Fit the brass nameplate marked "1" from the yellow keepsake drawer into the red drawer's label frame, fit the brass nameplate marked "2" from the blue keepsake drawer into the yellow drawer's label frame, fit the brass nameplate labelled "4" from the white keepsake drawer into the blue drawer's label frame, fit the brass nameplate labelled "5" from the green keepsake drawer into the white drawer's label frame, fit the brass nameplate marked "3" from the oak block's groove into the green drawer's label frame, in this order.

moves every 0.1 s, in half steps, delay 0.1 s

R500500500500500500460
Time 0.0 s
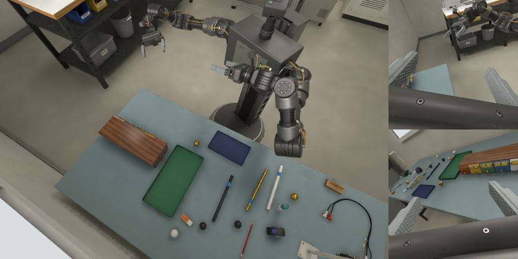C562 R440685470514523404403525492110e472702572 L525650410424521562564543564110e593675324

R500504488502502500460
R501510465504506501460
R500520437507510503469
R498530413511514504500
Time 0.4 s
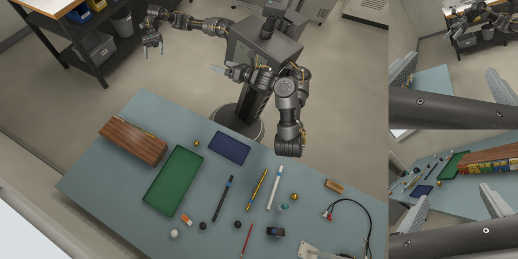C562 R440687466511525404403525495074e471702571 L525650410424521562564543564110e593675324

R498536397513516506500
R497538391513518506500
R498538389513520506500
R498538389515520506500
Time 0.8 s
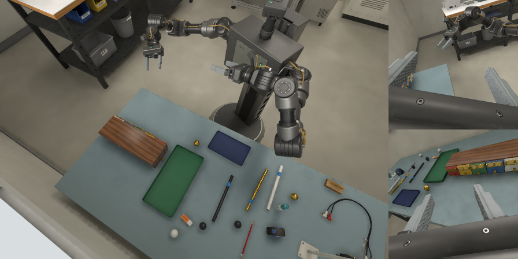C562 R439694446500533406403521507065e464706558 L525650410424521562564543564110e593675324

R498538389515520506500
R496538387515518506500
R496540389513518506500
R497538391513520506500
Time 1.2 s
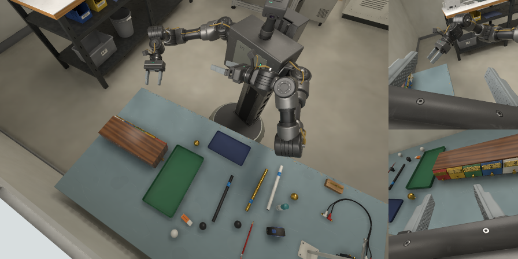C562 R439701424487542410404516521065e457709537 L525650410424521562564543564110e593675324

R499538391515520506500
R499536391515520506500e496500375
R498538389513518506500e506502375
R499540391513518506500e513502380
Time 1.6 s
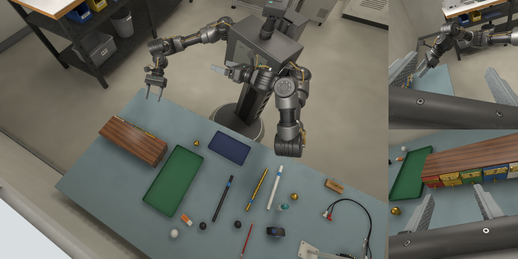C562 R438709403475549417407510534065e454709513 L525650410424521562564543564110e593675324

R497540393513518506500
R497540393513520506500
R495544404513518504500
R493548416511514504500
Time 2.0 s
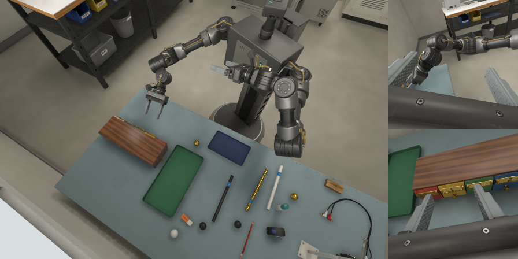C562 R437716382463555425411503546065e458709491 L525650410424521562564543564110e593675324

R486550437
R485552456502504502500
R483550470
R486544476
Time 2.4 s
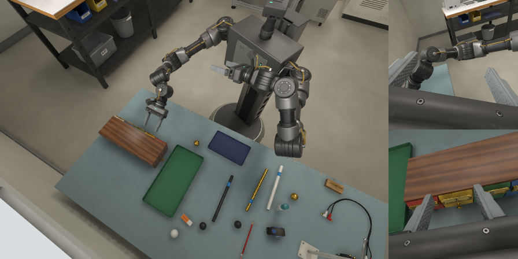C562 R435726370459558429413500550065e462709479 L525650410424521562564543564110e593675324

R489532484
hold
hold
hold
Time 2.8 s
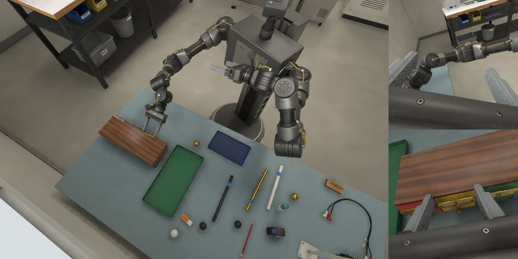C562 R433731367459558429413500550065e464711478 L525650410424521562564543564110e593675324

hold
R500502500
R500508498
R497516496
R499518496
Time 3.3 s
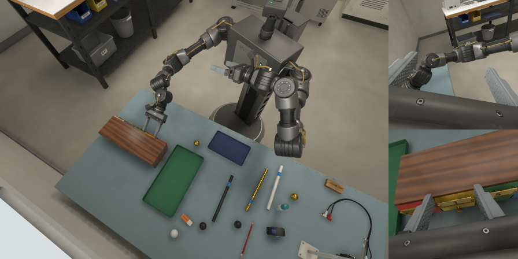C562 R433732367459557429413500550065e464711478 L525650410424521562564543564110e593675324

R500514498
hold
R500502500
hold
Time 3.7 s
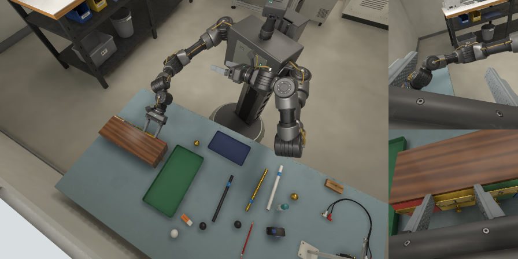C562 R433734367459557429413500550065e464712478 L525650410424521562564543564110e593675324

R500500500500500500495
hold
R500500500500500500495
hold
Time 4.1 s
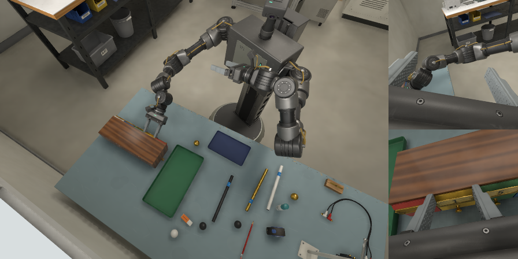C562 R433735367459557429413500550060e464713478 L525650410424521562564543564110e593675324

hold
R500500500500500500495
R500492500
R500482500
R502466502
R505458503
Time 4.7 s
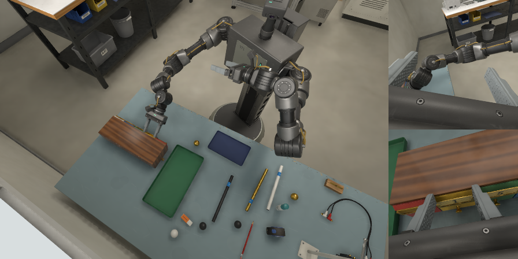C562 R433733367459557429413500550059e464712478 L525650410424521562564543564110e593675324

R523460492
R552472471
R574488454
R577500451e531508451
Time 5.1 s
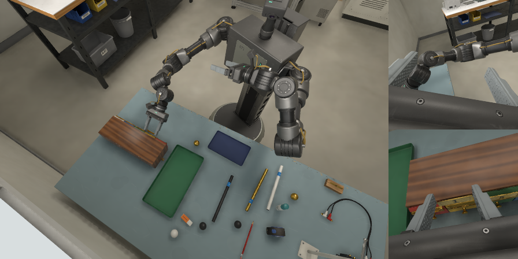C562 R438726365459557429413500550059e464709474 L525650410424521562564543564110e593675324

R557512462e528516463
R531522481e518518483
R507522495
R500512500
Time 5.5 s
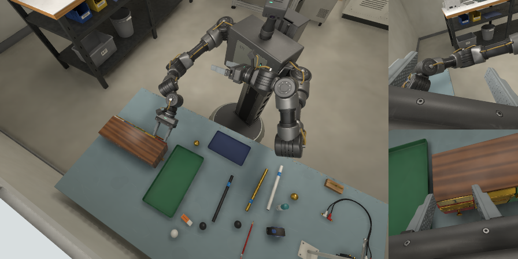C562 R449728357459558429414500550059e469711467 L526650410424521562564543564110e593675324

R500504500
hold
hold
R502504500
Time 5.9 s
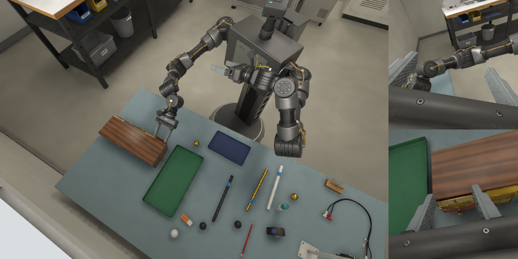C562 R449729357459557429413500550059e469712467 L525650410424521562564543564110e593675324

R502506500
R502508500
R500506500
R500506500
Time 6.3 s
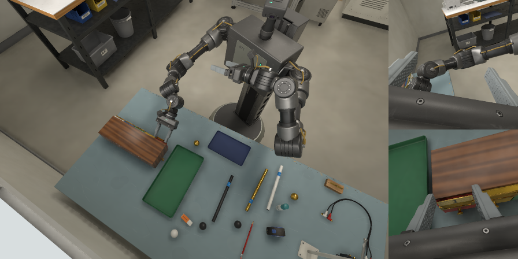C562 R450730357459557429413500550059e469712468 L525650410424521562564543564110e593675324

R500506500
R500506502
hold
R500504500
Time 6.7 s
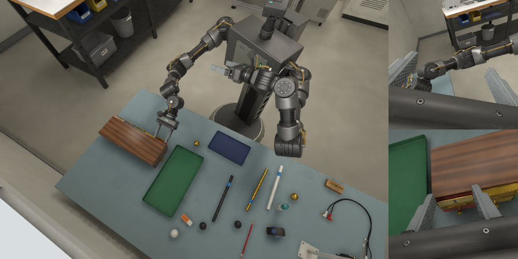C562 R450732357459557429414500550059e469713468 L525650410424521562564543564110e593675324

hold
hold
hold
R500504500
R500510500
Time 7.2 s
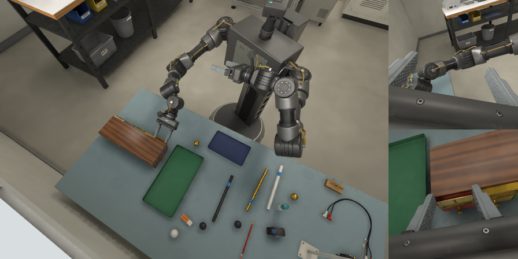C562 R449732357459557429413500550059e470713468 L525650410424521562564543564110e593675324

R500514500
R500512500
R500506500
R500502500500500500510
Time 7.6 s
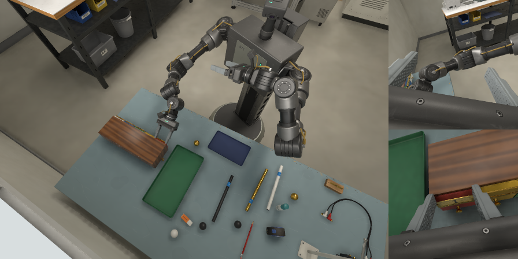C562 R449734357459557429413500550059e470714469 L525650410424521562564543564110e593675324

R500500500500500500506
hold
hold
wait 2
R503482504
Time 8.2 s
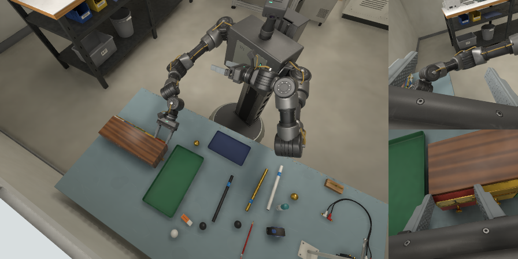C562 R449735357459557429413500550065e470714469 L525650410424521562564543564110e593675324

R500468512
R476464528
R445476545
R416488556
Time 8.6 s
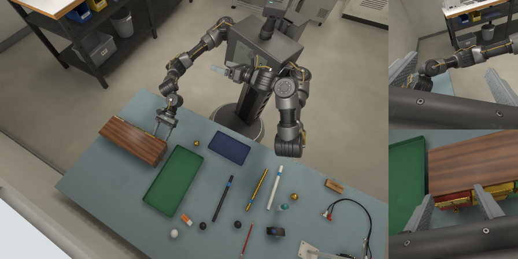C562 R447729360459557429413500550065e468712470 L526650410424521562564543564110e593675324

R402496560498500500500
R398500561
R400500561
R398498561
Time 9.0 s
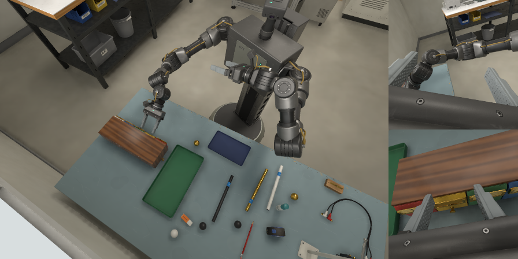C562 R428729372459557429413500550065e462710481 L525650410424521562564543564110e593675324

R398498561e481488546
R404498558
R411504553
R434510533498500502500
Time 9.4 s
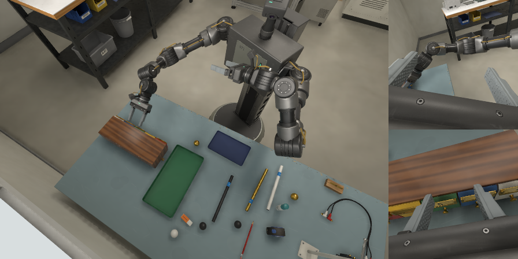C562 R409729383459557429413500550065e458707489 L525650410424521562564543564110e593675324

R464518514
R484516503
R494508499500502500500
hold
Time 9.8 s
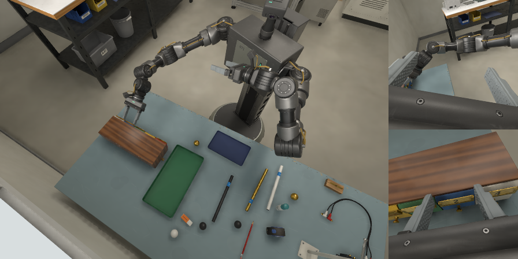C562 R401731387459556428413500550065e457706492 L525650410424521562564543564110e593675324

R502500500
hold
R500504498
R497510494
R497514492
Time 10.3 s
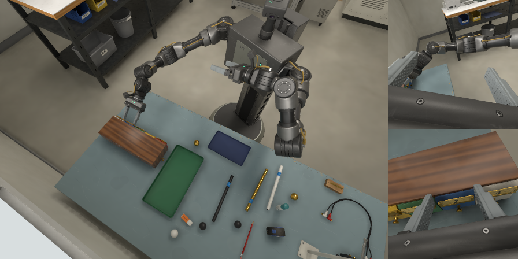C562 R401731386458556428414500551065e457706491 L525650410424521562564543564110e593675324

R497514496
R500510498
hold
hold
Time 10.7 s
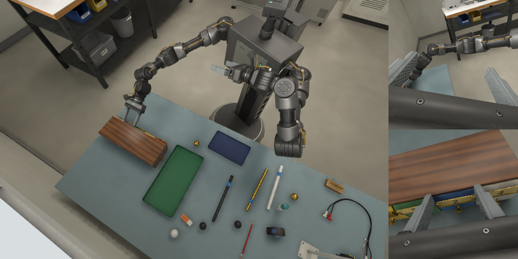C562 R401734385458556428414500550065e457707490 L525650410424521562564543564110e593675324

hold
R500500500500500500495
hold
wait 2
R500498500500500500495
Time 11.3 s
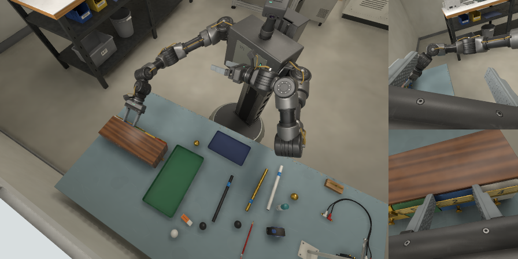C562 R401734385458556428414500550060e457707490 L525650410424521562564543564110e593675324

hold
R500498500500500500495
R500500502
R500494502
R500482502
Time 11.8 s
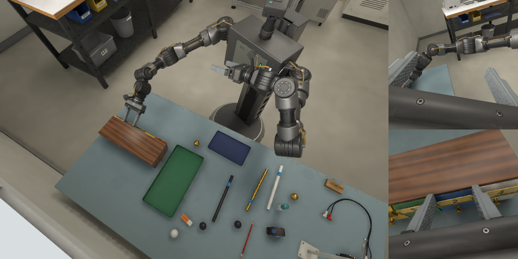C562 R401734385458556428414500550059e457707490 L525650410424521562564543564110e593675324

R502468502
R504460501
R519462493
R545470477
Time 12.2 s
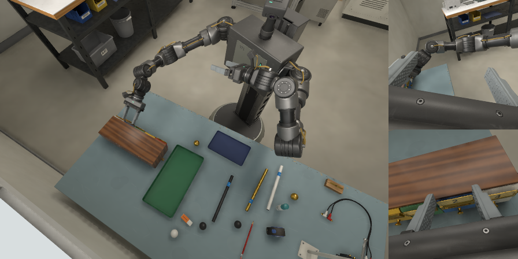C562 R401728386458556428414500551059e457705491 L525650410424521562564543564110e593675324

R572484458
R587494448
R592500445
R592500445
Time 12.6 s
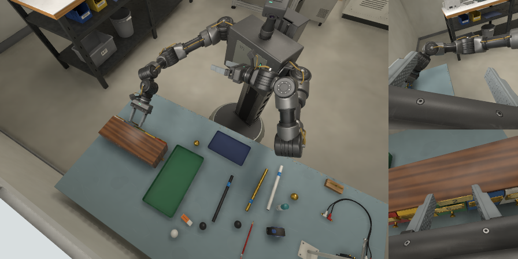C562 R415725377458556428414500550059e458705487 L525650410424521562564543564110e593675324

R585502448e523518456
R574504454e524518458
R553514467
R527522481
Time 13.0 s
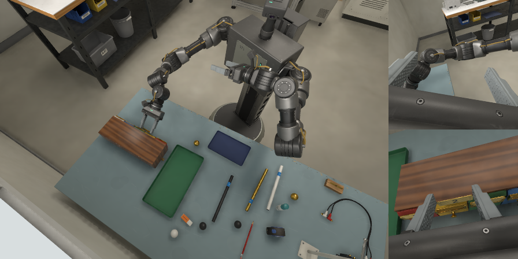C562 R431726368458556428414500550059e462709479 L525650410424521562564543564110e593675324

R507522495
hold
hold
hold
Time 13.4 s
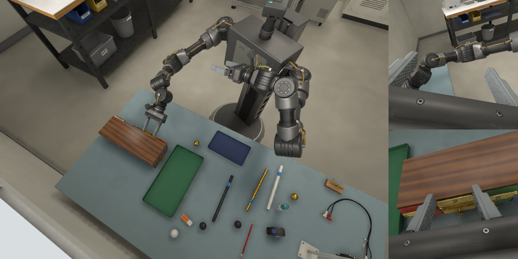C562 R433729366458556428414500551059e464711477 L525650410424521562564543564110e593675324

R502502500
R500506502
R500508502
R500508502
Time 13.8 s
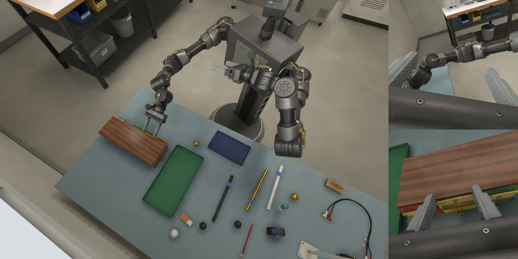C562 R433730367458556428414500550059e464711478 L525650410424521562564543564110e593675324

R500506500
R500506500
R500504500
R500504500
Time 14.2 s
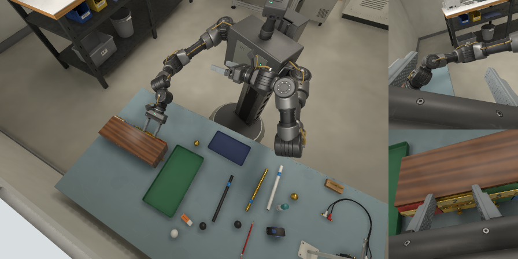C562 R433731367458556428414500550059e464712478 L525650410424521562564543564110e593675324

R500502500
hold
hold
hold
R500506500
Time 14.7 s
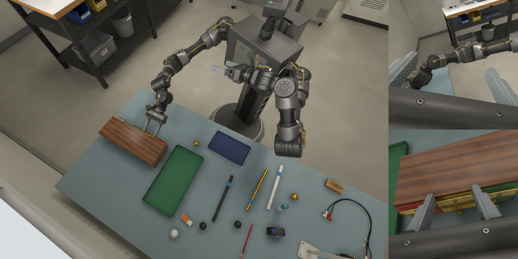C562 R433732367458556428414500550059e464712478 L525650410424521562564543564110e593675324

R500510500
R500514500
R500512500
R500508500
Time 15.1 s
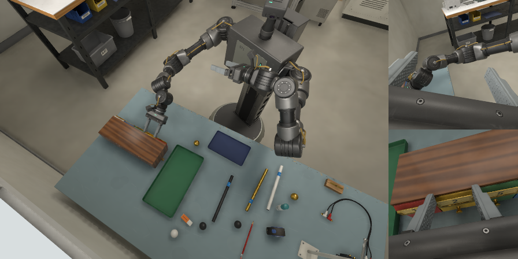C562 R433734367458556428414500550059e464713478 L525650410424521562564543564110e593675324

R500504500500500500510
R500500500500500500506
hold
hold
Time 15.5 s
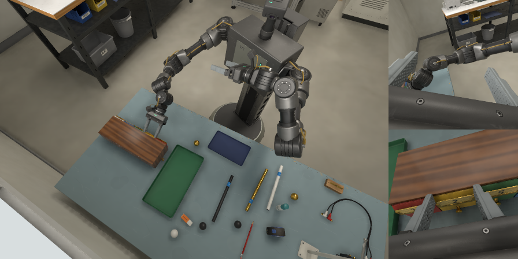C562 R433734367458556428414500550066e464713479 L525650410424521562564543564110e593675324

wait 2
R503482504
R500468510
R474464528
R445476545
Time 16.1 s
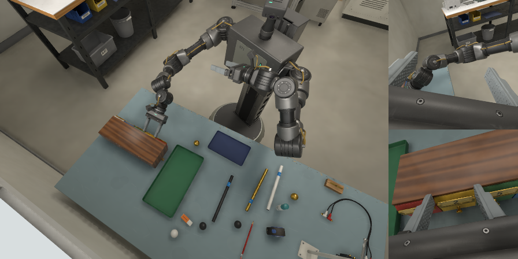C562 R433732367458556428414500550065e463712479 L525650410424521562564543564110e593675324

R416488556
R404496560
R398500561
R398498561
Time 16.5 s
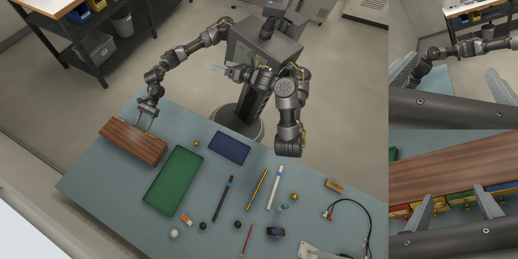C562 R419729377458556428414500550065e459709486 L525650410424521562564543564110e593675324

R400498561
R400500561
R404500558
R411502551
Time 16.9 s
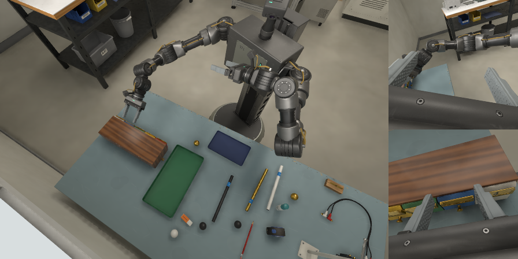C562 R400728389458556428414500550065e456704493 L525650410424521562564543564110e593675324

R436510533
R464518514
R484516503
R494506499
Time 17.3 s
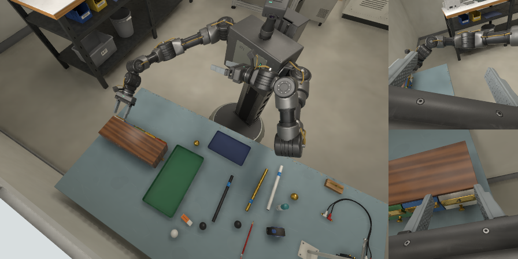C562 R386730396459556428413500550065e455699493 L525650410424521562564543564110e593675324

hold
hold
hold
R497508496
R497514492
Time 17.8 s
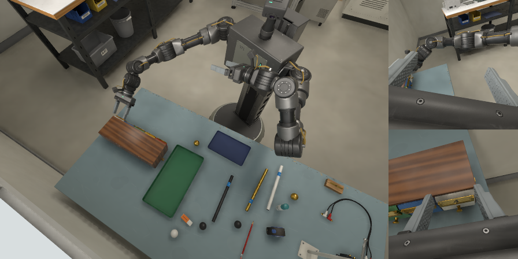C562 R385731396458556428414500550065e455699492 L525650410424521562564543564110e593675324

R497516492
R497510496
R500506500
hold
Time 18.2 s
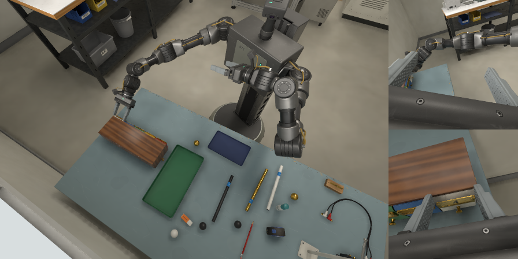C562 R385734395458556428414500550065e455700490 L525650410424521562564543564110e593675324

R500502500
hold
R500500500500500500495
hold
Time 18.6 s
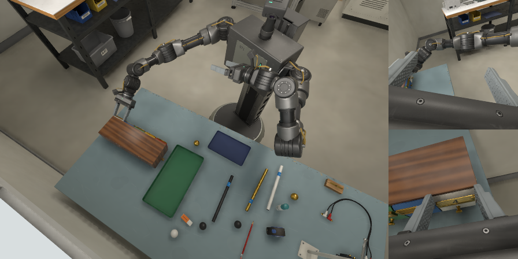C562 R385734395458556428414500550065e455700490 L525650410424521562564543564110e593675324

hold
R500498500500500500495
hold
R500500500500500500495
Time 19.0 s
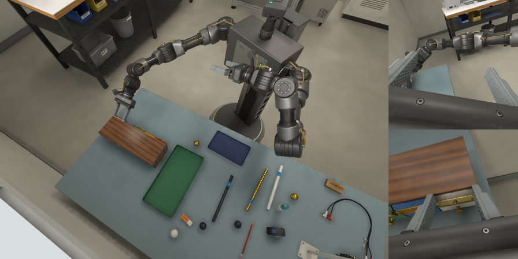C562 R385734395458556428414500550059e455700490 L525650410424521562564543564110e593675324

R500494500
R500482500
R502466500
R504456501
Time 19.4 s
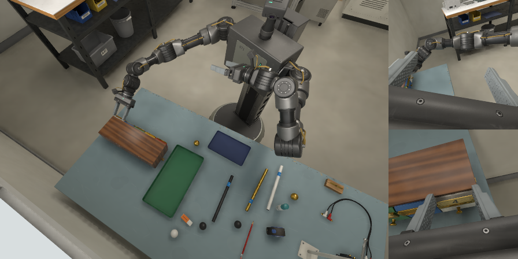C562 R385732395458556428414500551059e455699490 L525650410424521562564543564110e593675324

R523460492e499500504
R552472473e502516502
R574490456
R575500451
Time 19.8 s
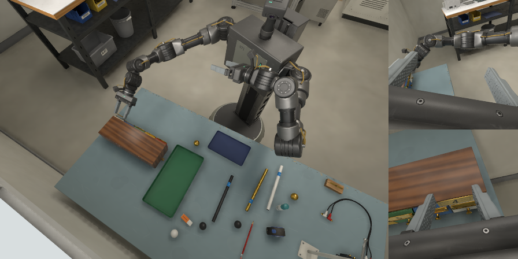C562 R391726392458556428414500551059e455699491 L525650410424521562564543564110e593675324

R557512462
R531522479
R511522492
R502514500
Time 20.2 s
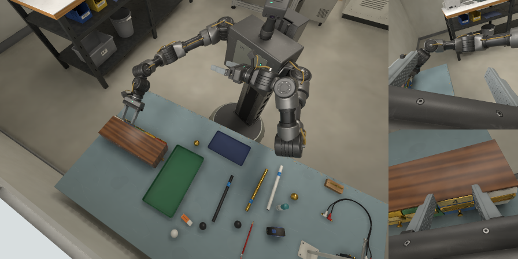C562 R401728385458556429414500551059e456703490 L525650410424521562564543564110e593675324

hold
R500500500
hold
hold
R500502500
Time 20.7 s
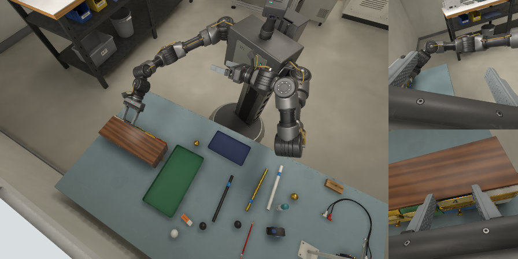C562 R401729385458556428414500550059e457704490 L525650410424521562564543564110e593675324

R500506500
R500508500
R500508500
R500506500
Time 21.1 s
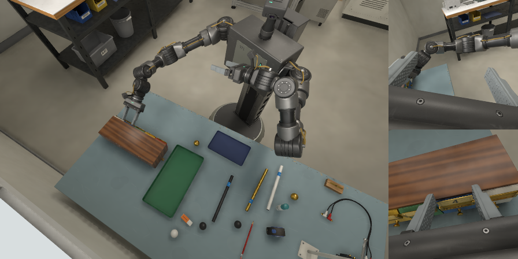C562 R401730385458556428414500550059e457705490 L525650410424521562564543564110e593675324

R500504500
R500504500
R500504500
R500504500
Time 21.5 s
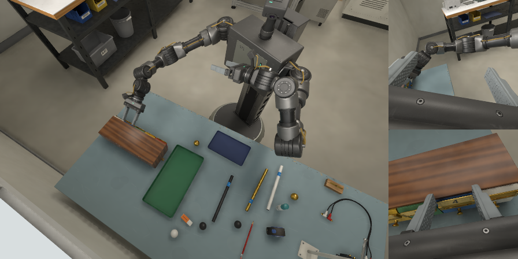C562 R401731385458556428414500550059e457705490 L525650410424521562564543564110e593675324

hold
hold
R500506502
R500512502
R500514502
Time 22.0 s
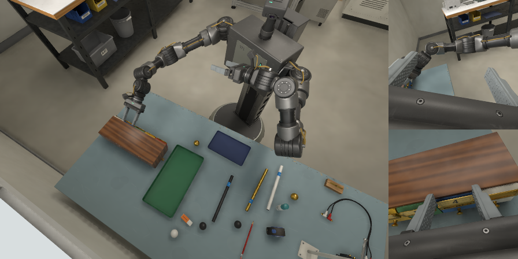C562 R401732385458556428414500550059e457706490 L525650410424521562564543564110e593675324

R500512500
R500508500
R500504500500500500510
R500500500500500500506
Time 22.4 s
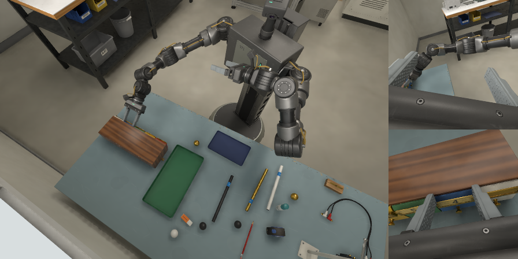C562 R401734385458556428414500550059e457707490 L525650410424521562564543564110e593675324

hold
hold
hold
hold
R503484504
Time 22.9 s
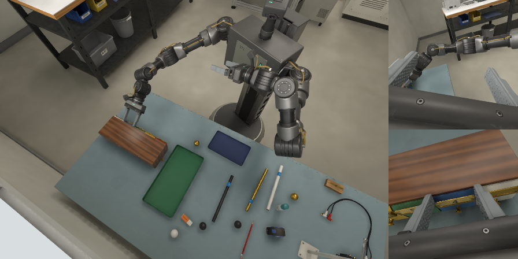C562 R401734385458556428414500550065e457707490 L525650410424521562564543564110e593675324

R509470505
R532464495
R560474480502500500500
R575486466
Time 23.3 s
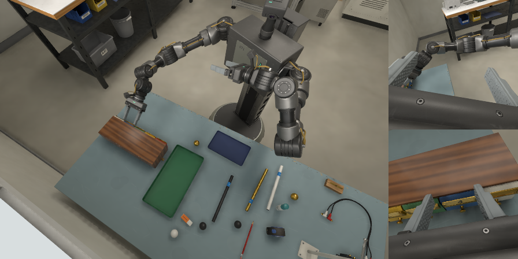C562 R405729385458556428414500550065e457706491 L525650410424521562564543564110e593675324

R576498457504500497500
R553512463
R526518475
R507516491
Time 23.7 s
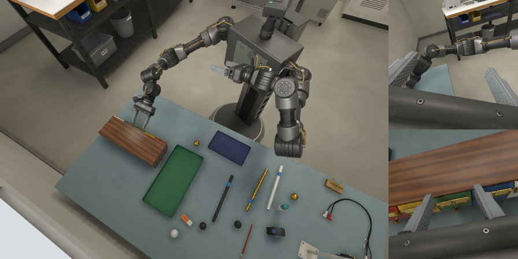C562 R417730378459557429414500551065e459707487 L525650410424521562564543564110e593675324

R502508498
hold
hold
hold
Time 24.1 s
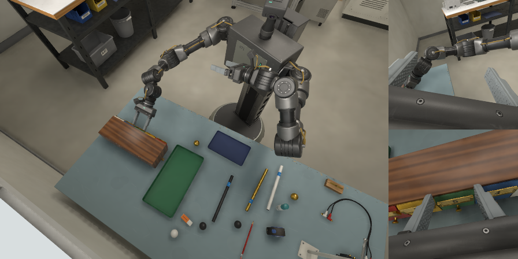C562 R417731377459558429414500551065e459708486 L525650410424521562564543564110e593675324

R499506494
R496512490
R499516492
R500512498
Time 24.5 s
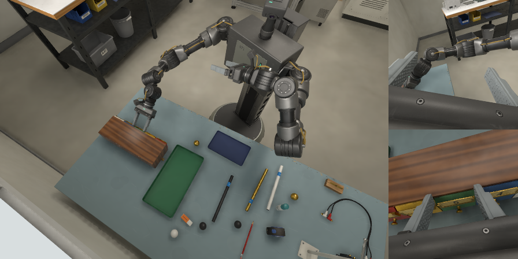C562 R417733376459558429414500551065e460709485 L525650410424521562564543564110e593675324

R500506500
hold
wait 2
R500500500500500500495
hold
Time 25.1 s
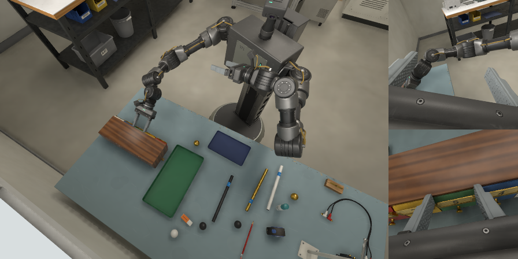C562 R417734376459558429414500551065e460709485 L525650410424521562564543564110e593675324

hold
R500500502500500500495
hold
R500500500500500500495
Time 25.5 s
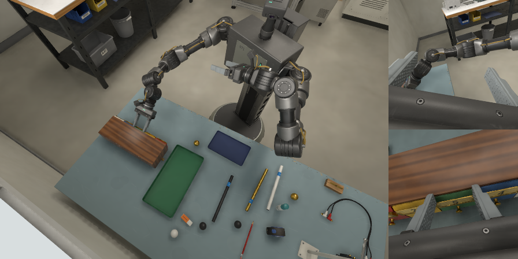C562 R417734376459557429414500551059e460709485 L525650410424521562564543564110e593675324

R500494500
R500482500
R500468502
R503460504
R486462514
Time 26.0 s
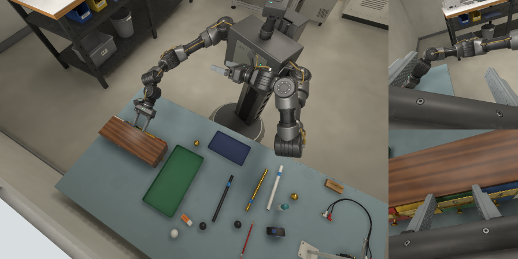C562 R417731376459557429414500551059e459708485 L525650410424521562564543564110e593675324

R458472527e490480512
R428484542e487480520
R413494551e488482524
R406498556
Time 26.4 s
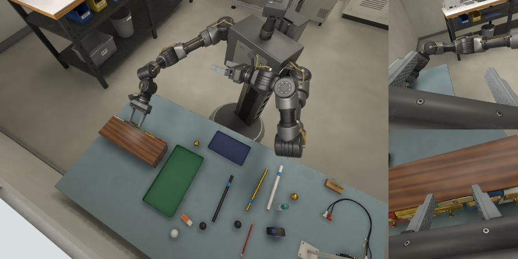C562 R410725380459558429414500550059e458704486 L525650410424521562564543564110e593675324

R409498553
R413500551
R425504540
R446514529
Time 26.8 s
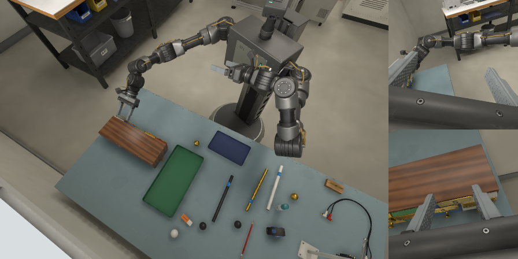C562 R392725391459558429414500550059e455698490 L525650410424521562564543564110e593675324

R472522515
R492522503
R500512500
R500502500
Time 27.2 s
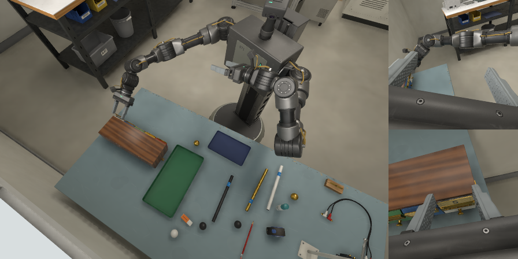C562 R385729395459558429414500551059e455696489 L525650410424521562564543564110e593675324

hold
hold
R500502498
R500504498
R500506498
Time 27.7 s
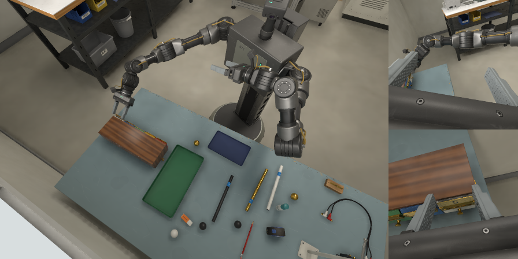C562 R385729394459557429414500551059e455697489 L525650410424521562564543564110e593675324

R500506500
R500506500
R498506502
R500506502
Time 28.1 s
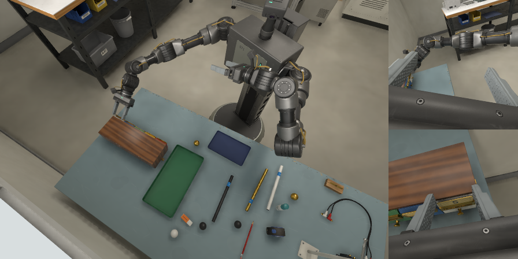C562 R385731394459557429414500551059e455697488 L525650410424521562564543564110e593675324

hold
R500502500
hold
hold
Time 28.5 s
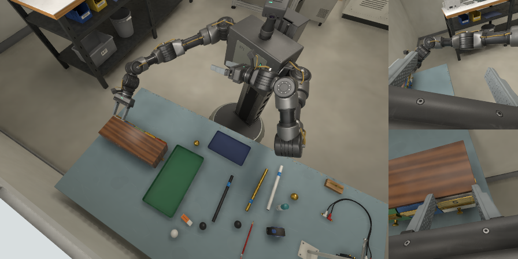C562 R384732394459558429414500551059e455698488 L525650410424521562564543564110e593675324

hold
R500506500
R500510500
R500514500
R500512500
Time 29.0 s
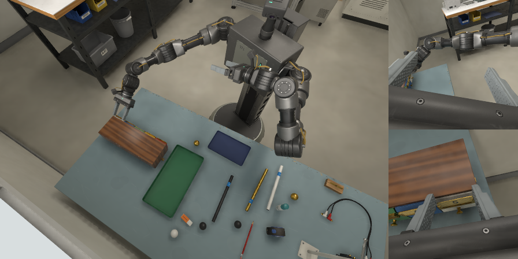C562 R384733394459558429414500551059e456698488 L525650410424521562564543564110e593675324

hold
R500504500500500500510
R500500500500500500506
hold
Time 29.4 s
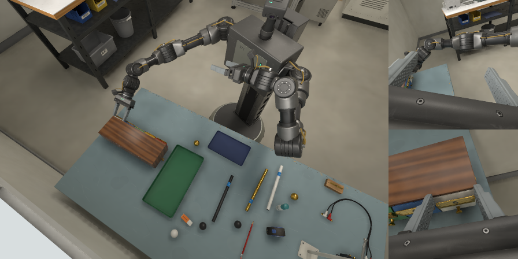C562 R384734394459557429414500551069e456699488 L525650410424521562564543564110e593675324

hold
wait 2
R502484502
R505466505500500500540
R508440515500500500540
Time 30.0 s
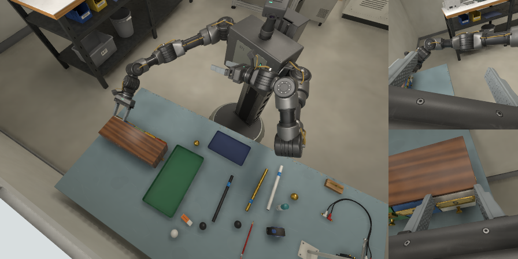C562 R385734394459558429414500551065e456699488 L525650410424521562564543564110e593675324

R518426525500502500540
R534422545500508500540
R551436563500514500540
R563452575500520500540
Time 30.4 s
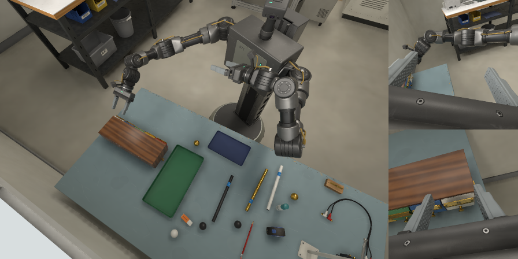C562 R388721399457557430415500552065e453696496 L525650410424521562564543564110e593675324

R569462578500522500532e497524571
R571466578500522500500
R572466580500522500500
R570468580502522500500e492464552
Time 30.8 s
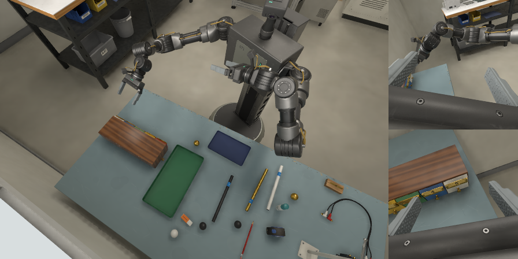C562 R401712414447557437423500564110e452700511 L525650410424521562564543564110e593675324

R569468578502522500500e489430555
R567468574502522498500e488406551
R564470569500520498500e494384550
R550478557502516498500e498384537
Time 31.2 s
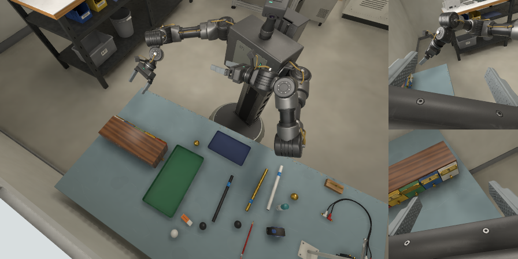C562 R415705429438556445434500575110e450690522 L525649410424521562564543564110e593675324

R535486543502512498500e504402528
R518492523502508498500e504444514
Re502474502
hold
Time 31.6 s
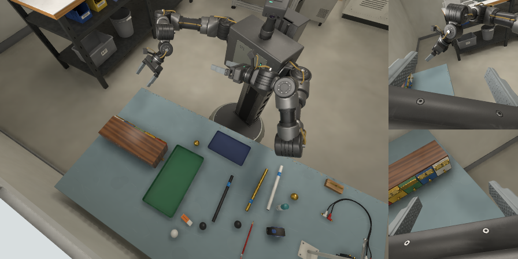C562 R422702438434556451441500580110e451672528 L526650410424521562564543564110e593675324

hold
hold
R502496500 L502494502
R502482500e500484500 L500482500e500482500
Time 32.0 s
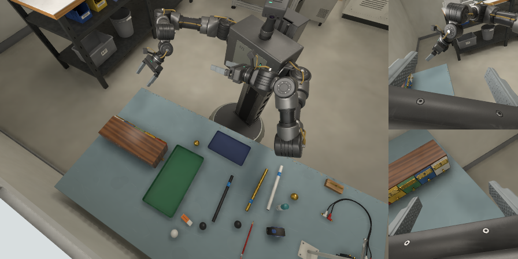C562 R422702438434557452441500581110e451671528 L525650410424521562564543564110e593675324

R500464500e500466502 L500464500e500464500
R500450500e500452502 L500450500e500452500
R502450502e500454500 L502450502e500452500
R502452502e500456500 L502452500e500454500
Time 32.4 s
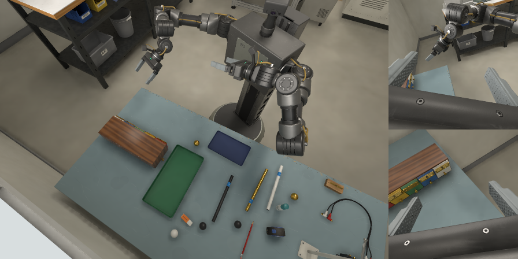C562 R422696438434557452441500581110e451665528 L525643410424521562564543564110e593669324

R500462500e500462500 L500462500e502460498
R500478498e500472502 L500478500e500476498
hold
hold
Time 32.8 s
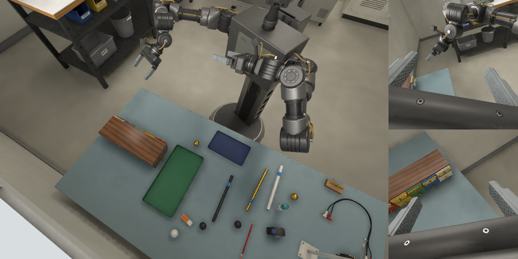C562 R422688438434557452441500581110e451657528 L525636410424521562564543564110e593661324

hold
hold
R500498502
B498500503
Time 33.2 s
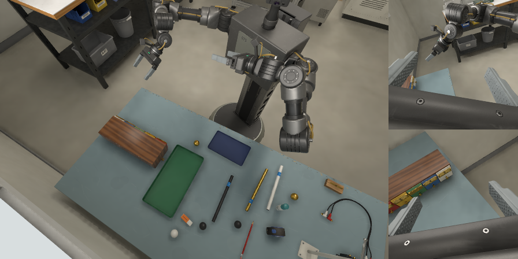C562 R422688438434557452441500581110e451657528 L525636410424521562564543564110e593662324

B488500513
B474499530
R508494501 L511496502 B459498547
R512490500 B448497560
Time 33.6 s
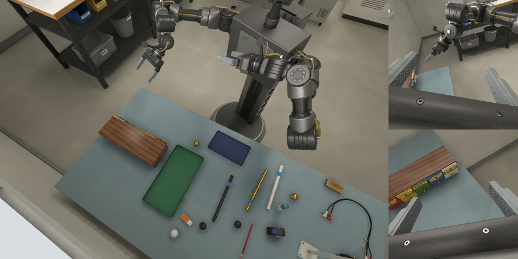C562 R429689432437558448436500577110e453657525 L533636410421522557561542568110e602662327

R512490500 B442497565
R502498500500498500500 L502500502 B440496568
B443497564
B453498553
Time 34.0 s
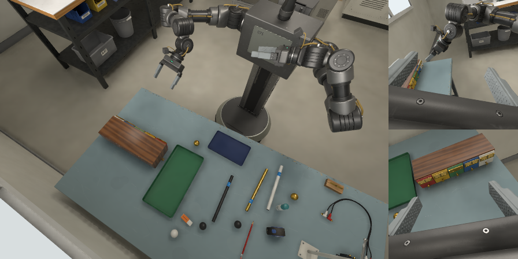C562 R459688417448557436422500563110e463657513 L566636416411521541546543578110e647662346

B464499539
R496504499 B480499523
R493506497 L491502493
R489506498 L489502494
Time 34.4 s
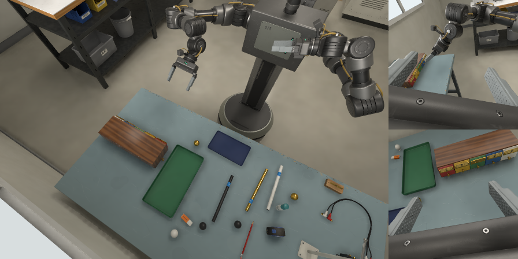C562 R475687413454557432417500555110e471657507 L582635422408521532538543582110e673662363

hold
R500500502
hold
R504496501500502500500
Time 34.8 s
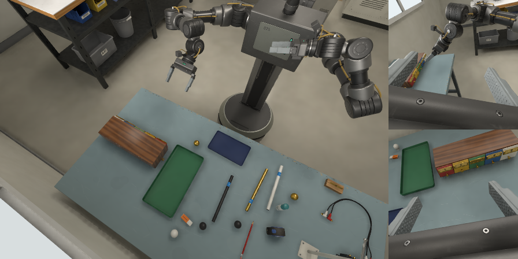C562 R474688413455557432417500555110e470657508 L580636421408521533539543582110e673662363

hold
R498502498
hold
hold
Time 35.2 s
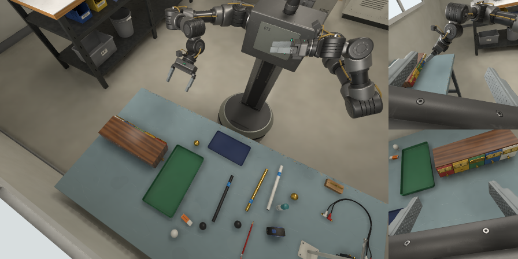C562 R474688413454558432417500556110e470657507 L580636421408521532539543582110e673662363

hold
L514510484503494495465
L525522466507488491500
L543534442510480486500
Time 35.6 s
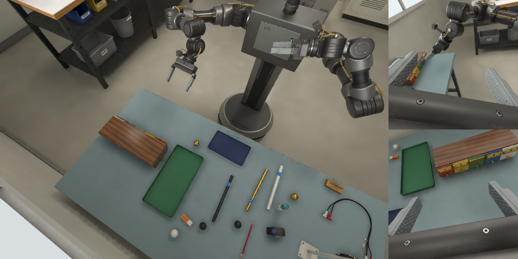C562 R474688413454558432417500556110e470657507 L582637420407522531537541583110e674662363

L557542428513474482500
L564548419515472479500
L566552416515470477500
L563552415515470477500e603502524
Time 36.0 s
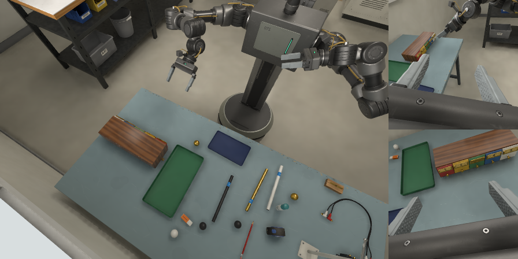C562 R474688413454557432417500556110e470657507 L593645406407531517527529592075e690664365

L565552415515468477500e602494532
L565552415515470477500e592496532
L565552415515470477500e585490535
L563552415515470477500e574486535
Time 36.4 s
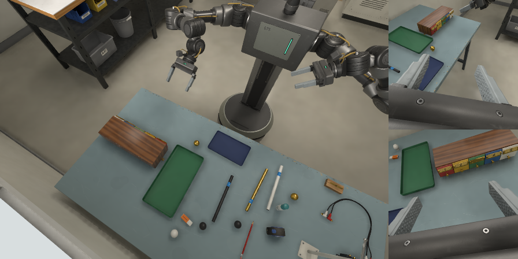C562 R474688413454557432417500556110e470657507 L606656389410544502510516598075e710664371

L565552415515468477500e565482536
L567554414515468477500e556482535
L567554414515468477500e548482531
L565550415515470477500e536478525
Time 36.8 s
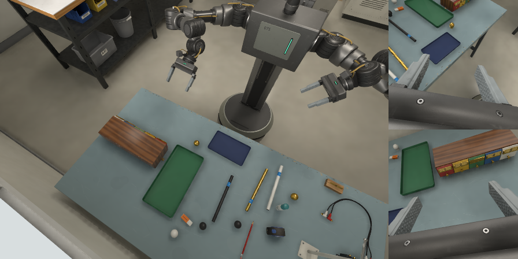C562 R474688413454557432417500556110e470657507 L619666372419558489491506599075e723661378

L565552415515470477500e528478520
L567554412515468477500e521478517
L565552415515468477500e514476512
L567552414515468477500e505474507
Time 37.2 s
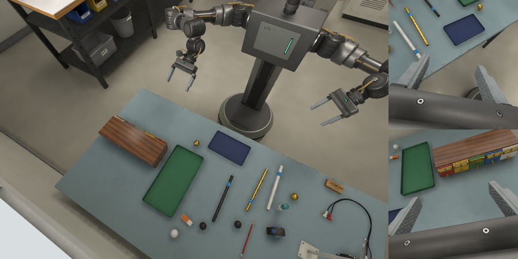C562 R474688413454557432417500556110e470657507 L632677355432570481471498596075e730658382

L567552414515470477500e498474502
L567554414515470477500e494474499
L567554412515468477500e487468496
L565554413515468477500e476464490
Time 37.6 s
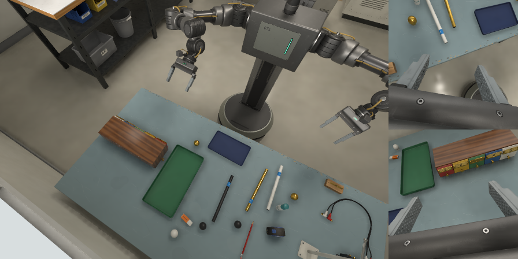C562 R474688413454557432417500556110e470657507 L645687338447582477452494587075e730653383

L565552415515470477500e467462485
L567554414514470475500e459460482
L565552415512470476500e450456480
L565552415512468476500e437462474
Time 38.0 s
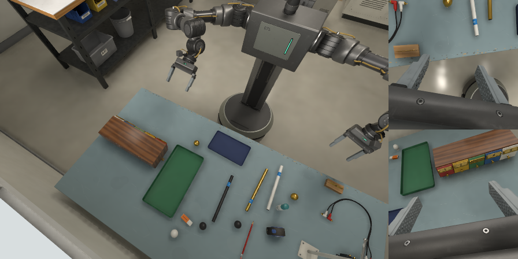C562 R474688413454557432417500556110e470657507 L659698321465591477434493575075e725646381

L565552415513468478500e423478464
L562560419513472480500e417496461
L552568431511476482500
L535580452506484487500
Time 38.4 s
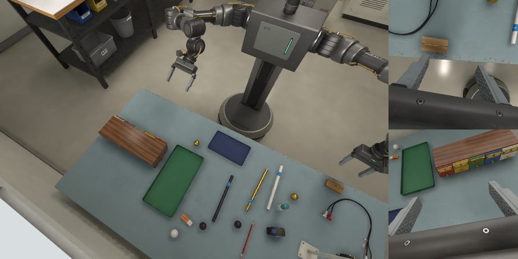C562 R474688413454557432417500556110e471657507 L672709305482597481420497560075e711641375

L516586475503492491500
L505576491
L500556498
L498530500
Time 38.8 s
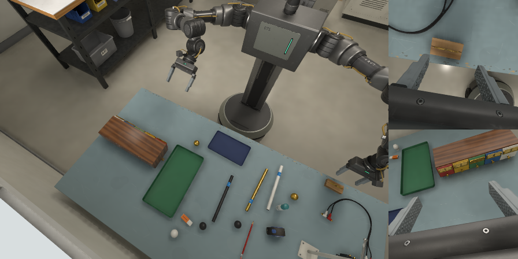C562 R474688413454558432417500556110e470657507 L675724300488598483416499555075e703648370

L496512501
hold
L498500500
hold
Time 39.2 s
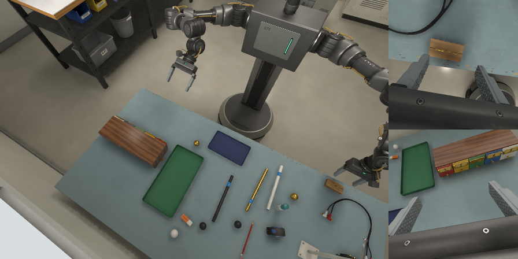C562 R474688413454557432417500556110e470657507 L675727300488598483416500555075e703650369

L501510496500500500495
L502524486
L502542477500498500500
L504554473
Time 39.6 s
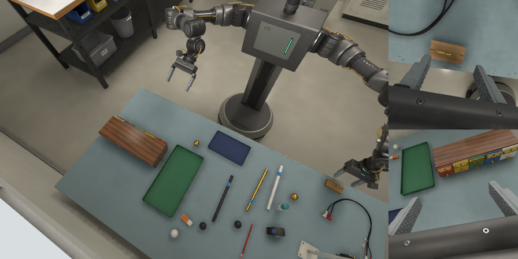C562 R474688413454557432417500556110e470657507 L675730299488598483416500555070e702651369

L503556479
L502548488
L501532496
hold
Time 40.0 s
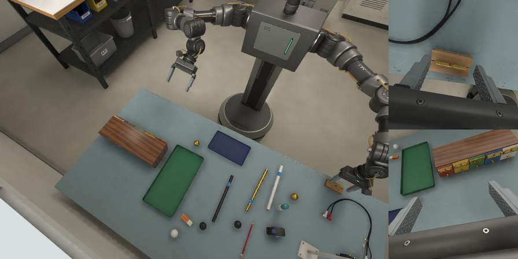C562 R474688413454558432417500556110e470657507 L676741295489598483416500554070e696658366

hold
hold
L500500500
L500502500
L500510500
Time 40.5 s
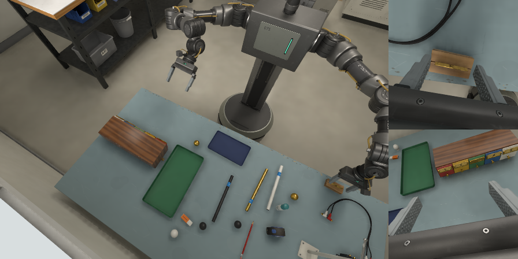C562 R474688413454557432417500556110e470657507 L676741295488598483416500554070e696659366

L500516502
L500516502
L500512500
hold
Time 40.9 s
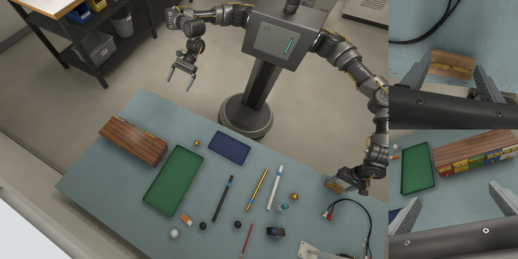C562 R474688413454557432417500556110e470657507 L676744295489598483416500554070e697660366

hold
L500500500
L500500500500500500495
hold
hold
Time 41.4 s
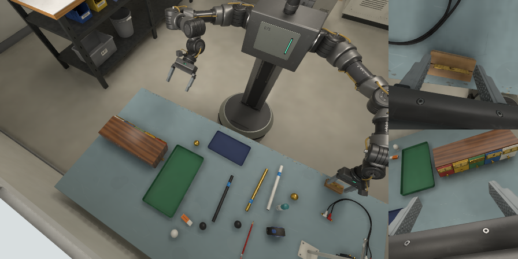C562 R474688413454557432417500556110e470657507 L676745295488598483416500554069e696661366

L500500502500500500495
hold
L500500500500500500495
hold
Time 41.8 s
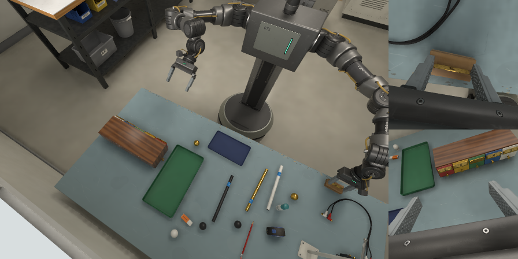C562 R474688413454557432417500556110e470657507 L676745295488598483416500554059e696661366

L500500500500500500495
L500494500
L500486500
L500472500
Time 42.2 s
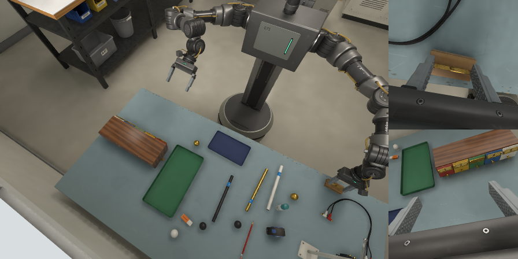C562 R474688413454557432417500556110e470657507 L676744295488598483416500554059e696661366

L500456502
L500432502
L500410502
L499396508
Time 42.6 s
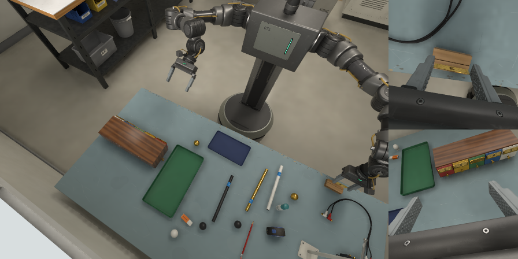C562 R474688413454557432417500556110e470657507 L676734295488598482416500554059e697656367

L499394518
L500404538
L500424561
L501446567e568466534
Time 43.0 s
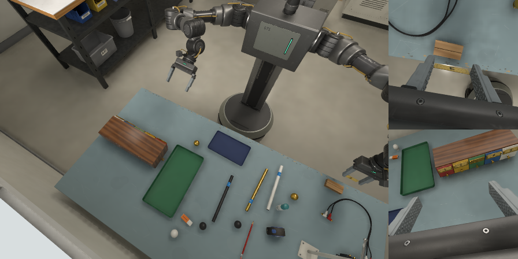C562 R474688413454558432417500556110e470657507 L676715300489598482416500554059e701645370

L501466557e553474530
L500482536
L499494518
hold
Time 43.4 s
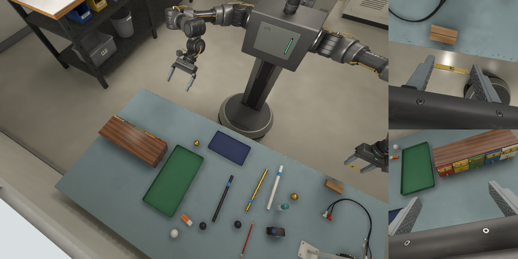C562 R474688413454557432417500556110e470657507 L676708310488598482416500554059e712639375

hold
hold
hold
B505500496
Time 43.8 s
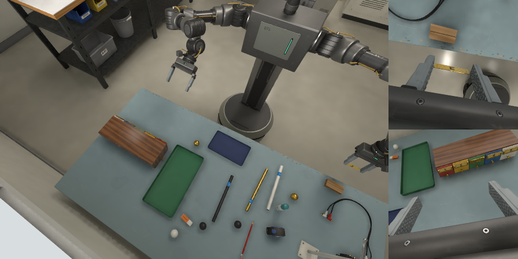C562 R474688413454557432417500556110e471657507 L676708310488598483416500554059e712639376

L498500500 B513500489
B523500482
B533500477
R493506497 L493502495 B542499473
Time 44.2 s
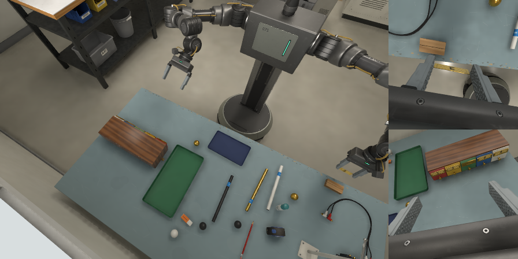C562 R466688417450557435420500561110e468657510 L662708303487598483419500559059e704639368

B549499465
B556499458
R496502501 L496500501 B561499453
B566498447
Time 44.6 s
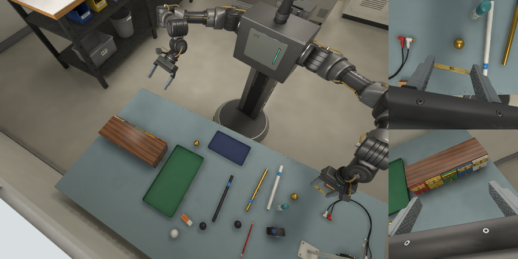C562 R444688419443557441428500569110e458657512 L624708283485598485427500568059e676639344

B570497441
R496502503 L496500501500502498500 B572497439
L494500501 B572497440
B571497439
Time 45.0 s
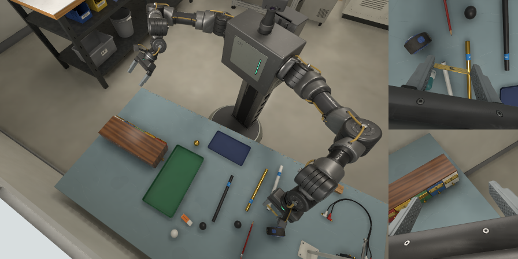C562 R413688428434558452441500581110e443657517 L568709263484598488440500580059e630639316

B570497438
B566497441
B561497446
R502498502 B556498451
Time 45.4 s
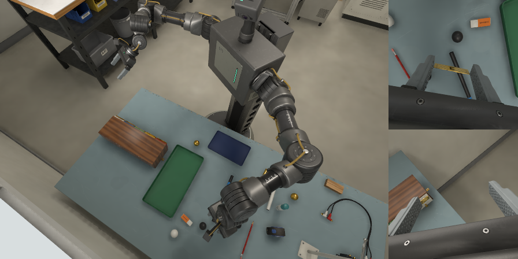C562 R385688443427558464456500590110e430657526 L510709254482598491454500589059e579639295

B549498458
L506498499500500502500 B541499465
R504496499 B532499472
L508496501 B523500480
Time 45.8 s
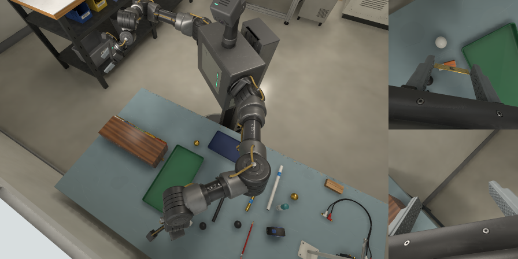C562 R368689456423558472466500594110e422657533 L470709253481598493465500594059e541639286

B512500488
R506498499 L508496501
R506496499
hold
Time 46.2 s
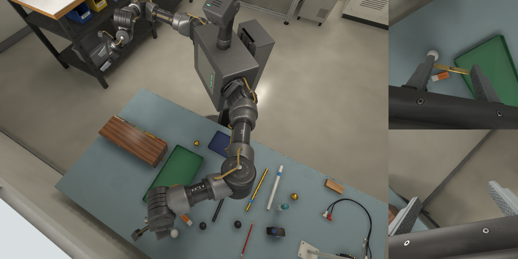C562 R365688458422558474469500595110e419657535 L462708254480598493467500594059e530639283

L498500500
hold
hold
hold
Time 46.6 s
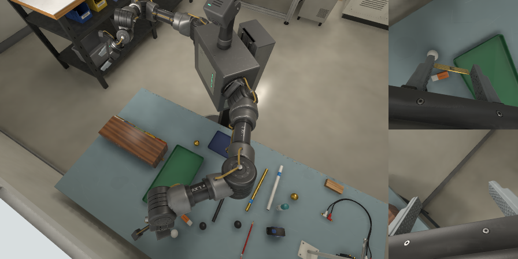C562 R365688459422558475469500595110e420657535 L461708254480598494468500595059e530639283

hold
hold
hold
L494500515500508500500
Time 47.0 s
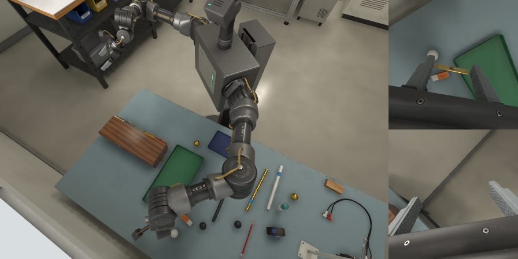C562 R365688459422557475469500595110e420657535 L461708254480598494468500595059e530639283

L489502530500516500500
L484502549500526500500
L478504562500534500500
L475504571500538500500
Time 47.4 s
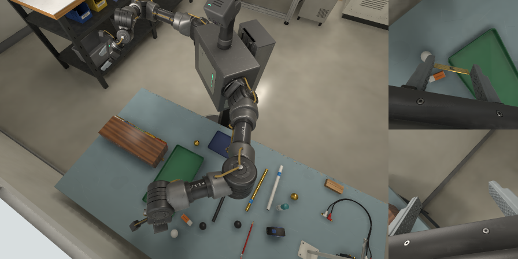C562 R365688459422557475469500595110e420657535 L459709261480598496480500598059e530639283

L473504573502540500500
L473502573502540500500
L474504575502540500500
L474504575500540500500
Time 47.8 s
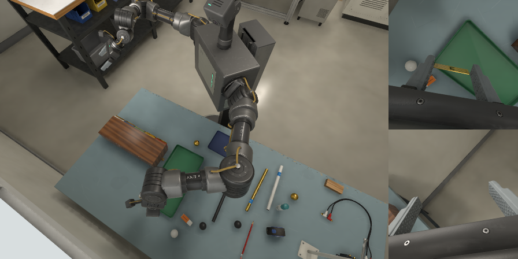C562 R365688459422557475469500595110e420657535 L453709275480598502507500600059e528639284

L476504575500542500500
L475504573500540500500e476486512
L474504575502540502500
L474502575502540500500
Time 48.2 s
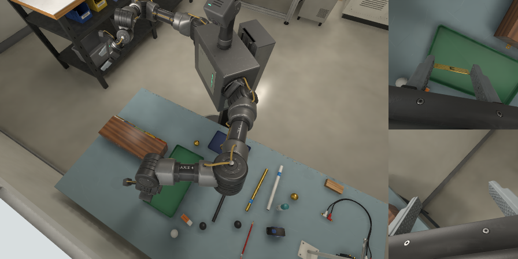C562 R365688459422557475469500595110e420657535 L448710290481598507534500594059e523638286

L476504575500540500500
L477504573500540500500
L475504573500540500500
L475504571502540500500
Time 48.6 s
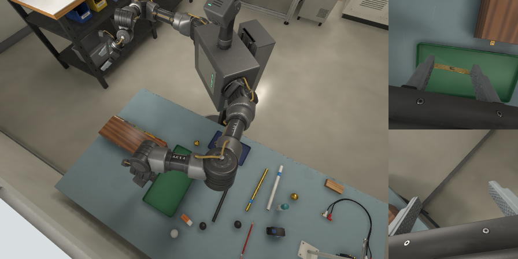C562 R365688459422557475469500595110e420657535 L443711304483598512558500581059e517636289

L477504573502540500500
L478504575500542500500
L476504575500542502500
L476504575500540502500
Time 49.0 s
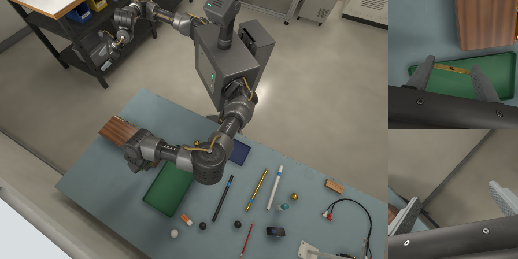C562 R365688459422557475469500595110e420657535 L439712318488598516579500562059e508635293

L477504571502538500500
L477504571500540500500e451486538
L477504571500540500500
L477502573500540500500
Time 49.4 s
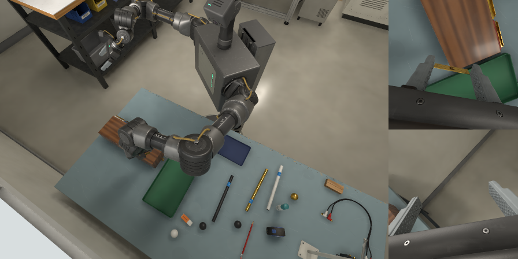C562 R365688459422557475469500595110e420657535 L434713333492598519592500538059e499633300

L477502573500540500500
L477504573500540500500
L477504571500540500500
L477504569502540500500
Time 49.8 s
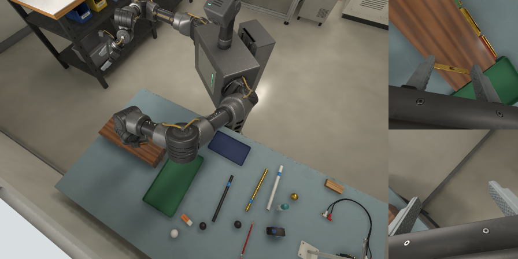C562 R365688459422557475469500595110e420657535 L429714347498598520599500512059e489631309

L477504571502540502500
L477504571500540502500
L477504571500540502500
L477504571500540500500
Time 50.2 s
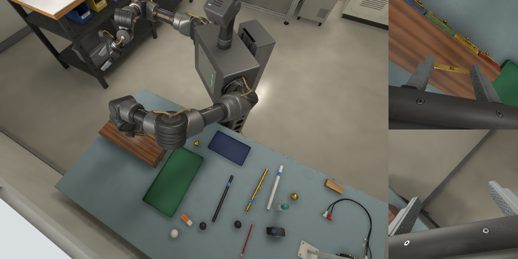C562 R365688459422557475469500595110e420657535 L424715361503598521599500484059e479631319

L477506569500540500500
L477512569500540500500
L480526562500536500500
L485550545500524500500
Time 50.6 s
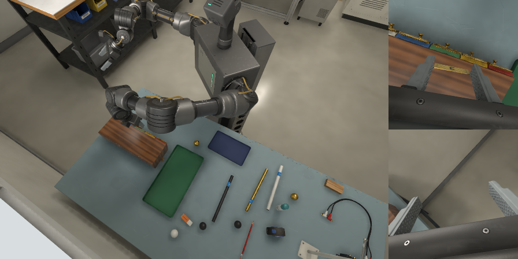C562 R365688459422557475469500595110e420657535 L420717374509598519591500458059e471630334

L493570521500512500500
L497568505
L500550500500502502500
L502524498
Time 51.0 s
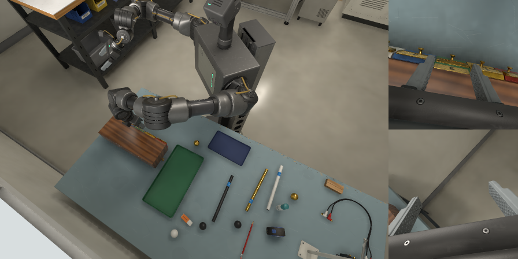C562 R365688459422558475469500595110e420657535 L418729379511598518587500450059e465638340

hold
hold
hold
L500500500
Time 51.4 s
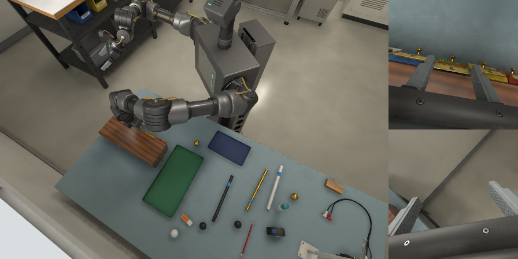C562 R365688459422557475469500595110e420657535 L418731379510598518586500450059e465639339

hold
L504502501
L504504499
L504502499
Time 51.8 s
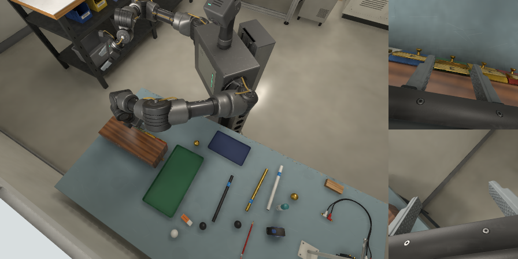C562 R365688459422557475469500595110e420657535 L419731379510598518586500450059e465639339

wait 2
L500500500
hold
L500502500
L502504500
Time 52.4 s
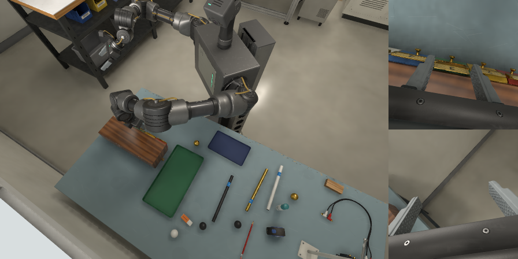C562 R365688459422557475469500595110e420657535 L419731379510598518586500450059e465640339

L502506500
L502506500
L500506500
L500506500
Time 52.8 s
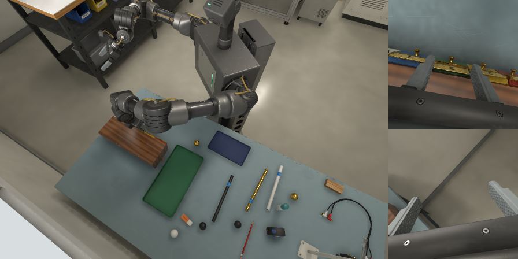C562 R365688459422557475469500595110e420657535 L419732379510598518586500450059e465640339

L500506500
hold
L500502500
hold
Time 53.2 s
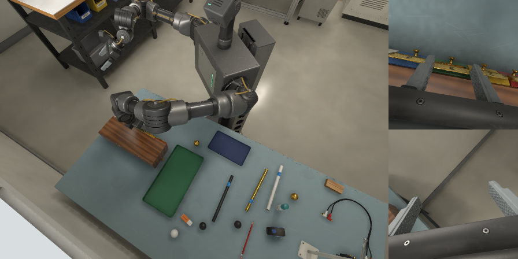C562 R365688459422557475469500595110e420657535 L419733379510598518586500450059e465641339

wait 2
L500506500
L502510500
L502514500
L500512500
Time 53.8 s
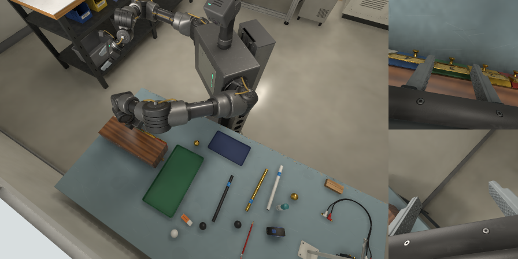C562 R365688459422557475469500595110e420657535 L419735379510598518586500450059e465642339

L500508500
L500502500500500500510
L500500500500498500506
hold
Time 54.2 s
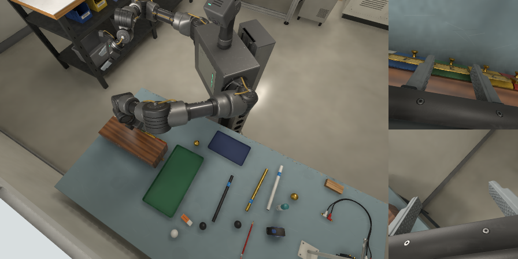C562 R365688459422557475469500595110e420657535 L419736379510598518586500450059e464643339

L500500500500500500500
hold
hold
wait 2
L503482504
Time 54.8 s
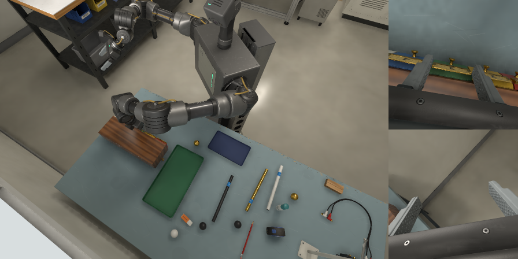C562 R365688459422557475469500595110e420657535 L419736379510598518587500450065e464643339

L506462509500500500540
L514436522500500500540
L522420533500500500540
L522406539500500500526
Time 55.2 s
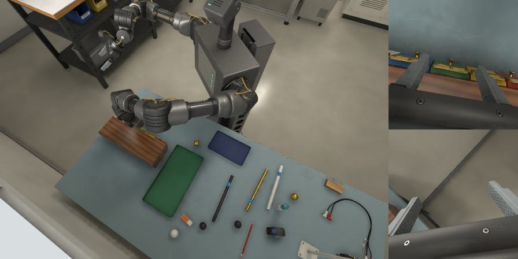C562 R365688459422558475469500595110e420657535 L420730381510598518587500450083e465639339

L524406539
L520422533
L514446524
L506472511
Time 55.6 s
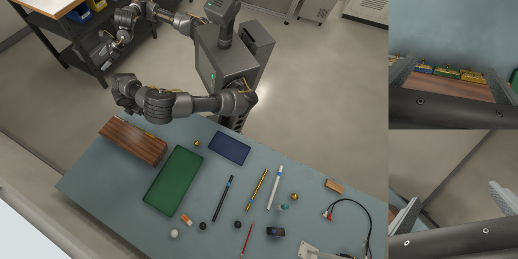C562 R365688459422557475469500595110e420657535 L425712388510598518587500450109e469627341

hold
hold
hold
hold
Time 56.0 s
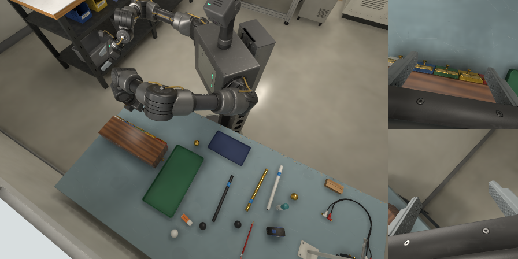C562 R365688459422558475469500595110e420657535 L425708390510598518587500450109e470625342

hold
hold
hold
hold
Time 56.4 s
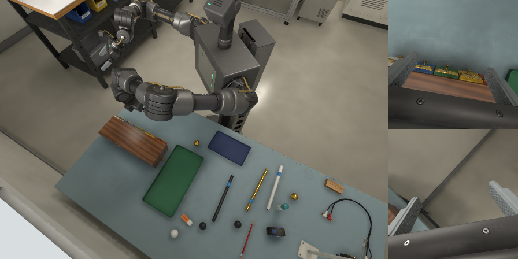C562 R365688459422557475469500595110e420657535 L425708390510598518587500450109e470625342

hold
hold
hold
hold
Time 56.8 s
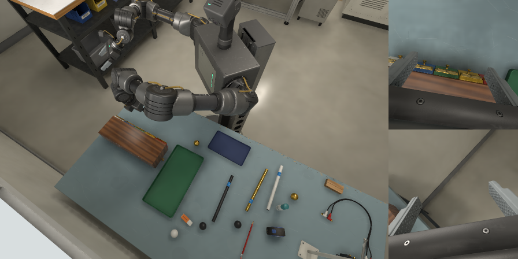C562 R365688459422557475469500595110e420657535 L425708390510598518587500450109e470625342

done
